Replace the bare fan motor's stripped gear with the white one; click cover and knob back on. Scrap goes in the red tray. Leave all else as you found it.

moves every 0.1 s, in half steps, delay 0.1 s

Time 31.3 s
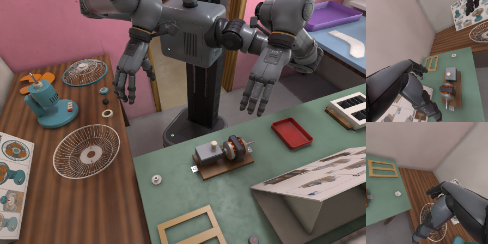C548 R464598374500600500447500415096t517487622i529606624m506607625r482607621e414565458 L547596359499600499553501585096t517513622i529394623m506393625r482393621e612610422

hold
R500496500 L500496500
R500484500e500484500 L500484500e500484500
R500470500e500468500 L500470500e500470500
R499458502e500460500 L499458502e500458500
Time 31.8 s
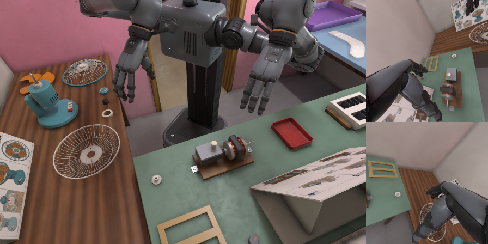C548 R464595374500600500447500415096t517487622i529606624m506607625r482607621e414561458 L547593359499600500553501585096t517513622i529394623m506393625r482393621e612606422

R499448502e502456501 L499448502e499452497
R499448502e502454501 L500448500e499452497
R500458500e500458500 L500458500e500458500
R500460500e500460500 L500460500e500460500
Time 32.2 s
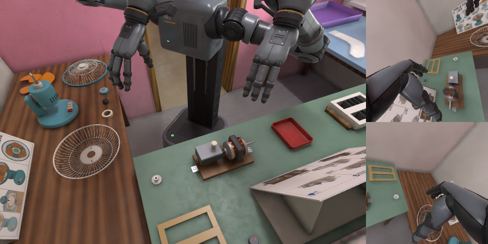C548 R464584374500600500447500415096t517487622i529606624m506607625r482607621e414552458 L547582359499600500553501585096t517513622i529394623m506393625r482393621e612596422

R500460500e500460500 L500460500e500460500
R500462500e500460500 L499460502e500462500
R500462500e500462500 L499462502e500462500
R500462500e500462500 L500464500e500464500
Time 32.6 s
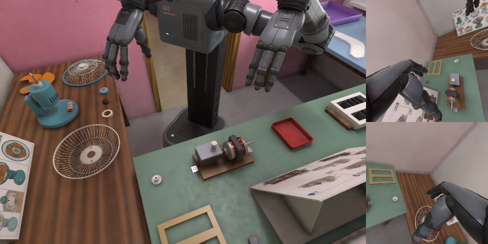C548 R464575374500600500447500415096t517487622i529606623m506607625r482607621e414543458 L547573359499600500553501585096t517513622i529394623m506393625r482393621e612587421

R500462500e500462500 L500462500e500462500
R500466500e498464499 L500466500e501464503
R499478502e496470499 L500478500e502474505
hold
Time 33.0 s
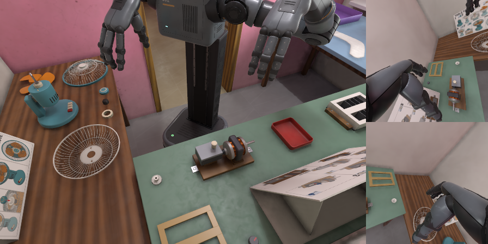C548 R464569374500600500447500415096t517487622i529606623m506607625r482607621e414537458 L547567359499600499553501585096t517513622i529394623m506393625r482393621e612581422

hold
hold
L500496500
hold
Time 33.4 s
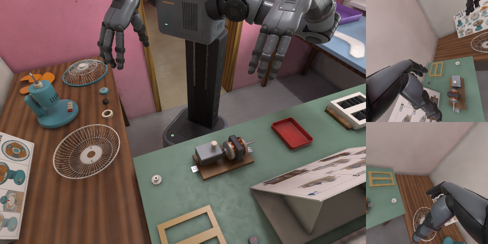C548 R464568374500600500447500415096t517487622i529606623m506607625r482607621e414535458 L547567359499600500553501585096t517513622i529394623m506393625r482393621e612580422

L499498502 B501500502
R500498500 B504500510
B509500525
L501502496 B515501542
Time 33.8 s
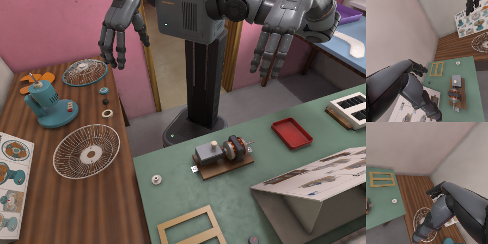C548 R467568371500600500450500413096t517487622i529606623m506607625r482607621e414535453 L550566359500600499550501586096t517513622i529394623m506393625r482393621e614579424

R504502495 L504502495 B521501555
R506502496 L505502498 B524501563
B526502568
B527502570
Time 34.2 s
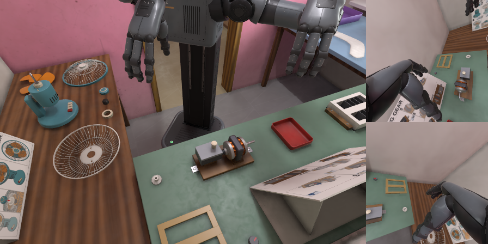C548 R488568356500600500467500406096t517487622i529606623m506607625r482607621e420535427 L572567360500600499533501594096t517513622i529394623m506393625r482393621e622580435

R501498503 L501498503 B527502567
B524501560
B520501551
B515501540
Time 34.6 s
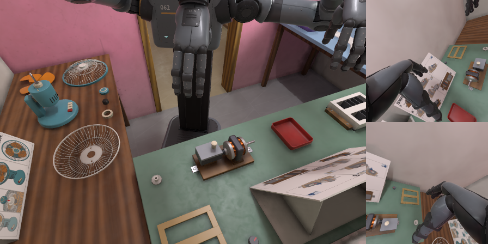C548 R511569344500600500485500401096t517487622i529606623m506607625r482607621e431535402 L593567364500600499515501599096t517513622i529394623m506393625r482393621e627580448

R497498503 L497498503 B510500526
B504500510
R493498502 L496498501
hold
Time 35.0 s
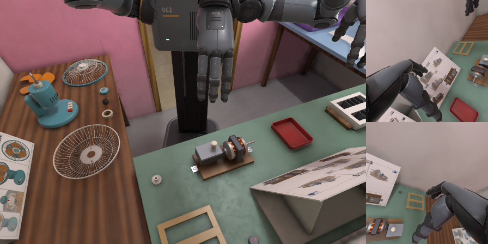C548 R517568342500600500490500401096t517487622i529606623m506607625r482607621e435535396 L598567366500600499510501599096t517513622i529394623m506393625r482393621e629580451

hold
R502500501
hold
hold
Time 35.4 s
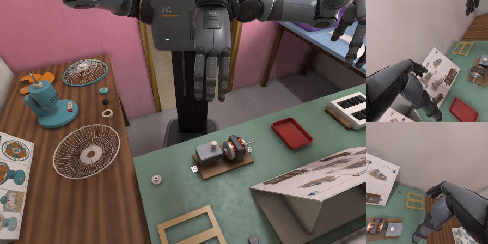C548 R516568342500600500490500401096t517487622i529606623m506607625r482607621e434535396 L597567365500600499511501599096t517513622i529394623m506393625r482393621e628580451

hold
hold
hold
Lr501508501
Lr503537497
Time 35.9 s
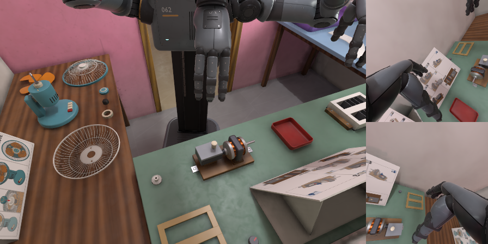C548 R516568343500600500490500401096t517487622i529606623m506607625r482607621e434535396 L597566366500600499511501599096t517513622i529394623m506393625r482393621e628580451

Lr505562472
Lr504553453
Lr501525453
hold
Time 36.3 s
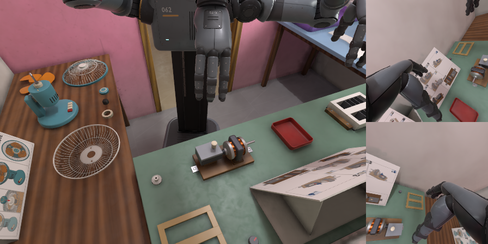C548 R516568343500600500490500401096t517487622i529606623m506607625r482607621e434535396 L597566366500600499511501599096t517513622i529394623m506393625r487456594e628580451

hold
Lr500500497
hold
Rr501492501
Rr503463497
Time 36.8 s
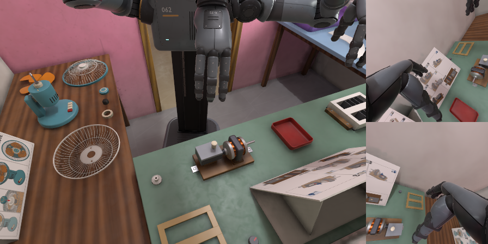C548 R516568343500600500490500401096t517487622i529606624m506607625r482607621e434535396 L597567366500600499511501599096t517513622i529394623m506393625r487460567e628580451

Rr505438472
Rr504448451
Rr501475457
Rr500495477
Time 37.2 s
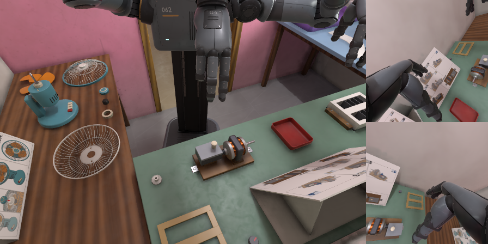C548 R516568343500600500490500401096t517487622i529606623m506607625r487541583e434535396 L597567366500600499511501599096t517513622i529394623m506393625r487460567e628580451

hold
Rr500500495
R501520503500496500500t500505502i499495501m500494500r500501496 L494516500500508500500t500495502i499505501m500506500
R506558507498486499500t500511502i499489501m500489500 L482544498500522500500t500489502i499511501m500511500
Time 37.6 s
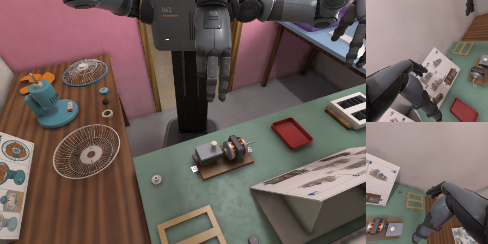C548 R516569343500600500490500400096t517487622i529606624m506607625r487540569e434535396 L597567366500600499511501599096t517513622i529394624m506393625r487460567e628581451

R507584509498480499500t500511502i499488501m500488500 L474564497499532502500t500489502i499512501m500512500
R509590510498480499500t500511500i499488500m500488500 L472570496499534502500t500489500i499512500m500512500
R509590510498480499500t500510500i499489500m500488500 L472572496497534501500t500490500i499511500m500512500
R509590512498480499500t500509500i499489500m500488500 L471570498497534501500t500491500i499511500m500512500
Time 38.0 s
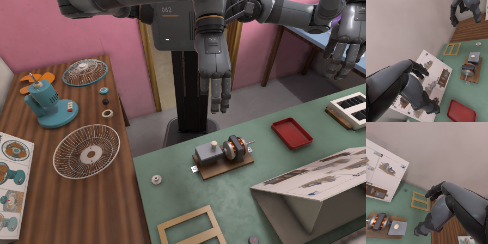C548 R518587345500600499504499400072t517502624i527590625m506591625r487540567e429544394 L592581365499600499534501594072t517498624i527410625m506409625r487460567e627590454

R509588512496480499500t500511500i499489500m500488500 L471570498500534500500t500489500i499511500m500512500
R509588512496480499500t500510500i499489500m500488500 L473568499500534500500t500490500i499512500m500512500
R509590512498480499500t500509500i499488500m500488500 L473568499499534502500t500491500i499512500m500512500
R509590512498480499500t500509500i499492500m500489500 L472570496499534502500t500491500i499513500m500512500e493518508
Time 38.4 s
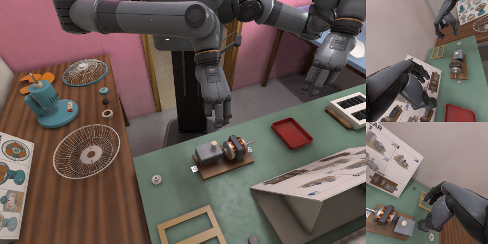C548 R520606347501600496520496402045t517514624i526575625m506575625r487540567e427553392 L586596364499600499557502582045t517486624i526425625m506425625r487460567e624596456

R509588512498480499500t500510500i499494500m500495500 L474570497499534502500t500490500i499506500m500507500e494512504
R507582509498482499500t500503500i500498500m500499500 L474568497497534501500t500490500i500505500m500505500
R504562506498488499500t500509498i499493498m500494498r500500499 L471568498497534501500t500497499i500504499m500502499
R501530503t500503500i500498500m500498500r500499500 L471568498499534502500t501486496i499510497m500509497r500499498
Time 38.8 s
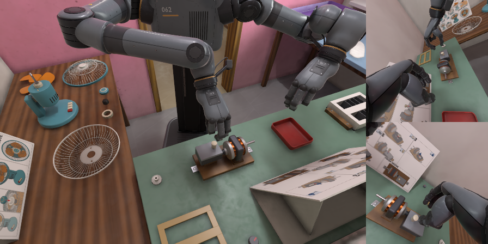C548 R522625349502600495533495406029t517522624i525568625m506568625r487540567e426561391 L580612363498600498576503564024t517475624i525435625m506434625r487460567e623600457

R499508502t500505499i500498500m500498500r500500499 L475568497500532500500t500496500i500501500m500502500r500499500
R500502500t501513497i500495499m500495499r500500498 L478568496498528499500t500493499i500502500m500502500r500500499
R500500500t500501500i500501500m500501500r500500501 L484552498497518501500t501485495i500506498m500506498r500500498
Rr500500501 L492524499499508502500t500501500i500498500m500499500r500500501
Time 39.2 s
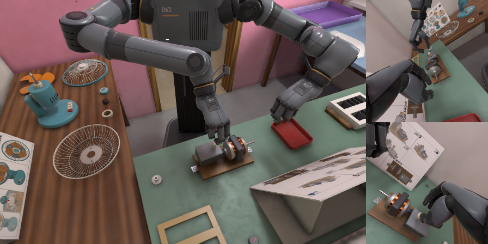C548 R522627349502600495534495406013t518533622i525562624m506563624r487540565e426561391 L575627363497600499589503545011t517467622i525440624m506439624r487459566e622602454

Rt499494502 L499504502500502500500t499507502i500495501m500496501
Lm500495502
hold
hold
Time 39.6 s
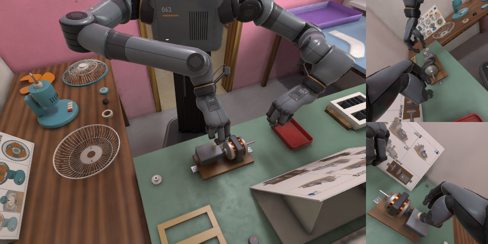C548 R522627349502600495534495406022t517527624i525566625m506566624r487540567e426561391 L574629363497600498590504544016t517469623i525437624m506437624r487459567e622602454

R494526498
R490548498
R494544500
R496528501
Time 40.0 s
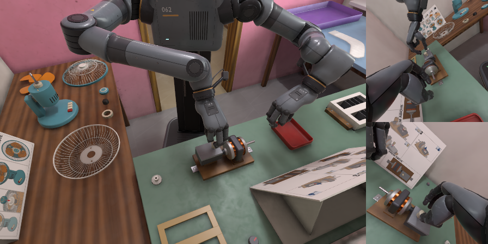C548 R521632349502600495534495406022t517527624i525566625m506566624r487540567e426564391 L574629363497600498590504544017t517470623i525437624m506437624r487459567e622602454

R497522501
R500520500t500505500i500498500m500498500
R500512500t500507500i500495500m500496500
R500506500t500507499m500496500
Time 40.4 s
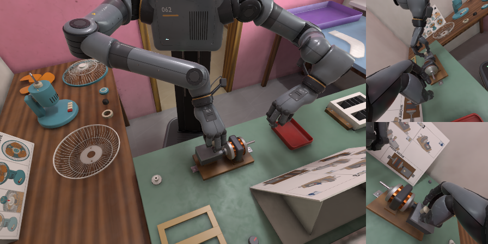C548 R521638349502600495534495406021t517528624i525566625m506566624r487540567e426566391 L574629363497600498590504544017t517470623i525437624m506437624r487459567e622602454

Rt500506499i500495500m500496500
Rt500501500i500495500m500495500
Ri500499500m500499500
Rt501507498i500498499m500499499r500500499
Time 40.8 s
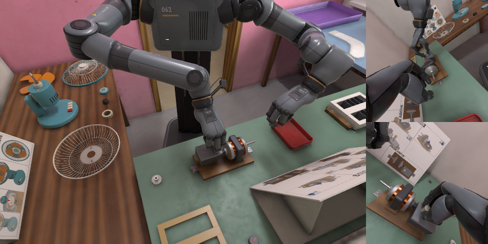C548 R521639349502600495534495406011t516533624i525561625m506561625r487540567e426567391 L574629363497600498590504544017t517470623i525437624m506437624r487459567e622602454

R500500500t502514495i500496498m500497498r500500497
Rt502517494i499493497m500494497
Rt502514495r500500497
Ri499492497m500493497r500500497
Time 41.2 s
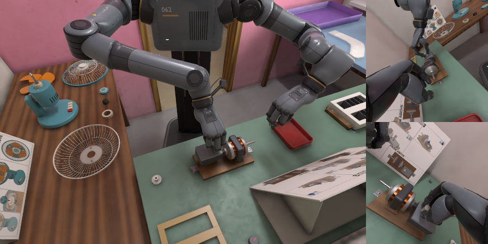C548 R521639349502600495534495406009t517536623i525561624m506561624r487540564e426567391 L574629363497600498590504544017t517470623i525437624m506437624r487459567e622602454

Rr500500497
Rr500500497
R500498500r500500497
R500496500
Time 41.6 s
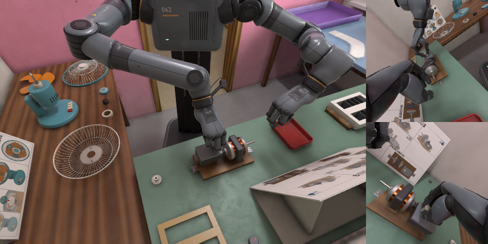C548 R521639349502600495534495406009t517536623i525560624m506561624r487540560e426567391 L574629363497600498590504544017t517470623i525437624m506437624r487459567e622602454

R500494500r500501498
R500490500
R500488500
R499484502t501514495i499493498r500501499
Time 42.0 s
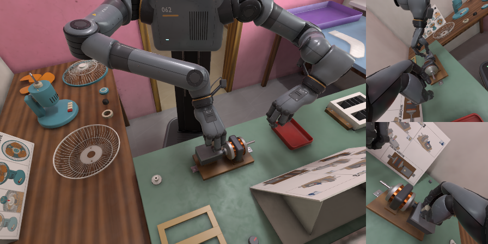C548 R521638349502600495534495406009t517535623i525560624m506561624r487541558e426566391 L574629363497600498590504544017t517470623i525437624m506437624r487459567e622602454

R500480500
R500486500
R500494500
hold
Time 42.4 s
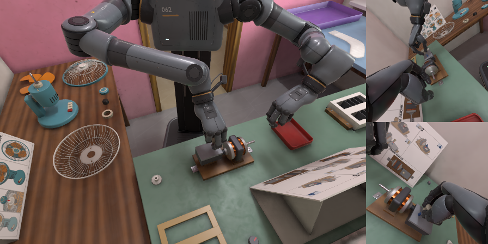C548 R521634349502600495534495406006t517537622i525559624m506561624r487542557e426564391 L574629363497600498590504544017t517470623i525437624m506437624r487459567e622602454

hold
hold
R465496472501500498500
R433494446
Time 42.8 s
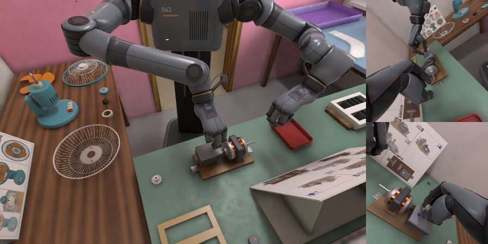C548 R519634347502600495534495406006t517537622i525559624m506561624r487542557e424564392 L575629363497600498590504544017t517470623i525437624m506437624r487459567e622602454

R417506436499500497500
R418524438
R434546448499500497500
R451568461
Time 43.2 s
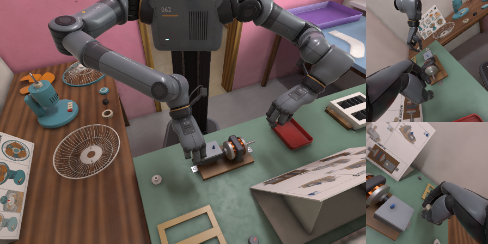C548 R502639334504600495534494406006t517537622i525559624m506561624r487542557e414567396 L574629363497600498590504544017t517470623i525437624m506437624r487459567e622602454

R464584470498500499500
R473588480496500499500
R483574489
R493554495
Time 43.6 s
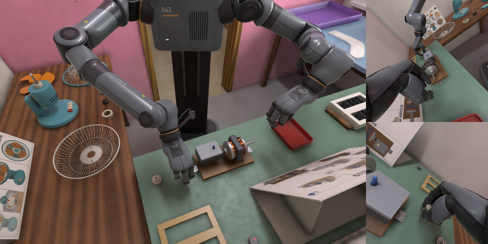C548 R496657329505600493534492406006t517537622i525559624m506561624r487542557e414576397 L574629363497600498590504544017t517470623i525437624m506437624r487459567e622602454

R498532499 L500500500
R500514500t500512496m500493497r500501500
hold
R500500500
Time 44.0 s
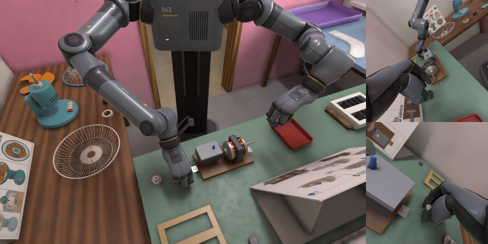C548 R495661328505600493534492406006t516537622i525559624m506561624r486543557e415578397 L574629363497600498590504544017t517470623i525437624m506437624r487459567e622602454

hold
hold
R500498500t500506498i500497499m500496498
Rt501500500i500499500m500499500
Rt500499500i500501500m500501500
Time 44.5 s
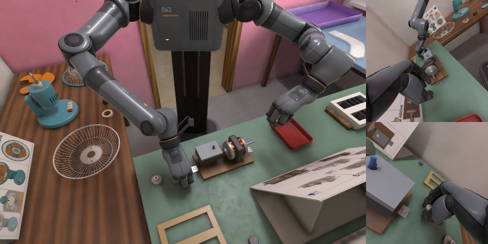C548 R495661328505600493534492406008t516536623i525559624m506561624r486543557e415578397 L574629363497600498590504544017t517470623i525437624m506437624r487459567e622602454

R500498500t500499500i500502500m500502500
Rt500499500i500503500m500502500
R500498500t500498500i500503500m500503500
Rt500490500i501509500m500508500r500499504
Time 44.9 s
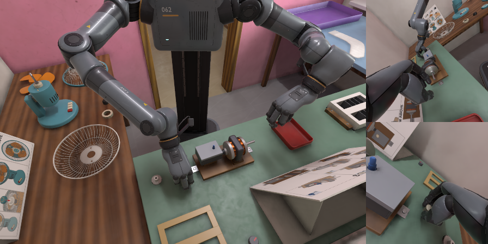C548 R495661328505600493534492406012t516534623i525561624m506563624r486543557e415578397 L574629363497600498590504544017t517470623i525437624m506437624r487459567e622602454

Rt500484500i501514500m500513500r500499505
Rt500481501i502517501m500517501r500499505
Rt500481501i502517501m500517501r500499505
Rm500510500r500499504
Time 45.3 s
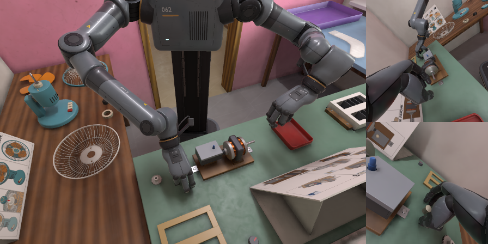C548 R495660328505600493534492406051t516514624i527581625m506583625r487541563e415578397 L574629363497600498590504544017t517470623i525437624m506437624r487459567e622602454

Rt500490500r500499503
Rt501493499r500499502
R499498502i500501500m500501500
R499484502
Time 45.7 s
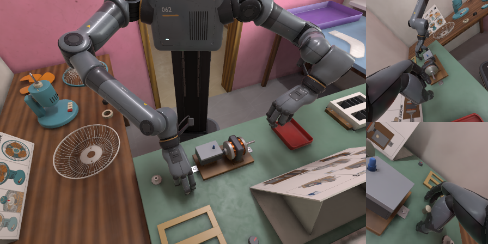C548 R495660328505600493534492406066t517504623i527586625m506587625r487540566e415578397 L574629363497600498590504544017t517470623i525437624m506437624r487459567e622602454

R500468500t500501500
R505452504
R513440511502500501500t500502501
R527432520504500501500
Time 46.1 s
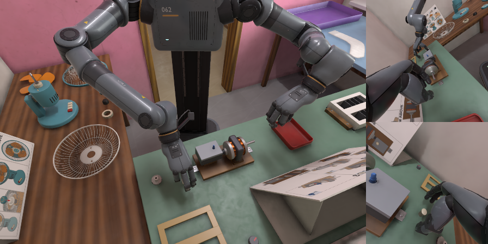C548 R497651329504600493534492406066t517505624i527587625m506587625r487540566e413572397 L574629363497600498590504544017t517470623i525437624m506437624r487459567e622602454

R538430531506500502500t500501500
R547436541505500504500
R557446548505500504500
R566458554506500502500
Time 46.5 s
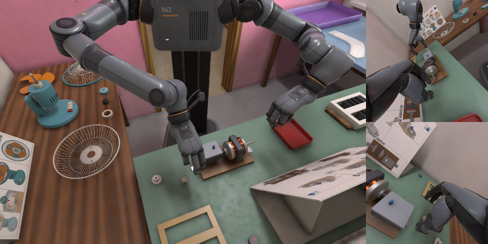C548 R507637338503600497534496406065t517506624i527587625m506587625r487540566e416565395 L574629363497600498590504544017t517470623i525437624m506437624r487459567e622602454

R565476556506500502500
R545510540505500504500
R521540518
R507542505
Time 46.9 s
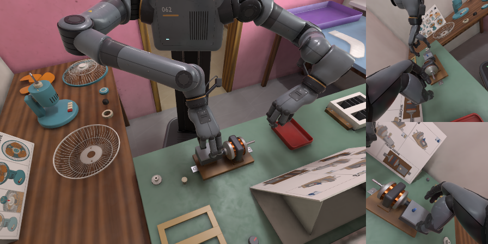C548 R517638347500600500534500406065t517506624i527587625m506587625r487540566e424565392 L574629363497600498590504544017t517470623i525437624m506437624r487459567e622602454

R500530500
R500522500
R499520502t499503500i500499500m500497500
R499514502t499505500i500497500m500495500
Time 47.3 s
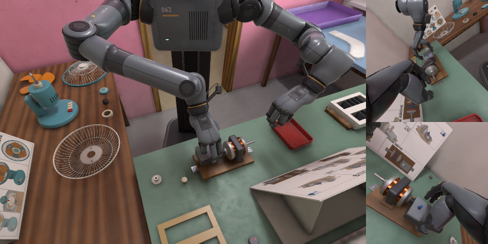C548 R517644347500600500534500406064t517506624i527587625m506587625r487540566e425568392 L574629363497600498590504544017t517470623i525437624m506437624r487459567e622602454

R500508500t500505500m500495500e497514501
Rt500505500i500497500m500495500e497512501
Rt500504500i500496500m500495500
Rt500499500m500495500
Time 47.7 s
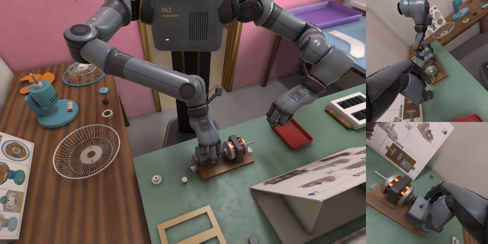C548 R517645347500600500534500406055t517511624i527583625m506581625r487540566e425570392 L574629363497600498590504544017t517470623i525437624m506437624r487459567e622603454

Ri500496500m500500499
Ri500495500
Ri500495500m500501500
Rt501515499i500494499m500493499r500500499
Rt502530495i499487497m500486497r500500497
Rt503540490i498480496m500481495
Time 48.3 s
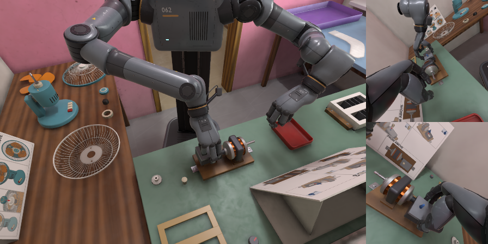C548 R517645347500600500534500406051t517511624i526579625m506579624r487540566e425570392 L574629363497600498590504544017t517470623i525437624m506437624r487459567e622603454

Rr500500497
Rt504540489i498478495m500479494r500500497
Rr500500497
R498498499r500500497
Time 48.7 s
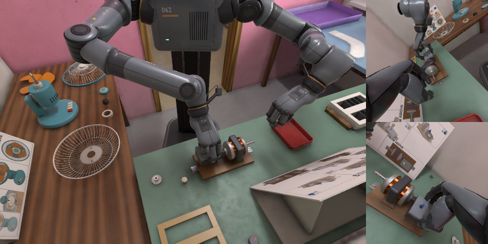C548 R517645347500600500534500406050t516513624i526579625m506579624r487540562e425570392 L574629363497600498590504544017t517470623i525437624m506437624r487459567e622603454

R498494499
R500490500r500501497
R500488500
R500482500
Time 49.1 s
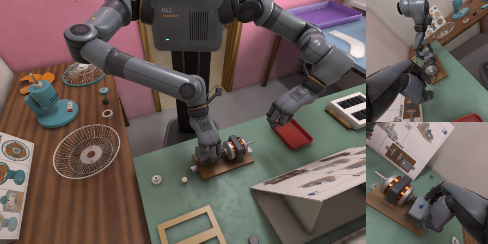C548 R517645347500600500534500406050t516513624i526578625m506579624r487541558e425570392 L574629362497600499590504544017t517470623i525437624m506437624r487459567e622603454

R500468500i498479496m500480494r500501499
R497466501
R500466500502498501500
R500468500
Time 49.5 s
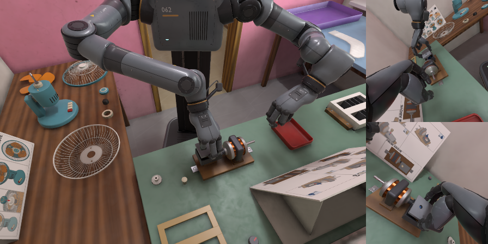C548 R517638347501600500534500406049t516512624i526578625m506578624r487542557e424566392 L574629363497600498590504544017t517470623i525437624m506437624r487459567e622603454

R500478500
hold
hold
R500500500
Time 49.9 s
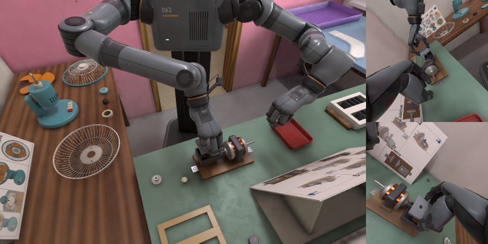C548 R517634347500600501535500406049t516512624i526578625m506578624r487542557e423565392 L574629363497600498590504544017t517470623i525437624m506437624r487459567e622603454

hold
hold
R456498503
R414500507
R400514510
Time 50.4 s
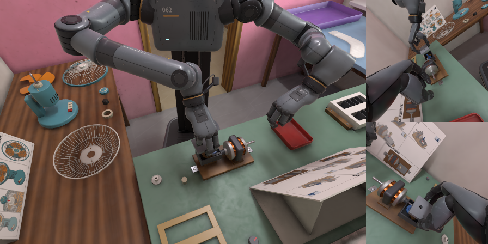C548 R508634347500600500535500406049t516512624i526578625m506578624r487542557e415564395 L575629363497600498590504544017t517470623i525437624m506437624r487459567e622603454

R405532508500500500500
R421554505
R441574504501500503500
R458586504
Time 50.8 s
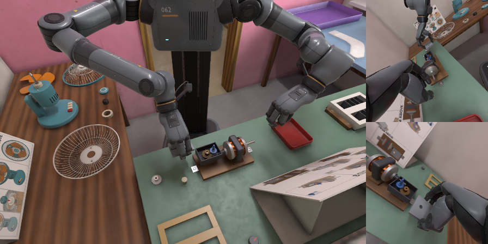C548 R491645349500600500535500406049t516512624i526578625m506578624r487542557e403567403 L574629363497600498590504544017t517470623i525437624m506437624r487459567e622603454

R467586503499502502500
R480564503
R493540502
R500520500
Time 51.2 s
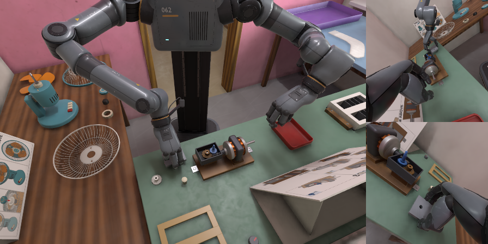C548 R486660349499600500534500406049t516512624i526578625m506578624r487542557e402574403 L574629363497600498590504544017t517470623i525437624m506437624r487459567e622603454

R502510501
hold
hold
hold
R500502500t502521497i499489499m500490498
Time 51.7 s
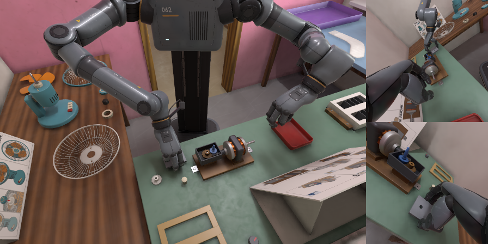C548 R486661349499600500534500406050t516512624i526578625m506579624r487542557e403574403 L574629363497600498590504544017t517470623i525437624m506437624r487459567e622603454

R500500500t500501500i500500501m500499500
Rt500499500i500501500m500501500
Rt500499500i500501500m500501500
Rt500499500i500502500m500502500
Rt500498500i500503500m500502500
R500498500t501493500i501508500m500508500r500499504
R500498500t501496500i501505500m500506500r500499505
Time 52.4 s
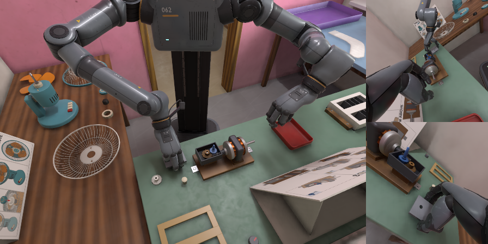C548 R486661349499600500534500406058t516508624i527582625m506582625r487542557e403574403 L574629363497600498590504544017t517470623i525437624m506437624r487459567e622603454

Rt501499500m500503500r500499505
Rt500502500r500499506
R500498500m500499500
R500484500r500500503
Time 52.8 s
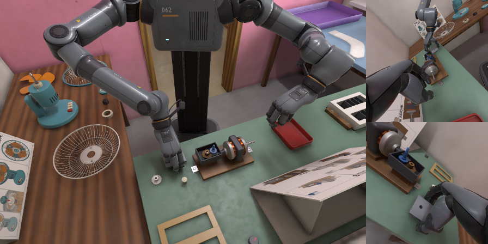C548 R486660349499600500534500406064t517506624i527587625m506587625r487540565e403574403 L574629363497600498590504544017t517470623i525437624m506437624r487459567e622603454

R502468501t500502500m500497500
R513446500498498499500t500508500i499494500m500492500
R525428501496500499500t500511500i499491500m500488500
R538424501496500499500t500511500i499490500m500488500
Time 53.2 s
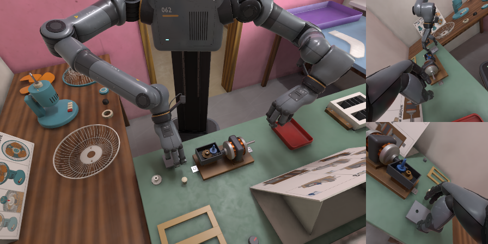C548 R488652349500600499534499406055t517511624i527583625m506581625r487540566e402571404 L574629363497600498590504544017t517470623i525437624m506437624r487459567e622603454

R551426501497500497500t500510500i499489500m500488500
R566438501497500497500t500509500i499487499m500488500
R577452500496500499500t500510500i499493500m500495500
R583464501496500499500t500506500i499493500m500496500
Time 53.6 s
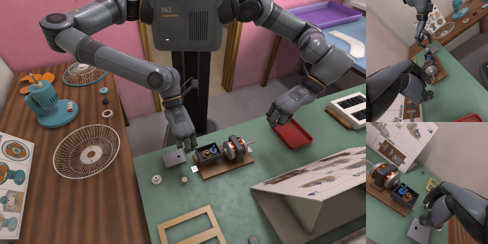C548 R500637349501600496534496406027t517523624i525568625m506565625r487540566e407565400 L574629363497600498590504544017t517470623i525437624m506437624r487459567e622603454

R585470501495500496500t500504500
R576484502495500496500t500501499i500497499
R559496500t500506499i500496499m500496499r500500499
R534500500t500502500i500499500m500499500r500500501
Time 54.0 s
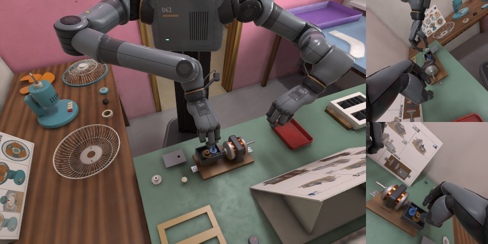C548 R519632349503600493534493406016t517530623i525563624m506562625r487540566e422565392 L574629363497600498590504544017t517470623i525437624m506437624r487459567e622603454

R515500501498500499500r500500501
Ri500501500
Rm500501500
R500500500
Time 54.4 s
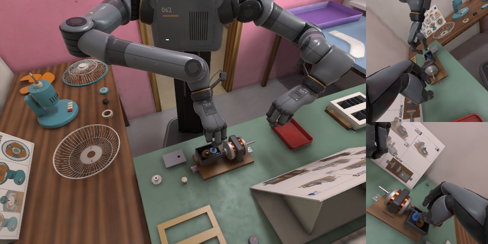C548 R521632349503600492534492406016t517531624i525563624m506562625r487540567e424565392 L574629363497600498590504544017t517470623i525437624m506437624r487459567e622603454

hold
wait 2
R499524502
R499546502
R500542500
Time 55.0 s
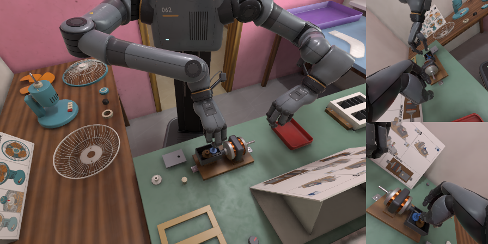C548 R521636350503600492534492406016t517531624i525563624m506563625r487540567e425568392 L574629363497600498590504544017t517470623i525437624m506437624r487459567e622603454

R498528499
R500522500
R500520500t500503500i500498500m500497500
R500512500t500505500i500496500m500495500
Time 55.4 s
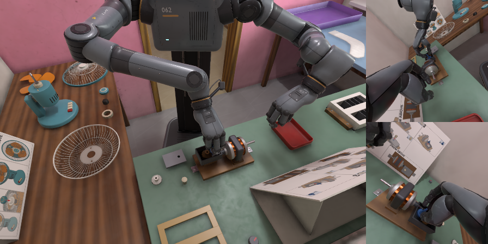C548 R521642349503600492534492406016t517531624i525563624m506563625r487540567e426570391 L574629363497600498590504544017t517470623i525437624m506437624r487459567e622603454

R499506502t500505500i500495500m500495500
Rt500505500i500495500m500495500
Rt500505500i500495500m500495500
Rt500505500i500495500m500494500
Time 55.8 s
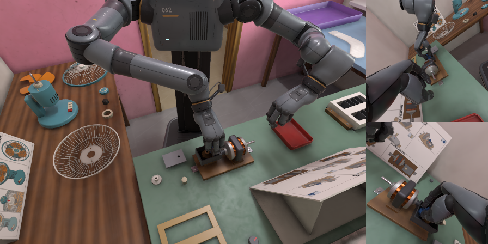C548 R521643350503600492534492406005t517536624i524558625m506557625r487540567e426571391 L574629363497600498590504544017t517470623i525437624m506437624r487459567e622603454

Rt500505500i500495500
Rt500504498i500499499m500498498r500500499
Rt501507497i500498498m500497497r500500497
Ri500498498
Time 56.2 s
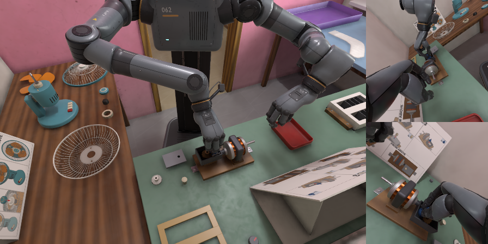C548 R521643350503600492534492406000t517538624i524554625m506554625r487540567e426571391 L574629363497600498590504544017t517470623i525437624m506437624r487459567e622603454

Rt501508497i500496499m500496498r500500497
Rt500505499i500497500m500497499r500500497
Rr500500497
Rr500500497
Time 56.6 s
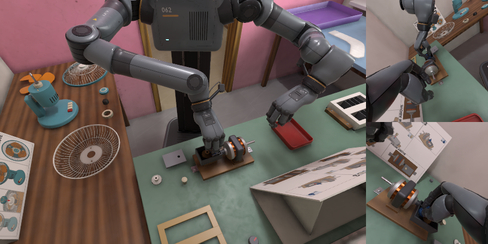C548 R521643350503600492534492406000t517540623i524555625m506554624r487540562e426571391 L574629363497600498590504544017t517470623i525437624m506437624r487459567e622603454

Rr500501498
R500498500
R500492500
R500484500
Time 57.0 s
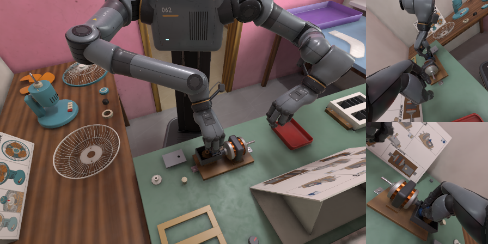C548 R521643350503600492534492406000t517539624i524554625m506554625r487541560e426570391 L574629363497600498590504544017t517470623i525437624m506437624r487459567e622603454

R500474500
R500468500
R500466500
R500468500
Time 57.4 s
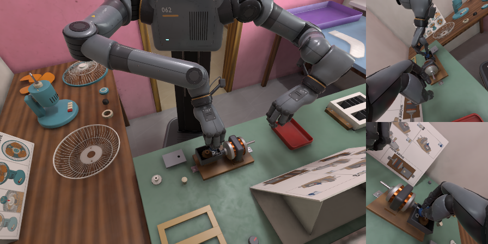C548 R521637350504600492534492406000t517539624i524554625m506554625r487541560e425568392 L574629363497600498590504544017t517470623i525437624m506437624r487459567e622603454

R500482500
R500494500
R500498500
hold
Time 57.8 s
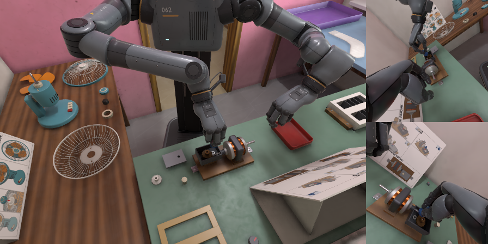C548 R521634349503600492534492406000t517539624i524554625m506554625r487541560e425566392 L574629363497600498590504544017t517470623i525437624m506437624r487459567e622603454

hold
R461496490500504500500
R420494479500508500500 L494500500
R400496476500510500500 L457502491
R401500479500510500500 L420504479
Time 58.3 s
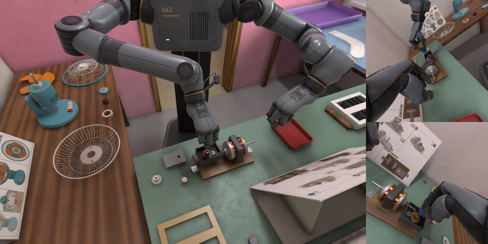C548 R510633347503600492530492405000t517539624i524554625m506554625r487541560e414564396 L573629362497600498590504544017t517470623i525437624m506437624r487459567e622603452

R402508477500512500500 L407504475
R405512476500512500500 L407506475
R408514477502510501500 L409506475
R408516477502510501500 L406506476497500503500
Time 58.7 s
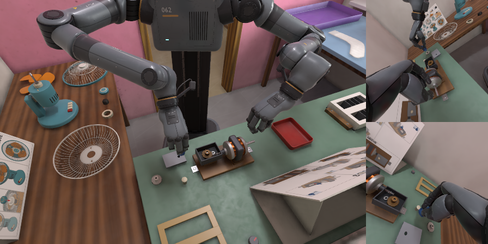C548 R488635342503600492522491403000t517539624i524554625m506554625r487541560e401563404 L553631357497600499590503544017t517470623i525437624m506437624r487459567e620603439

R406516476500510500500 L404506478
R406516476500510500500 L405506476
R406516476499510502500 L407506475
R406518476499510502500 L410508478
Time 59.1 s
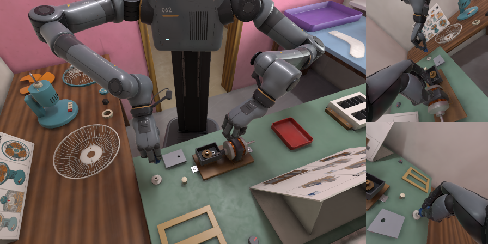C548 R468638336502600492515492401000t517539624i524554625m506554625r487541560e392562413 L532632352496600498590504544017t517470623i525437624m506437624r487459567e612607424

R408518477500510500500 L422514480
R408520479500512500500 L437522486
R413530481500512500500 L463516491497498501500
R420544481500510500500 L484506496
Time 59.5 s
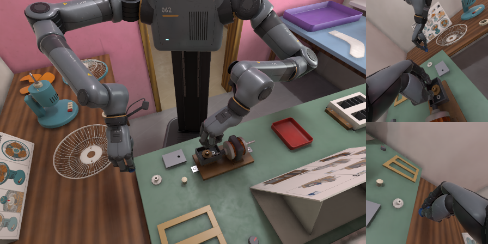C548 R448643331501600492506492401000t517539624i524554625m506554625r487541560e387563419 L517636348496600498590504544017t517470623i525437624m506437624r487459567e604611416

R432552483500508500500 L496502501499500502500
R445552486500508500500t501506498r500501499 L498502499
R469534493t501505498
hold
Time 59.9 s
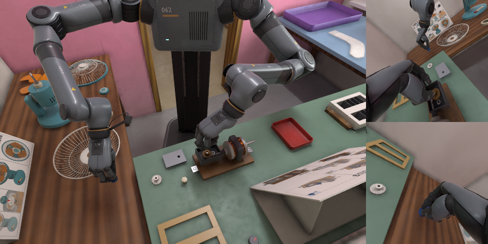C548 R434654328501600492500492400000t517540624i524554625m506554625r487542559e386567421 L516637347496600498589505545017t517470623i525437624m506437624r487459567e603612416

R500500500
hold
hold
hold
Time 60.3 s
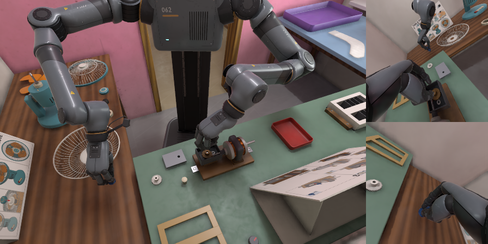C548 R433654328501600492500492400000t517539623i524554625m506554625r487542559e386567421 L516637347495600498589505545017t517470623i525437624m506437624r487459567e603612416

hold
L502524494
L503546491
L503542492
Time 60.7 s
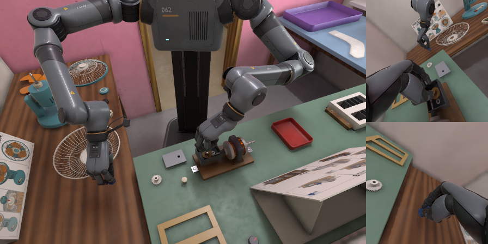C548 R433654328501600492500492400000t517539623i524554625m506554625r487542559e386567420 L516642346495600498589505545017t517470623i525437624m506437624r487459567e603613417

L501528498
L500522500
L499520502t500498500i500502500m500503500
L499512502t500496500i500504500m500505500
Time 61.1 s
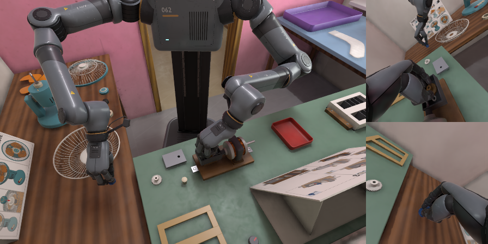C548 R433654328501600492500492400000t517539623i524554625m506554625r487542559e386567420 L516647346495600498589505545016t517470623i525437624m506437624r487459567e602615418

L500506500t500496500m500505500
Lt500496500i500504500m500499500
Lt500498500i500504500m500499500
Lt500499500i500499500m500501500
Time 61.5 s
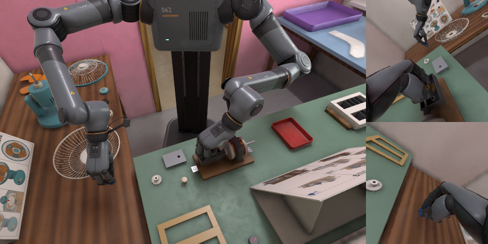C548 R433654328501600492500492400000t517539623i524554625m506554625r487542559e386567420 L516648346495600498589505545010t516467624i525441625m506440624r487459567e602615418

Lt501495498i500501499m500504499r500500499
Lt501493498i500503499m500505499r500500497
Lt501494498i500503499m500503499
Lt501493498m500503499r500500497
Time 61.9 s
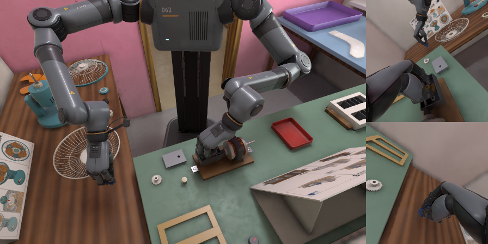C548 R433654328501600492500492400000t517539623i524554625m506554625r487542559e386567420 L516648346496600498589505545009t516467623i525441624m506442625r487459564e602615418

Lr500500497
Lr500500497
Lr500500497
L500498500t501492498i500503499m500504498r500500497
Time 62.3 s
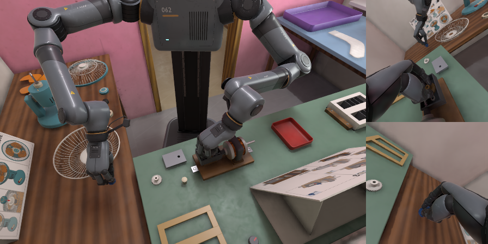C548 R433654328501600492500492400000t517539623i524554625m506554625r487542559e386567421 L516648346496600498589505545009t516467623i525441624m506442625r487459561e602615418

L500484500
L500470500t501491498i500504499r500499497
L500462500t501493498
L506460502t501495498i500503499m500503499
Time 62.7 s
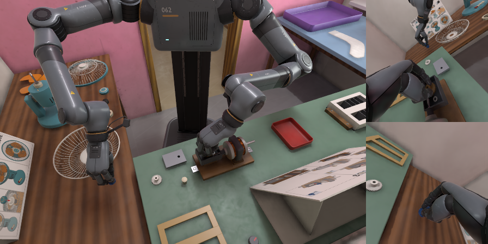C548 R433654328501600492500492400000t517539623i524554625m506554625r487542559e386567420 L516642346495600498589505545006t517465623i525442624m506442624r487458557e603613417

L529450508500498500500r500499499
L553446517500494500500r500499500
L576464526502492501500t501494498
L589486530502492501500t501492498i500503499m500503499
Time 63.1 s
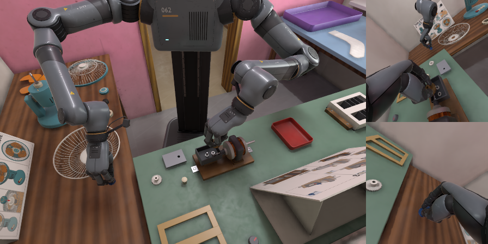C548 R433654328501600492500492400000t517539623i524554625m506554625r487542559e386567421 L527633349495600497588505548007t517465623i525442624m506442624r486457557e610608422

L595498532500492500500i500504499m500504499e547480581
L595500532501492498500t501491498
L595502532503492499500m500504498
L595504532502492501500
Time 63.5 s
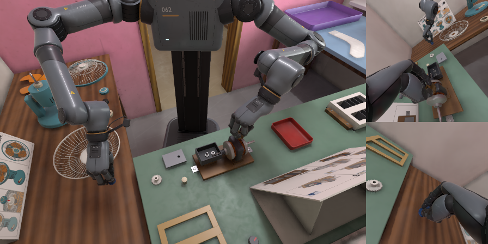C548 R433654328501600492500492400000t517539623i524554625m506554625r487542559e386567420 L547632356496600497585505553006t517465623i525442624m506442624r486457557e620603440

L596512533500492500500
L595520532501492498500e504500582
L593526532503492499500
L593530530503492499500
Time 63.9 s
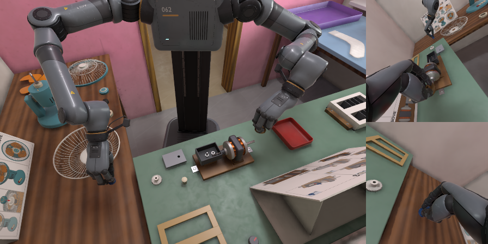C548 R433654328501600492500492400000t517539623i524554625m506554625r487542559e386567420 L568635363496600497581506558006t517465623i525442624m506442624r486457557e622602459

L593532530501492498500
L593532532501492498500
L593532532502492501500
L589532530502492501500
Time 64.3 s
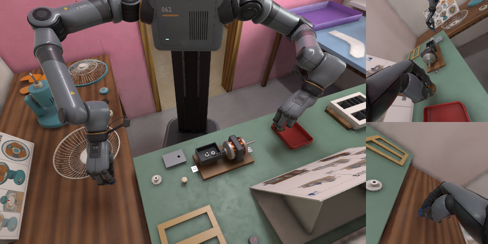C548 R433654328501600492500492400000t517539623i524554625m506554625r487542559e386567420 L588642370496600496578506563006t517465623i525442624m506442624r486457557e619603472

L578534526501494498500t500493498r500500499
L563534521501494498500t500494498i500503499m500503499
L536522513t500495498
L513508505
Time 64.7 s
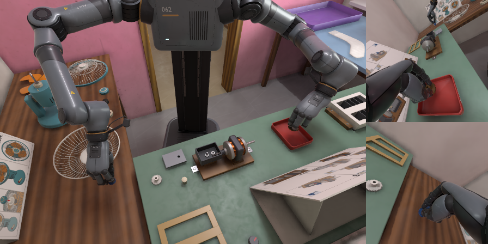C548 R433654328501600492500492400000t517539623i524554625m506554625r487542559e386567420 L602649375496600496575505566007t516465623i525442624m506442624r486457556e617604478

L504502501r500500501
hold
hold
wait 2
L500524500
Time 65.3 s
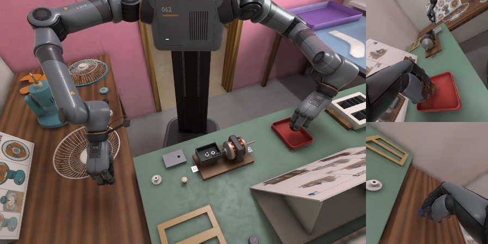C548 R433654328501600492500492400000t517539623i524554625m506554625r487542559e386567420 L602649375496600497575505566007t516465623i524442624m506442624r486457557e617604478

L500546500
L498542499
L500526500
L500514500
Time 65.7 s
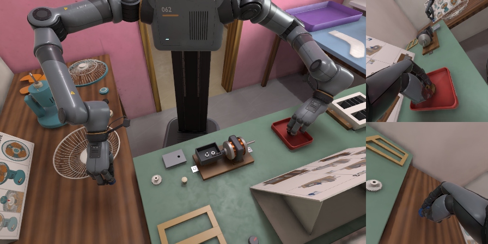C548 R433654328501600492500492400000t517539623i524554625m506554625r487542559e386567420 L602657375496600497575505566007t516465623i524442624m506442624r486457557e616606478

L499508502
Lt502494499
hold
L500500500
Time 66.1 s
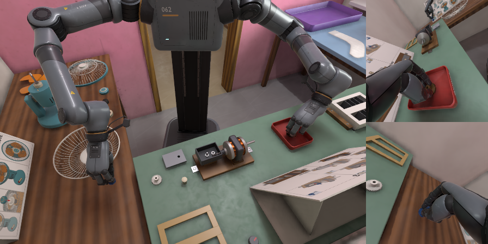C548 R433654328501600492500492400000t517539623i524554625m506554625r487542559e386567420 L602658375496600497575505566007t517465623i524442624m506442624r486457557e615607478

hold
Lt500496499i500502499m500502499
Lt500499500i500501500m500501500
L500498500t500501500i500499500m500499500
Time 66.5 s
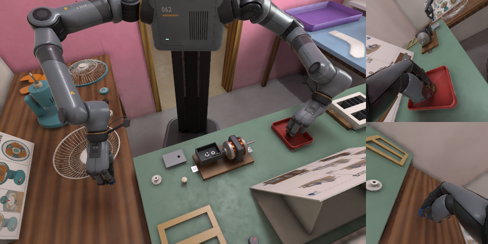C548 R433654328501600492500492400000t517539623i524554625m506554625r487542559e386567420 L602658375496600497575505566007t517466624i525442624m506442624r486457557e615607478

Lt500501500i500499500m500499500
Lt500502500i500498500m500498500
L500498500t500502500i500497500m500497500
Lt500504500i500496500m500496500
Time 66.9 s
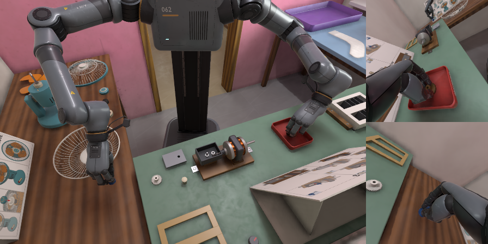C548 R433654328501600492500492400000t517539623i524554625m506554625r487542559e386567420 L602658375496600497575505566012t516468624i525439624m506440625r486457557e615607478

Lm500496500r500501503
Li500497500m500497500r500502506
Lm500498500r500502507
Lr500501505
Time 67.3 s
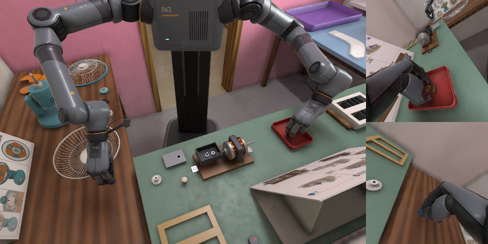C548 R433654328501600492500492400000t517539623i524554625m506554625r487542559e386567420 L602658375496600497575505566019t516471624i525436624m506436625r487459563e616607478

L500496500r500500504
L500482500
L496468499
L472458490500502500500
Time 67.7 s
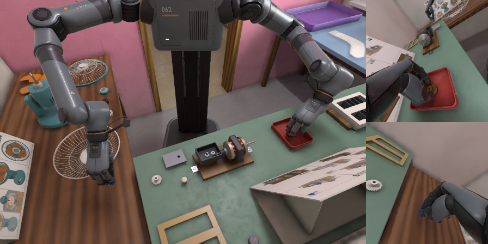C548 R433654328501600492500492400000t517539623i524554625m506554625r487542559e386567420 L602655375496600497575505566019t516471624i525435624m506435625r487460566e616606478

L446452480500504500500
L425454473500506500500
L412460468500506500500
L408464466500506500500
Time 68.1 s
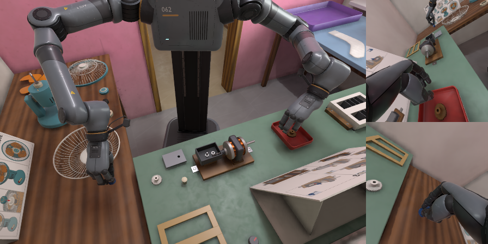C548 R433654328501600492500492400000t517539623i524554625m506554625r487542559e386567420 L586644369497600497578505563019t516471624i525435624m506435625r487459567e619605471

L410464467
L410464467499504502500
L408464466499506502500
L408468466498506499500
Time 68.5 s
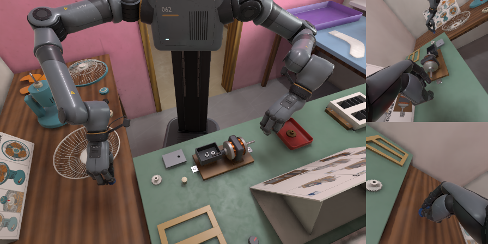C548 R433654328500600492500492400000t517539623i524554625m506554625r487542559e386567420 L566637362496600498580504560019t516471624i525435624m506435625r487459567e621604457

L406474466498506499500
L404484465499506502500
L404494465499506502500
L402498464499506502500
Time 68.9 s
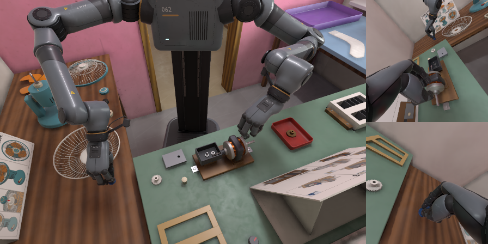C548 R433654328500600492500492400000t517539623i524554625m506554625r487542559e386567420 L545633354497600498582504556019t516471624i525435624m506435625r487459567e618605438

L402500464497506501500
L400500464497506501500
L402504466499506502500
L402510466499506502500
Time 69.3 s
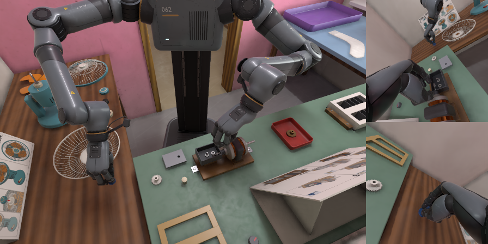C548 R433654328500600492500492400000t517539623i524554625m506554625r487542559e386567420 L526633347497600498584504553019t516471624i525435624m506435625r487459567e611608423

L404518465
L404524467497504501500
L404526467497506501500
L404528467497506501500
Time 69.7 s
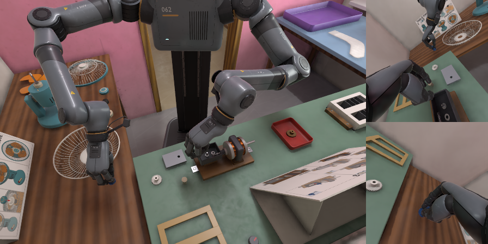C548 R433654328500600492500492400000t517539623i524554625m506554625r487542559e386567420 L503638338496600498587504550019t516471624i525435624m506435625r487459567e592613406

L404528467497506501500
L404528467500506500500
L405528468499506502500
L417530472497506501500
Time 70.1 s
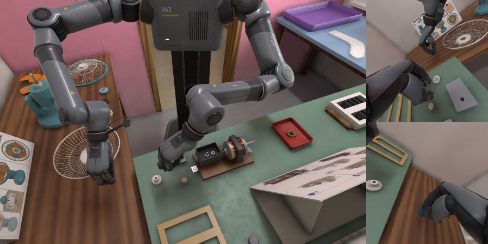C548 R433654328501600492500492400000t517539623i524554625m506554625r487542559e386567420 L482644331496600499589504546019t516471624i525435624m506435625r487459567e574613396

L434532478
L462522488
L485510495499502502500
L496504499
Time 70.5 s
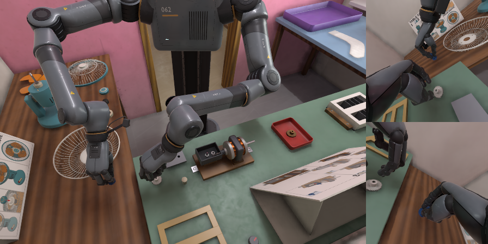C548 R433654328501600492500492400000t517539623i524554625m506554625r487542559e386567420 L472649328496600498590504544019t516471624i525435624m506435625r487459567e565612393

hold
hold
hold
hold
L497522503
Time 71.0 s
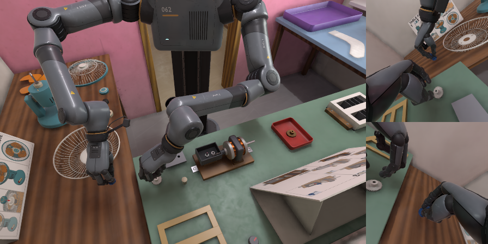C548 R433654328501600492500492400000t517539623i524554625m506554625r487542559e386567420 L472649328496600498590505544019t516471624i525435624m506435625r487459567e565613394

L493542506
L493540506
L497528501
L500522500
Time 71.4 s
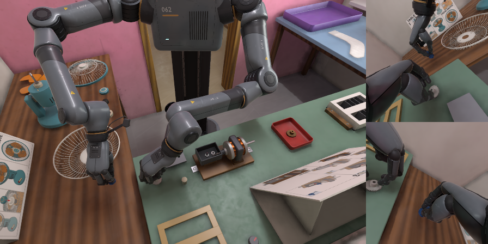C548 R433654328501600492500492400000t517539623i524554625m506554625r487542559e386567420 L471656328496600498590505544019t516471624i525435624m506435625r487459567e564615395

L502520501
L501516503
L499512502
L500506500
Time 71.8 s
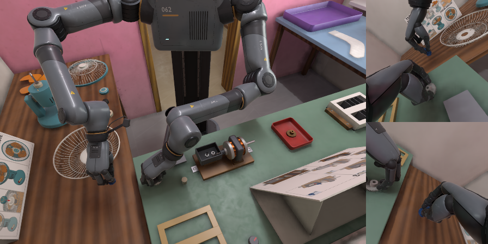C548 R433654328501600492500492400000t517539623i524554625m506554625r487542559e386567420 L471660329496600498590505544019t516471624i525435624m506435625r487459567e563616396

L500504500
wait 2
L502500501t501500500m500499501
L502498501t501497500i500501501m500502501
Lt500495500i500503500m500505500
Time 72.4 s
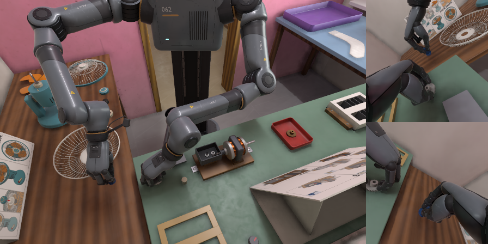C548 R433654328501600492500492400000t517539623i524554625m506554625r487542559e386567420 L471660329496600498590505544020t517471624i525435624m506435625r487459567e563616396

Lt500495500i500505500m500506500
Lt500495500i499506500m500506500
Lt500495500m500505500
Lt500500499i499505500m500500499
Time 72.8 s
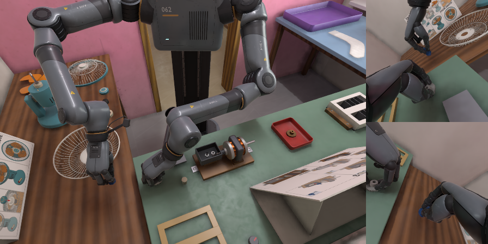C548 R433654328501600492500492400000t517539623i524554625m506554625r487542559e386567420 L471660329496600498590505544009t517467624i525441625m506441625r487459567e563616396

Lt500500499i499506499
Lt500498499i500503499m500502499
Lt501492498i500501499m500504499
Lt501488497i500502499m500505499r500500497
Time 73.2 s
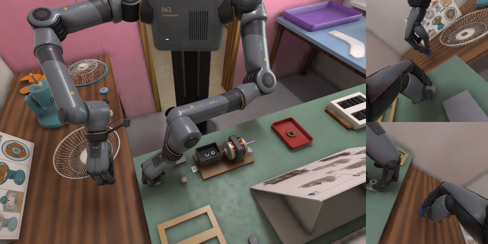C548 R433654328501600492500492400000t517539623i524554625m506554625r487542559e386567420 L471660329496600498590505544009t517468624i524444625m506442624r487459567e563616396

hold
Lt501490498r500500497
Lr500500497
Lm500505498r500500497
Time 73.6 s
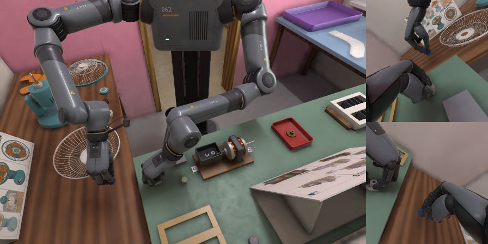C548 R433654328501600492500492400000t517539623i524554625m506554625r487542559e386567420 L472660329496600498590505544007t517466624i524443625m506442625r487459563e563616396

hold
Lt501490497r500500497
hold
hold
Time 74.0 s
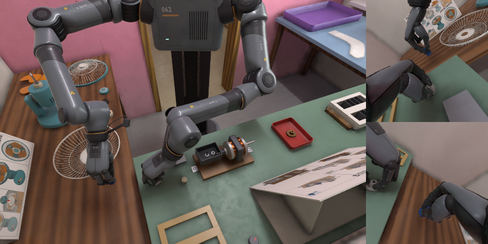C548 R433654328501600492500492400000t517539623i524554625m506554625r487542559e386567420 L472660329496600498590505544007t517466624i524443625m506442625r487459559e563616396

L511472504r500499498
L524446509
L545442516i500504499m500505498
L562450523501500498500t501490497i500505498r500499499
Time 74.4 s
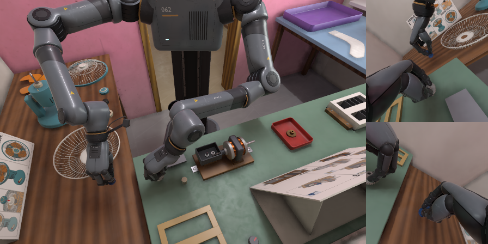C548 R433654328501600492500492400000t517539623i524554625m506554625r487542559e386567420 L477651331496600498590505544006t517465624i524443625m506442625r487458557e570615396

L573452527t501489497m500506497
L576456530503500499500
L578460531
L581464530503500499500
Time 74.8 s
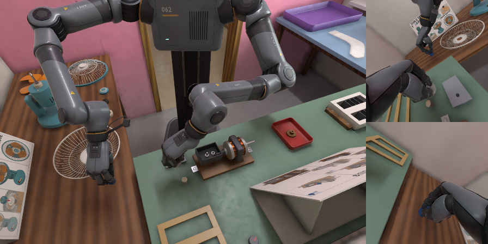C548 R433654328501600492500492400000t517539623i524554625m506554625r487542559e386567420 L493642337496600498590504544005t517465624i524444624m506443624r486458556e585614402

L583476530
L584488533503500497500
L573500529
L556510521
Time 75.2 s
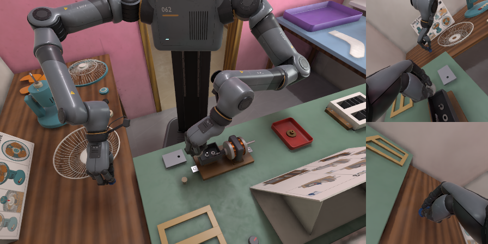C548 R433654328501600492500492400000t517539623i524554625m506554625r487542559e386567420 L511638344498600499590503544005t517465624i524444624m506443624r486458556e599612411

L534510512
L515504505
hold
L502500501
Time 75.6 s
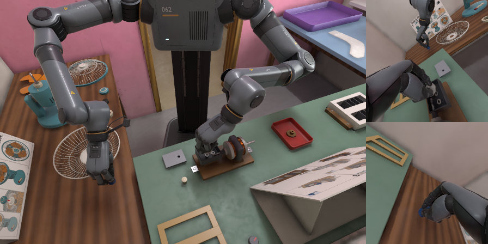C548 R433654328501600492500492400000t517539623i524554625m506554625r487542559e386567420 L515640345498600499590502544005t517465624i524444624m506443624r486458556e602611414

L502500501
hold
hold
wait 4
L502514501
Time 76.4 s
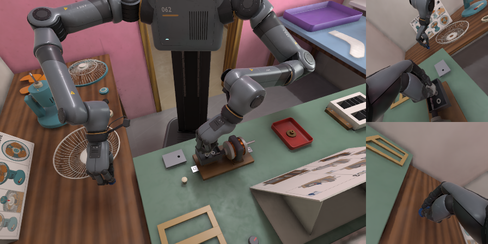C548 R433654328501600492500492400000t517539623i524554625m506554625r487542559e386567420 L515640345498600499590502544005t517465624i524444624m506443624r486458556e602611414

L501526503
L501520503
L500508500
L500508500
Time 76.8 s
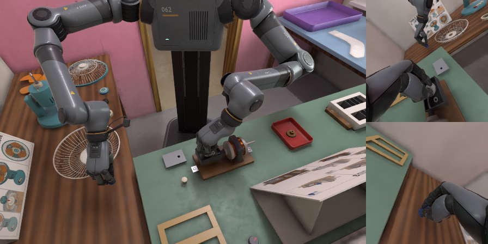C548 R433654328501600492500492400000t517539623i524554625m506554625r487542559e386567420 L516644346498600499590502544005t517465624i524444624m506443624r486458556e602612415

L500510500
L500508500
hold
hold
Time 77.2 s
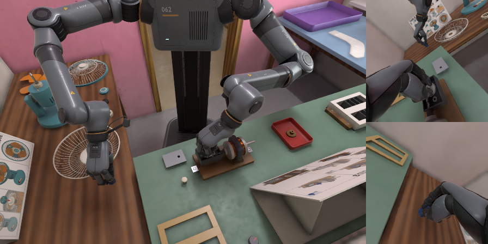C548 R433654328501600492500492400000t517539623i524554625m506554625r487542559e386567420 L516645346498600499590502544005t517465624i524444624m506443624r486458556e602613416

hold
L500506500
L500510500
L500510500
L499510502
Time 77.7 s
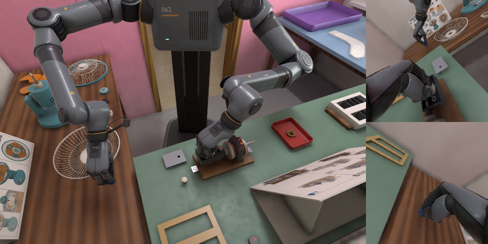C548 R433654328501600492500492400000t517539623i524554625m506554625r487542559e386567420 L516647346498600499590502544005t517465624i524444624m506443624r486458556e602613416

hold
L500502500
hold
L500502500
Li500504499m500507497
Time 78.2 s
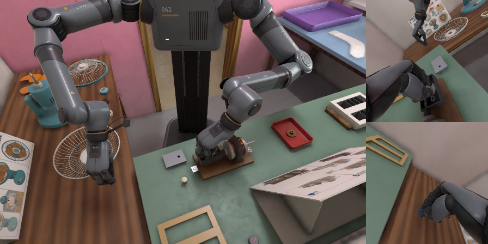C548 R433654328501600492500492400000t517539623i524554625m506554625r487542559e386567420 L516648346498600499590502544005t517465624i524444624m506443624r486458556e602613416

hold
hold
L502502501t500495498i500502499m500503498
L504500501t500499500i500500499m500501500
Lt500501500i500499500m500499500
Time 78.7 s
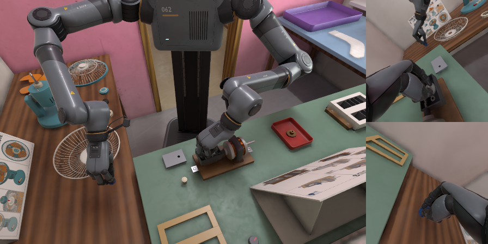C548 R433654328501600492500492400000t517539623i524554625m506554625r487542559e386567420 L516648346498600499590502544007t517465624i524443624m506442624r486458556e602613417

Lt500502500i500499500m500499500
L502498501t500502500i500498500m500498500
L500494500t500503500i500497500m500498500
L500478500t500504500i500496500m500496499
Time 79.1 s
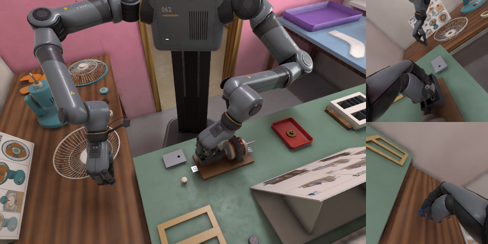C548 R433654328501600492500492400000t517539623i524554625m506554625r487542559e386567420 L516647346498600499590502544012t517468624i525440624m506439625r486458556e602613416

L500464500
L500458500t500501500m500498500r500501504
L500460500r500501505
L500474500r500501505
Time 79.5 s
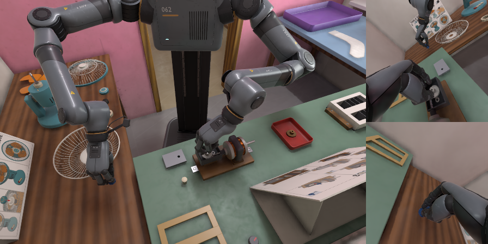C548 R433654328501600492500492400000t517539623i524554625m506554625r487542559e386567420 L516639346498600499590502544017t517470624i525437625m506436624r487459560e603611414

Lr500501505
Lr500501505
hold
Lr500500502
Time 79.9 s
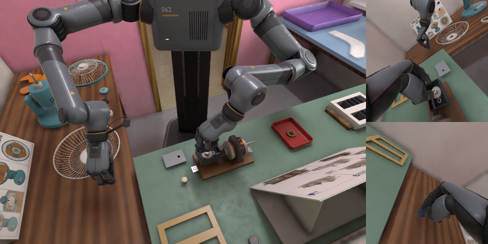C548 R433654328501600492500492400000t517539623i524554625m506554625r487542559e386567420 L516638346498600499590502544017t517470624i525437625m506436624r487460566e603610414

hold
hold
R533470508500496500500 L533480508t500505500i501494500m500495500
R568442517500492500500 L568464518t500511500i501489500m500489500
R587436523498490499500 L589470524t500515500i501485500m500485500
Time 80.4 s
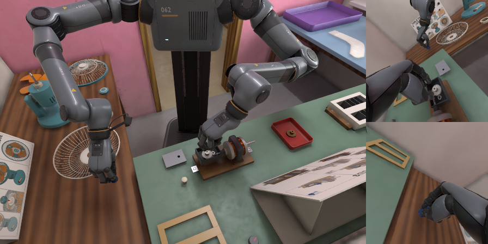C548 R440648329501600492503492400000t517539623i524554625m506554625r487542559e386565420 L523634347498600499590502544027t517475624i525431625m506431624r487460566e608607418

R595446524500488500500 L595482526t500513500i501488500m500488500
R596464522500488500500e524486470 L594490524
R598476523501490498500 L592492523502500501500
R602480524501490498500 L594490524e532480569
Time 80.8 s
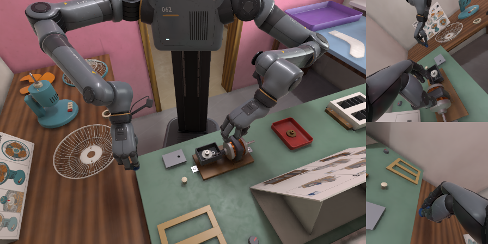C548 R462639335502600491511491401000t517539623i524554625m506554625r487542559e391562414 L543630353497600499590503544051t517487624i527420625m506419624r487460566e619601432

R603480527501490498500 L595488524
R603478527501488498500 L595490524
R602480524500488500500 L593492525
R602480524500490500500 L584500522
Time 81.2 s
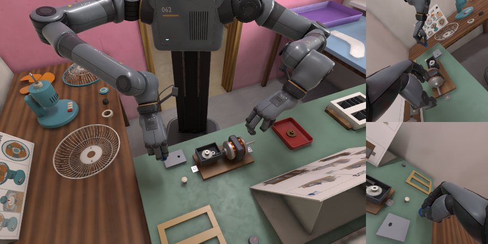C548 R484635341504600492520491402000t517539623i524554625m506554625r487542559e400563405 L564628358497600498590503544052t517488624i527420625m506419624r487460566e623598447

R604480525501490498500 L568506517500500500500
R604480525501488498500 L541506511
R602480524500488500500
R595484524501490498500 L502502501
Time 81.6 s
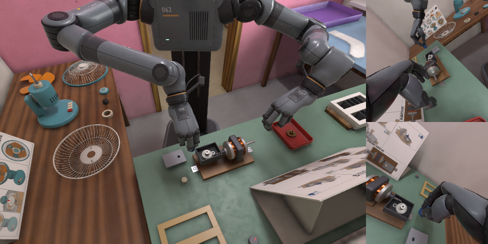C548 R507631346505600493528492404000t517539623i524554625m506554625r487542559e413563396 L573629361497600498590504544052t517488624i527420625m506419624r487460566e624598453

R585492523499490497500
R557514514499492497500
R525534507500494500500
R508530503500496500500
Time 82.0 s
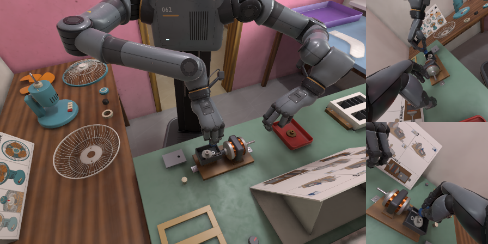C548 R520633349506600493533492406000t517539623i524554625m506554625r487542559e423566392 L573629361497600498590504544052t517488624i527420625m506419624r487460566e624598453

R502514501
hold
R499502502
R500502500
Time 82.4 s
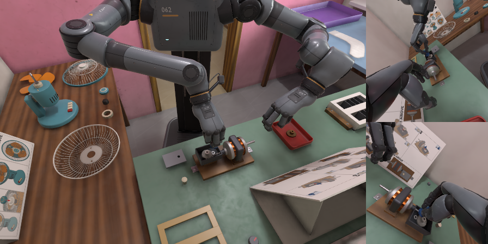C548 R521635349506600493534491406000t517539623i524554625m506554625r487542559e423567392 L573629361497600498590503544052t517488624i527420625m506419624r487460566e624598453

hold
hold
hold
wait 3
R500518500
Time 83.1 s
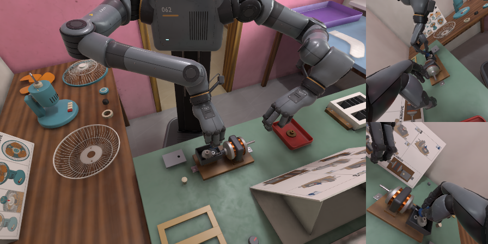C548 R521635349506600493534491406000t517539623i524554625m506554625r487542559e423567392 L573629361497600498590503544052t517488624i527420625m506419624r487460566e624598453

R500534500497500501500
R502526501
R502510501
R500508500
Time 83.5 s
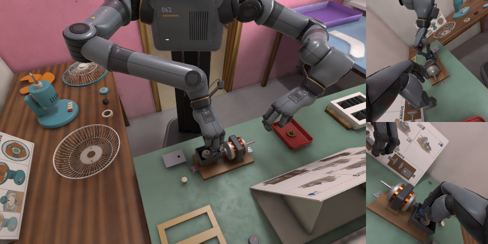C548 R521641349506600492534490407000t517539623i524554625m506554625r487542559e425569392 L573629361497600498590503544052t517488624i527420625m506419624r487460566e624598453

R497510501
R498510499
R500510500
hold
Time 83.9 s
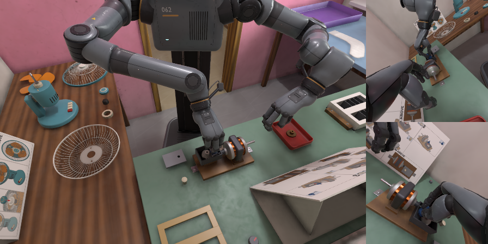C548 R521643349506600492534490406000t517539623i524554625m506554625r487542559e425570392 L573629361497600498590503544052t517488624i527420625m506419624r487460566e624598453

R500502500
hold
hold
R500502500
R500504500t500502499i500500499m500500499r500499502
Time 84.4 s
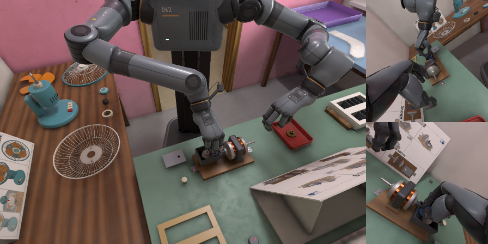C548 R521643349506600492534490406000t517539623i524554625m506554625r487542559e425571392 L573629361497600498590503544052t517488624i527420625m506419624r487460566e624598453

Rt500496500i500505500m500505500r500499505
R499500502t500492500i501508500m500508500r500498507
R499498502m500508500r500499505
R500494500i500504500r500500503
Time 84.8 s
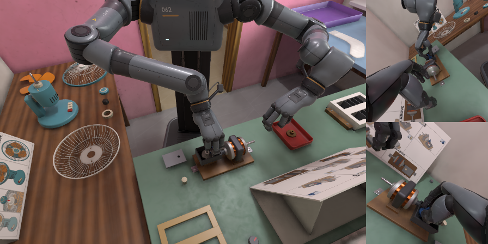C548 R521644350506600492534490406012t517533623i525561625m506561624r487540566e425571392 L573629361497600498590503544052t517488624i527420625m506419624r487460566e624598453

R500480500m500502500
R500468500
R500462500
R500462500
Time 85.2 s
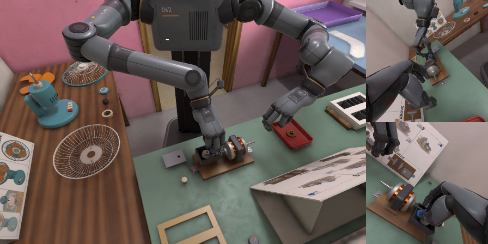C548 R521638349506600492534490406015t517531623i525563625m506563624r487541567e424568392 L573629361497600498590503544052t517488624i527420625m506419624r487460566e624598453

R500476500
hold
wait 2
R500498500
hold
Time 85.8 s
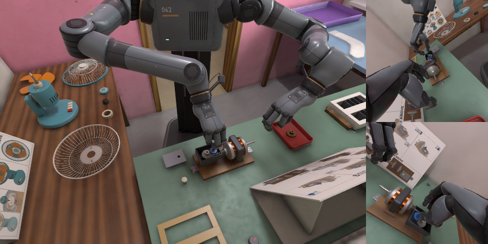C548 R521635349506600492534490406015t517531623i525563625m506563624r487541567e424566392 L573629361497600498590503544052t517488624i527420625m506419624r487460566e624598453

hold
hold
R460496500504500501500t500493500i501506500m500506500
R422494499505500504500t500488500i501511500m500511500
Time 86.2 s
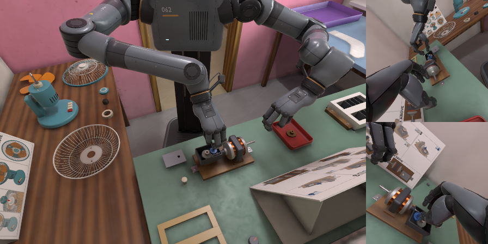C548 R520634350505600492534491407015t517531623i525563625m506563624r487541567e424566392 L573629361497600498590504544052t517488624i527420625m506419624r487460566e624598453

R406508500505500504500t500484500i501516500m500516500
R408524500508500503500t500483500i502517500m500517500
R413538500508500503500t500486500i501513500m500513500
R420546498507500505500 L503500499
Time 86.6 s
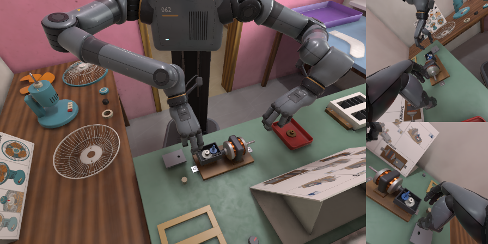C548 R498639349503600497534496406057t517510623i527584625m506584624r487541567e406564400 L573629361497600498590504544052t517488624i527420625m506419624r487460566e624598453

R432554499505500504500i500503500m500503500
R449554500506500502500
R470536502
R489514500
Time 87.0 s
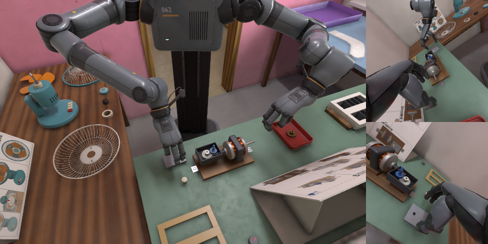C548 R486649350501600501535500406064t517506623i527587625m506587624r487541567e400567405 L573629361497600498590503544052t517488624i527420625m506419624r487460566e624598453

R498504499
hold
hold
hold
hold
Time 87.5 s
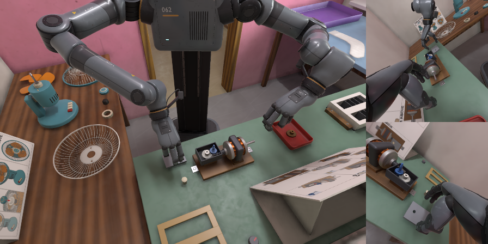C548 R486649350501600501535500406064t517506623i527587625m506587624r487541567e400568405 L573629361497600498590503544052t517488624i527420625m506419624r487460566e624598453

R500524500
R499546497
R499544497500498500500
R498528499
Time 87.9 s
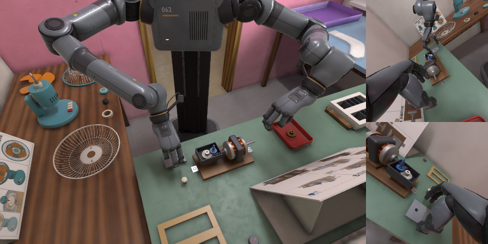C548 R486656349501600501535501406064t517506623i527587625m506587624r487541567e402571404 L573629361497600498590503544052t517488624i527420625m506419624r487460566e624598453

R499520502
R501518503t500504500i500498500m500497500
R500512500t500506500i500496500m500495500
R498506499t500506500i500496500m500495500
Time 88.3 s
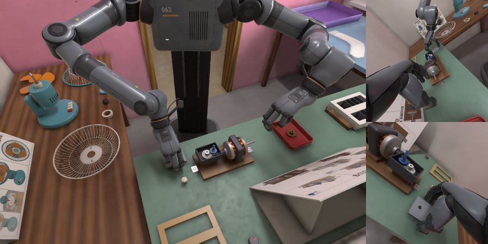C548 R486660349501600501536501407061t517508623i527586625m506585624r487541567e402574404 L573629361497600498590503544052t517488624i527420625m506419624r487460566e624598453

Rt500505500i500495500m500495500
R500500500t500499500i500495500m500495500
R500500500t500499500i500499500m500501500
Rt501515499i500495500m500495499r500500499
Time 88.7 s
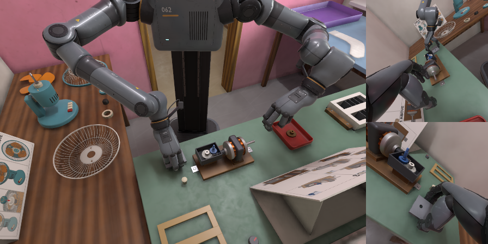C548 R486661349501600501535500406054t517511623i527581625m506581624r487541567e402574404 L573629361497600498590503544052t517488624i527420625m506419624r487460566e624598453

Rt502531494i499489498m500488497r500500497
Rt503540489i499482497m500481495
Ri499481497r500500497
Rt504538489i498478496m500478494r500500497
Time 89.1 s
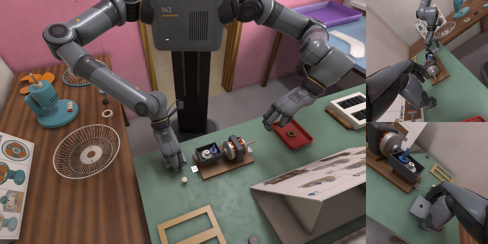C548 R486661349501600501535500406050t516515623i527581625m506581624r487541564e402574404 L573629361497600498590503544052t517488624i527420625m506419624r487460566e624598453

Rr500500497
Rr500500497
hold
Ri498479496r500501497
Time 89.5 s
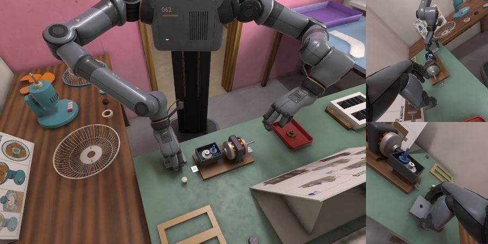C548 R486661349501600501535500406050t516515624i527580625m506581624r487541560e402574404 L573629361497600498590503544052t517488624i527420625m506419624r487460566e624598453

R502494501
R509466499
R518434498t505539488r500501499
R526416499
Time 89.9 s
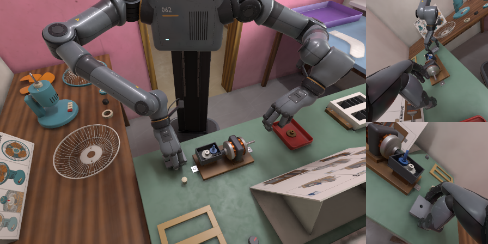C548 R487656349501600501535500406050t516514624i527580625m506581624r487542558e402570403 L573629361497600498590503544052t517488624i527420625m506419624r487460566e624598453

R535412498500502500500
R550424497
R568442495
R581460494
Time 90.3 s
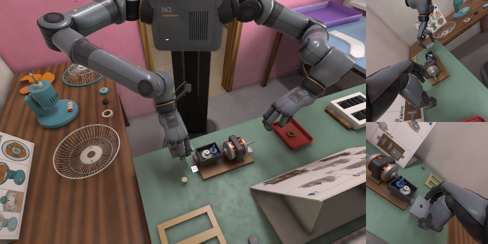C548 R496638348501600501534500406049t517515624i527580625m506581624r486542557e408564399 L573629361497600498590503544052t517488624i527420625m506419624r487460566e624598453

R587472494
R576494496
R556514497
R531516496
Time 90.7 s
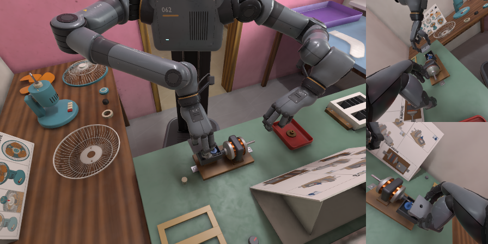C548 R514635347500600501535501406049t517515624i527580625m506581624r486542557e422565393 L573629361497600498590503544052t517488624i527420625m506419624r487460566e624598453

R511508498
hold
R500500500
hold
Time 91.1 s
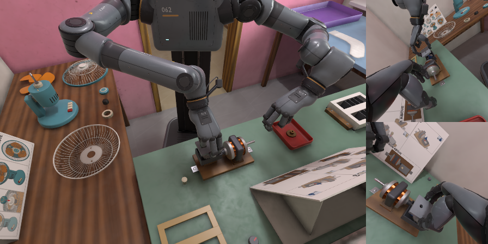C548 R516637347501600501535500406049t517515624i527580625m506581624r486542557e423565392 L573629361497600498590503544052t517488624i527420625m506419624r487460566e624598453

hold
R500500500
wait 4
R501504503
R501508503502500501500
R499506502
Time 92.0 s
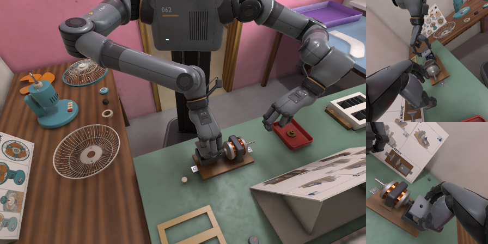C548 R517637347501600501535501406049t517515624i527580625m506581624r486542557e424566392 L573629361497600498590503544052t517488624i527420625m506419624r487460566e624598453

R499504502
R499510502
R500514500
R500516500
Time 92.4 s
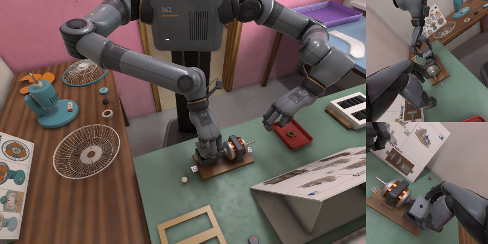C548 R517639347500600501535501406049t517515624i527580625m506581624r486542557e424567392 L573629361497600498590503544052t517488624i527420625m506419624r487460566e624598453

R499516502
R499512502
hold
R500500500
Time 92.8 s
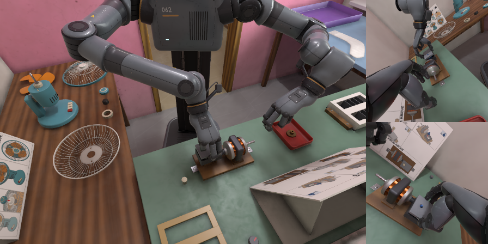C548 R517642347500600502535501406049t517515624i527580625m506581624r486542557e424568392 L573629361497600498590503544052t517488624i527420625m506419624r487460566e624598453

hold
hold
R499502502489500502500
R501502503481500506500
R501504503486500503500
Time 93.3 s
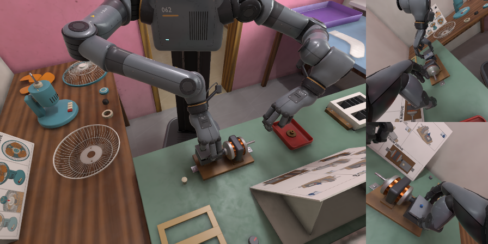C548 R517642347499600494535495406049t517515624i527580625m506581624r486542557e425567392 L573629361497600498590503544052t517488624i527420625m506419624r487460566e624598453

R499506502
R499506502
R501504503
R501504503504500499500
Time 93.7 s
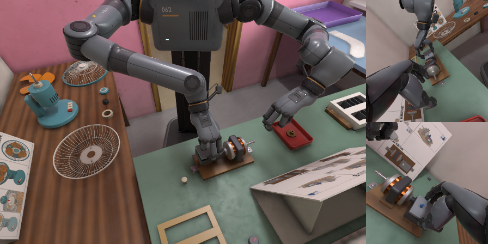C548 R517643348498600492535493406049t517515624i527580625m506581624r486542557e425568391 L573629361497600498590503544052t517488624i527420625m506419624r487460566e624598453

R500502500507500498500
R499502497509500499500
R499504497510500497500
R501504498508500496500
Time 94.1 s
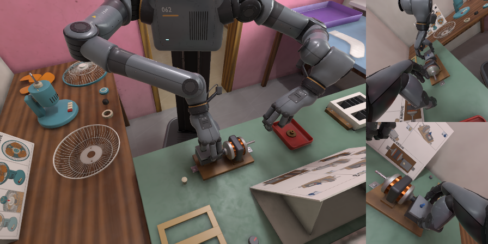C548 R517644347500600498535499406049t517515623i527580625m506581624r486542557e425569392 L573629361497600498590503544052t517488624i527420625m506419624r487460566e624598453

R499502497505500498500
hold
hold
R498506499
R498512499502500501500
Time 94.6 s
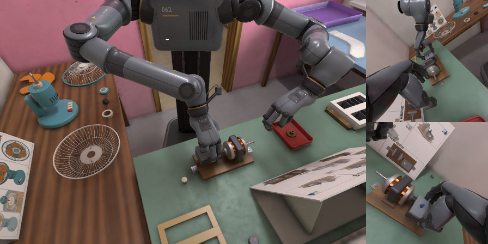C548 R517644347501600501535500406049t517514623i527580625m506580624r486542557e425569392 L573629361497600498590504544052t517488624i527420625m506419624r487460566e624598453

R500518500
R500524500
R497530501t505540488m500480495
R497536501t504540488m500481495
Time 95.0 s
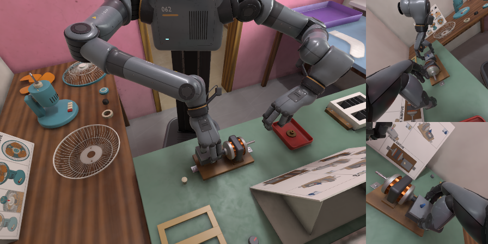C548 R517645347501600501535501406049t517514623i527580624m506580624r486542557e425570392 L573629361497600498590504544052t517488624i527420625m506419624r487460566e624598453

R497536501502500501500
R497536501
R497536501
R497534501
R497522501
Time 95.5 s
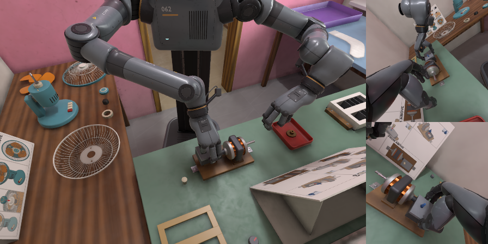C548 R517646347501600500534500406049t516513623i526579624m506579623r486542557e425570392 L573629361497600498590504544052t517488624i527420625m506419624r487460566e624598453

R497512501
R499510502
hold
hold
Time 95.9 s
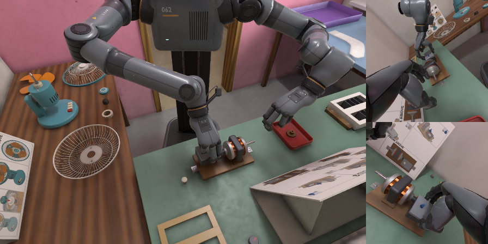C548 R517645347501600501534501406049t516513623i526579624m506579623r486542557e425570392 L573629361497600498590504544052t517488624i527420625m506419624r487460566e624598453

hold
R499504502
R499496502
R499496502
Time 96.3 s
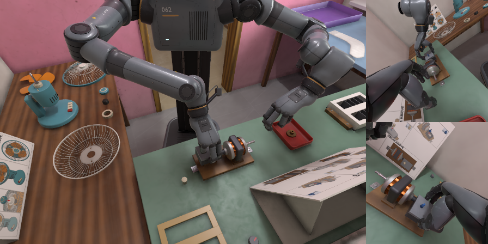C548 R517645347501600501534501406050t516513623i527579624m506580624r486542557e425569392 L573629361497600498590503544052t517488624i527420625m506419624r487460566e624598453

R499494502
R497494501
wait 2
R497498501t501521497i499490499m500490498 L497500501
R497500501t499500500i500499500m500499500
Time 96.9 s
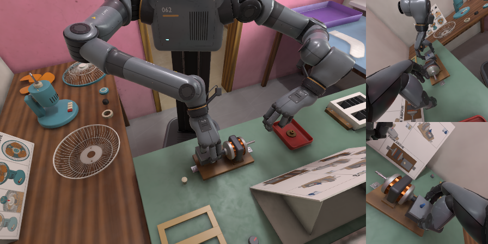C548 R517645347501600501535501406050t516514623i527580624m506580624r486542557e425569392 L573629361497600498590503544052t517488624i527420625m506419624r487460566e624598453

Rt500499500i500501500m500501500
R499502502t500499500i500501500m500501500
Rt500499500i500502500m500502500
R497500501t500498500i500502500m500502500
R500500500t500493499i501507500m500507500r500499503 L502500501
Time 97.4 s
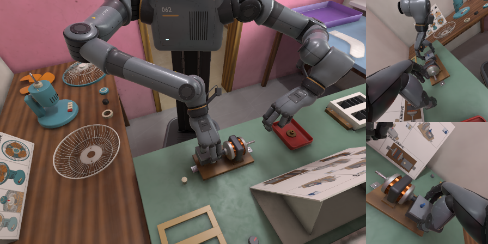C548 R517645347501600501535501406055t516511623i527582624m506583624r486542557e425569392 L573629361497600498590503544052t517488624i527420625m506419624r487460566e624598453

Rt500495500m500507500r500499505
Rt500498500i500503500m500504500r500499505
Ri500498500m500499500r500499505
R499496502m500497500r500499505
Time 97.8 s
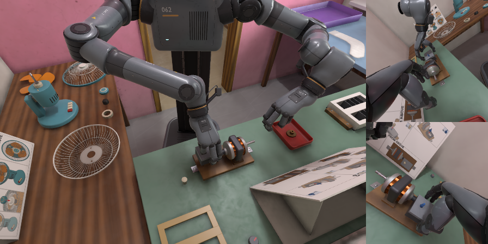C548 R517645347501600502534501406067t516506623i527588624m506589624r487541562e425569392 L573629361497600498590504544052t517488624i527420625m506419624r487460566e624598453

R499482502
R498466499t501504500i500497500m500498500
R491448490498500499500t501509500i499492500m500493500
R479444482496500499500t500513500i499487500m500488500
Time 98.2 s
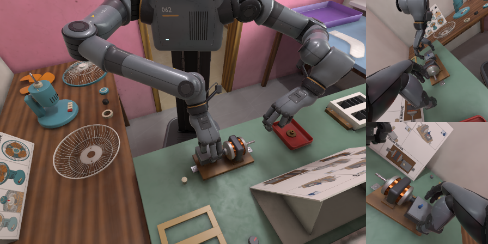C548 R516640347501600501535501406060t517508623i527585625m506586624r487540566e423566392 L573629361497600498590503544052t517488624i527420625m506419624r487460566e624598453

R457470461496500499500t500512500i499488500m500488500
R438504443496500499500t500510500i499488500m500489500
R430530436496500499500t500508500i500495500m500491500
R435546440496500499500t500502500i500496500m500496500 L498500499
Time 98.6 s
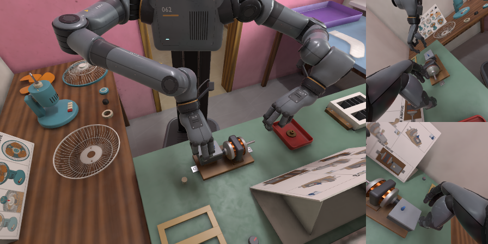C548 R506636337502600498535498406031t517523623i526569625m506571624r487540566e416565395 L573629361497600498590504544052t517488624i527420625m506419624r487460566e624598453

R449560454496500499500t500502500m500497500
R465564468m500499500
R483542483t501510498i500495499m500495499r500500498
R493516495t500501500i500499500m500501500r500500501
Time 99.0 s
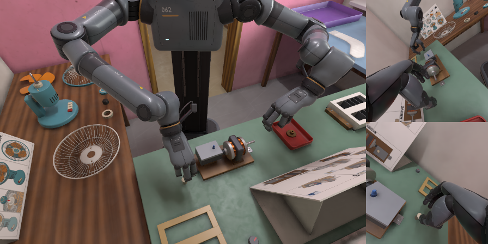C548 R496648328502600497534496406025t517526623i525567625m506567624r487540566e414571396 L573629361497600498590503544052t517488624i527420625m506419624r487460566e624598453

R498504499t500507498i500496499m500497499r500500499
Rt499497501i500502501m500501501r500500501
hold
hold
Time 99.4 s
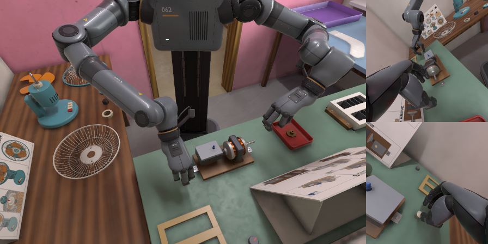C548 R496649328502600496535496406022t516528623i525566625m506566624r487540567e414572396 L573629361497600498590503544052t517488624i527420625m506419624r487460566e624598453

hold
R500524500
R499546502
R499544502
R500528500
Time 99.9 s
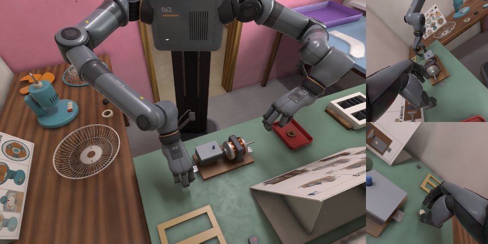C548 R496655328502600496535496406022t516527623i525566625m506566625r487540567e415575396 L573629361497600498590503544052t517488624i527420625m506419624r487460566e624598453

R500520500
R500518500t500503500i500495500m500497500
R500514500t500505500i499493500m500495500
Rt500505500i499493499m500495500
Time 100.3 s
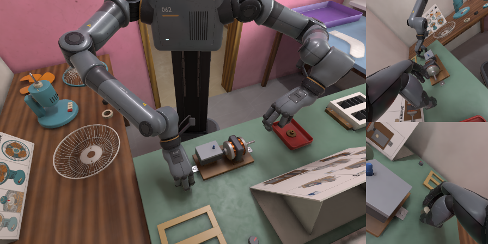C548 R496660328502600496534496406019t516529624i525564625m506564625r487540567e416577396 L573629361497600498590503544052t517488624i527420625m506419624r487460566e624598453

Rt500505500i499493499m500495500
Rt500504500i499494500m500495500
Rt501500500i500499500m500499500
Rt501506498i500498498m500498498r500500499
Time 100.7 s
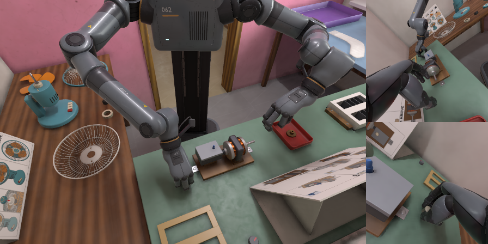C548 R496660328502600496534495406010t516532624i524557625m506560625r487540567e416578396 L573629361497600498590503544052t517488624i527420625m506419624r487460566e624598453

Rt502513496i500496497m500495497r500500497
Rt502517494i499493497m500493496
Rt501515495m500493497r500500497
Rr500500497
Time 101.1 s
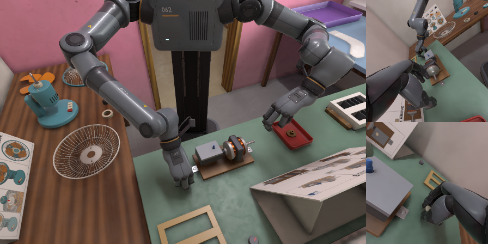C548 R496660328502600496534496406007t517534623i524557624m506559624r487540564e416578396 L573629361497600498590503544052t517488624i527420625m506419624r487460566e624598453

Rr500500497
Rr500500497
R499494502
R506464507r500501497
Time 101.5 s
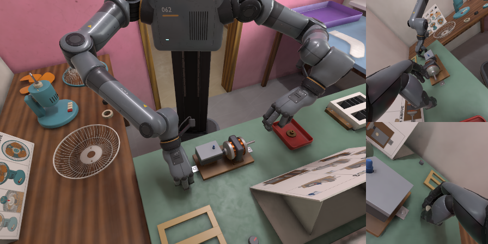C548 R496660328502600496534496406007t517535623i524557624m506559624r487540560e416577396 L573629361497600498590503544052t517488624i527420625m506419624r487460566e624598453

R517432513
R521412518
R528408523500500500500r500501499
R539422533
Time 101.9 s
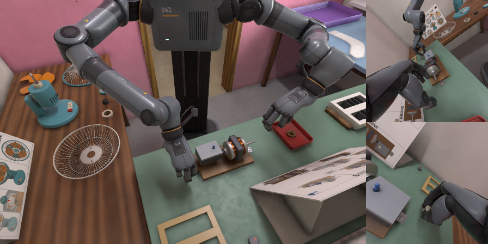C548 R499645331503600496534495406007t517535623i524557624m506559624r487541558e414568396 L573629361497600498590503544052t517488624i527420625m506419624r487460566e624598453

R552440545
R564460553
R570478558
R566496554
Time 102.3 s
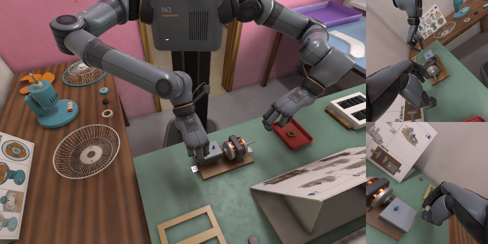C548 R511634341503600496534495406007t517535623i524557624m506559624r487542557e420564393 L573629361497600498590503544052t517488624i527420625m506419624r487460566e624598453

R551508542
R529510526
R511504510
R503502503
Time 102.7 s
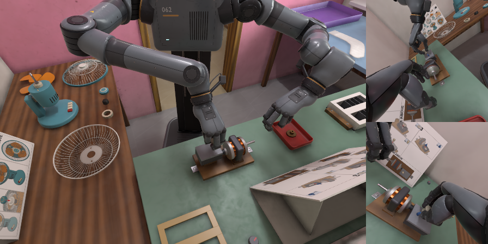C548 R521635349502600496534495406007t517535623i524557624m506559624r487542557e426564391 L573629361497600498590503544052t517488624i527420625m506419624r487460566e624598453

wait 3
R500500500
hold
hold
Rt500513496r500501499
hold
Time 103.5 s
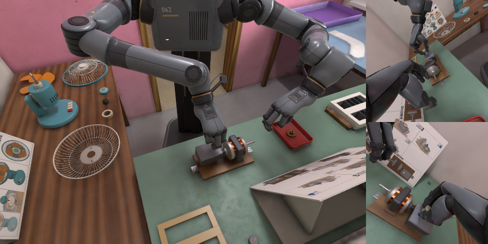C548 R521635349502600496534495406007t517535623i524557624m506559624r487542557e426564391 L573629361497600498590503544052t517488624i527420625m506419624r487460566e624598453

hold
R501504503
R501508503497500501500
hold
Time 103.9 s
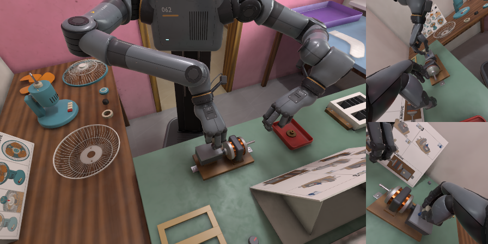C548 R521635349502600496535495406007t516534623i524557624m506559624r486543556e426565391 L573629361497600498590503544052t517488624i527420625m506419624r487460566e624598453

R500504500
R500508500
R500512500
R500510500
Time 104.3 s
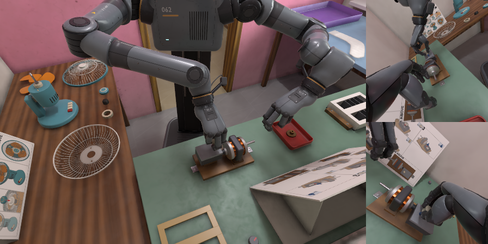C548 R521637349502600495535494406007t516534623i524557624m506559624r486543556e426565391 L573629361497600498590503544052t517488624i527420625m506419624r487460566e624598453

hold
hold
hold
R499498502
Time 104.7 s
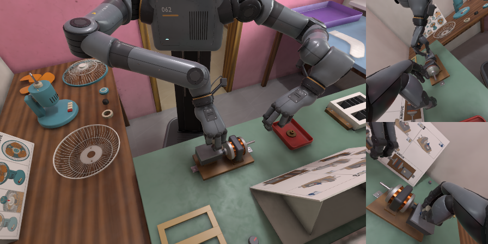C548 R521637349502600495535494406007t516535623i524557624m506559624r486543556e427566391 L573629361497600498590503544052t517488624i527420625m506419624r487460566e624598453

R499492502
R500488500
R500488500
R498492499
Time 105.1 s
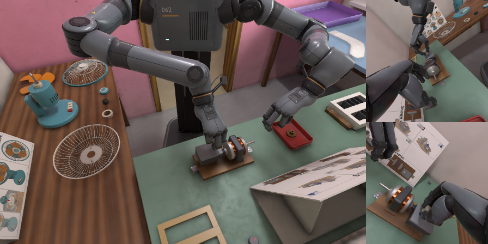C548 R521635349502600495535495406007t516534623i524557624m506560624r486543556e426565391 L573629361497600498590503544052t517488624i527420625m506419624r487460566e624598453

R498494499
R500494500
hold
hold
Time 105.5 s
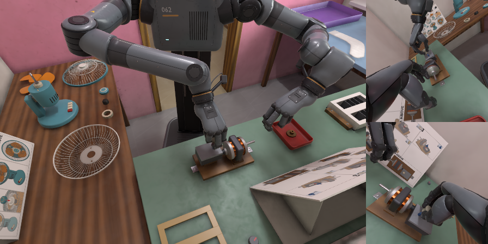C548 R521634349502600495535494406007t516534623i524557624m506560624r486543556e426564391 L573629361497600498590503544052t517488624i527420625m506419624r487460566e624598453

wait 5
R500498500
hold
hold
hold
R502508501
R502516501
R502514501
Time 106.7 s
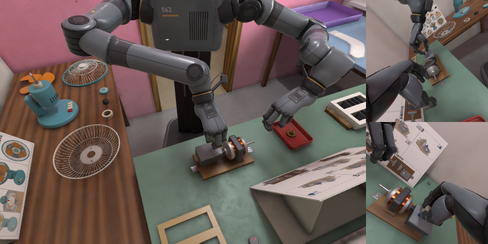C548 R521635349502600495535495406007t516534623i524557624m506560624r486543556e427565391 L573629361497600498590503544052t517488624i527420625m506419624r487460566e624598453

R500506500
R499508502
R499512502
hold
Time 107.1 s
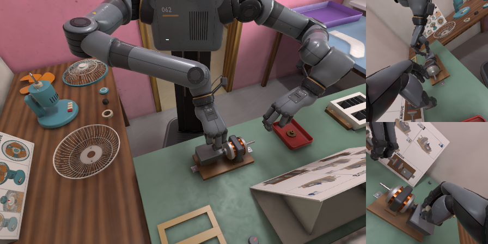C548 R522637349502600495535494406007t516534623i524557624m506559624r486543556e427565391 L573629361497600498590503544052t517488624i527420625m506419624r487460566e624598453

R500508500
Rt502513496
hold
hold
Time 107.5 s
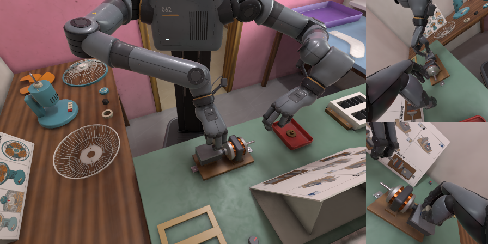C548 R522637349502600494535494406007t516535623i524556624m506559624r486543556e427566391 L573629361497600498590503544052t517488624i527420625m506419624r487460566e624598453

R497502501
R497494501
R500492500
R500490500
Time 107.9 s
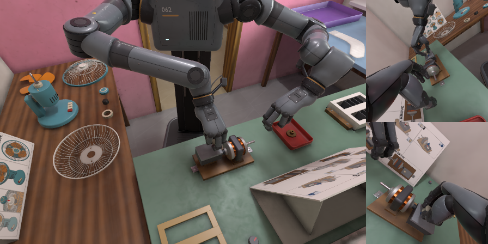C548 R521637349502600495535494406007t516534623i524557624m506559624r486543556e427565391 L573629361497600498590503544052t517488624i527420625m506419624r487460566e624598453

R500490500
R500492500
hold
R500498500
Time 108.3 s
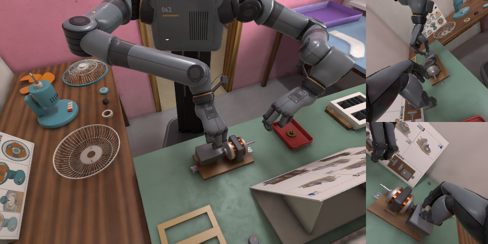C548 R521635349502600495535494406007t516534623i524557624m506559624r486543556e426564391 L573629361497600498590504544052t517488624i527420625m506419624r487460566e624598453

R500498500
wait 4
R500498500
hold
hold
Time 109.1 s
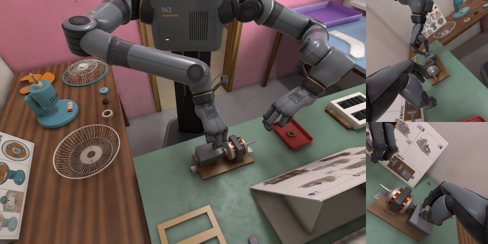C548 R522635349502600495535494406007t516534623i524557624m506559624r486543556e426564391 L573629361497600498590503544052t517488624i527420625m506419624r487460566e624598453

hold
R497506501502500501500
R497512501504500499500
R497510501
R499506502
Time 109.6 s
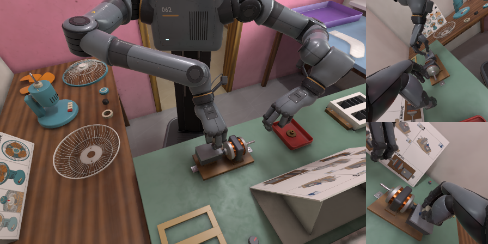C548 R521636349502600497534496406007t516534623i524557624m506559624r486543556e426565391 L573629361497600498590503544052t517488624i527420625m506419624r487460566e624598453

R500508500
R500512500
R500510500
hold
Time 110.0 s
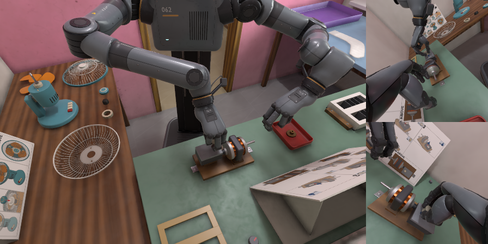C548 R521638349502600497535496406007t516534623i524557624m506559624r486543556e427566391 L573629361497600498590503544052t517488624i527420625m506419624r487460566e624598453

hold
R499500502
hold
hold
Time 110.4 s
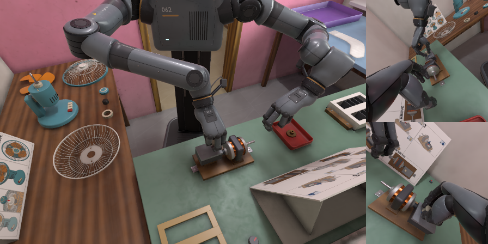C548 R521638349502600497535496406007t516534623i524557624m506559624r486543556e427566391 L573629361497600498590503544052t517488624i527420625m506419624r487460566e624598453

hold
R500504500t502516494i500493497m500491496
R500508500t503522491i499490496m500488494
R500512500t503523491
R500514500i499489496
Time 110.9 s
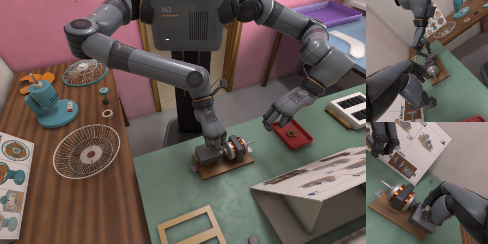C548 R521639349502600497535496406006t517535623i524556624m506559624r486543556e427567391 L573629361497600498590503544052t517488624i527420625m506419624r487460566e624598453

R497520501
R498524499m500488495
R498526499
R498526499
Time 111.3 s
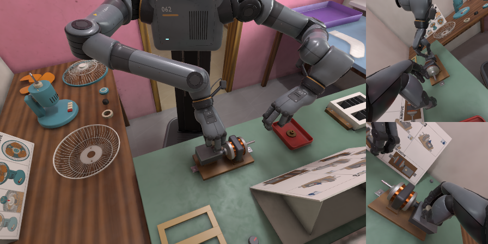C548 R521640349502600496535495406004t517536622i524555623m506559623r486543556e427568391 L573629361497600498590504544052t517488624i527420625m506419624r487460566e624598453

hold
R496514501i500495498m500487494
R496506501
R496500499
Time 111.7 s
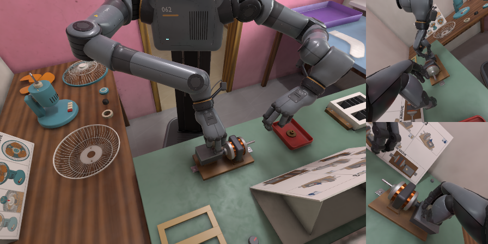C548 R522641350502600496535496406002t518538622i524551622m506560624r486543556e427568391 L573629361497600498590504544052t517488624i527420625m506419624r487460566e624598453

hold
R498502499
hold
hold
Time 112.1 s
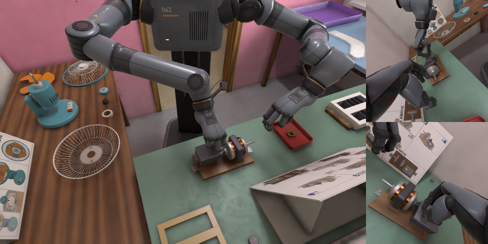C548 R521641349502600497535496406002t518538622i524552622m506560624r486543556e427567391 L573629361497600498590504544052t517488624i527420625m506419624r487460566e624598453

R498502499
hold
R498498499
R498496499t500520491i500496498m500486493
R498496499
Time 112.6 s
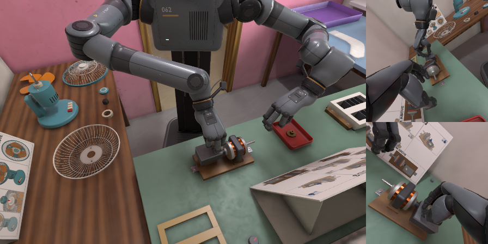C548 R521641349502600497535496406002t518538622i524552622m506560624r486543556e427567391 L573629361497600498590504544052t517488624i527420625m506419624r487460566e624598453

hold
R498496499
hold
hold
R500500500t500510497i500497499m500492497
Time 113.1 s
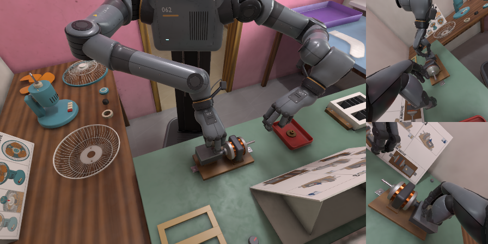C548 R521641349502600497535496406002t518538622i524553623m506560624r486543556e427567391 L573629361497600498590504544052t517488624i527420625m506419624r487460566e624598453

R500504500t500501500i500500501m500499500
R498506499t500499500i500501500m500501500
Rt500499500i500502500m500501500
Rt500499499i500503499m500502499
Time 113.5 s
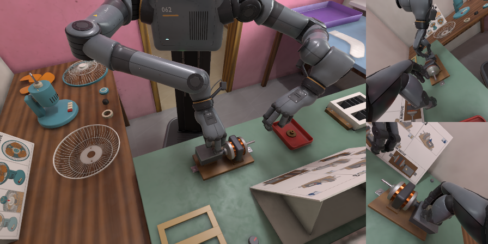C548 R521641349502600497535496406006t518536622i524554623m506562625r486543556e427567391 L573629361497600498590504544052t517488624i527420625m506419624r487460566e624598453

Rt500498500i500503500m500503500
R498500499t500490501i501513502m500509500r500498504
R498496499t499483501i502522502m500513500r500497506
R500480500t499480501i503527501m500516500r500498507
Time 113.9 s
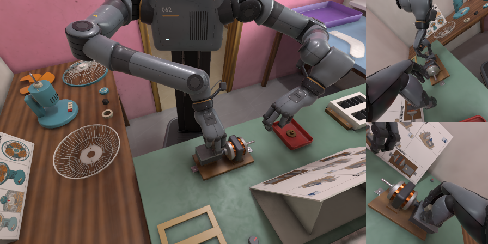C548 R521641349502600497534496406026t517527623i525567624m506571624r487541560e427567391 L573629361497600498590503544052t517488624i527420625m506419624r487460566e624598453

R501466503t500481500i502520500m500517500r500500506
R501460504t500482500i501515500m500516500r500500504
R497460508m500509500e490486503
R494454517m500504500r500500501e488482504
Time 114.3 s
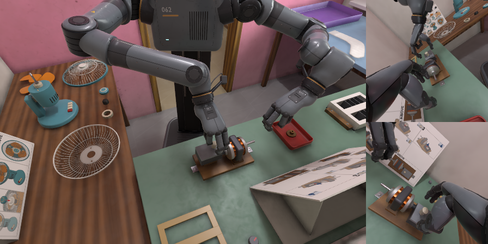C548 R521633350502600497534496406070t517504623i528590625m506591625r487540566e425564391 L573629361497600498590504544052t517488624i527420625m506419624r487460566e624598453

R490450526r500500501e480474508
R488448532e482472508
R488448534
R488450534
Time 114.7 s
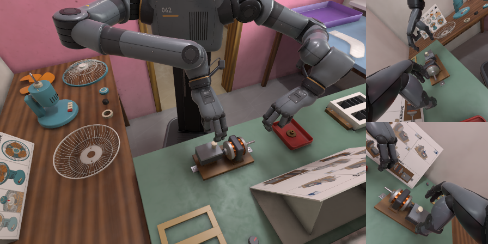C548 R518622356502600496535496406073t517502623i528591625m506591625r487540567e421558393 L573629361497600498590504544052t517488624i527420625m506419624r487460566e624599453

R489458530
R493474519
R497488508
hold
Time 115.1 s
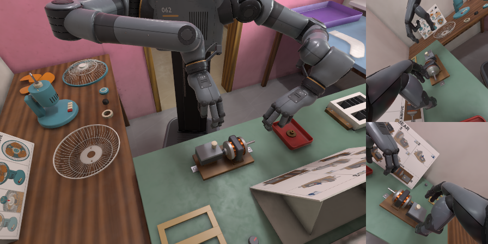C548 R517616361502600497535496406073t517502623i528591625m506591625r487540567e418554395 L573629361497600498590504544052t517488624i527420625m506419624r487460566e624599453

R500498500
hold
hold
hold
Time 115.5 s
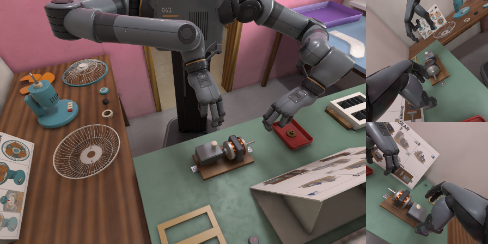C548 R517615361502600497535496406073t517502623i528591625m506591625r487540567e419554395 L573629361497600498590503544052t517488624i527420625m506419624r487460566e624599453

hold
hold
hold
hold
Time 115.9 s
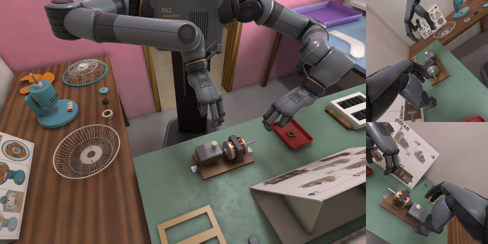C548 R517615361502600497535496406073t517502623i528591625m506591625r487540567e419554395 L573629361497600498590503544052t517488624i527420625m506419624r487460566e624599453

done
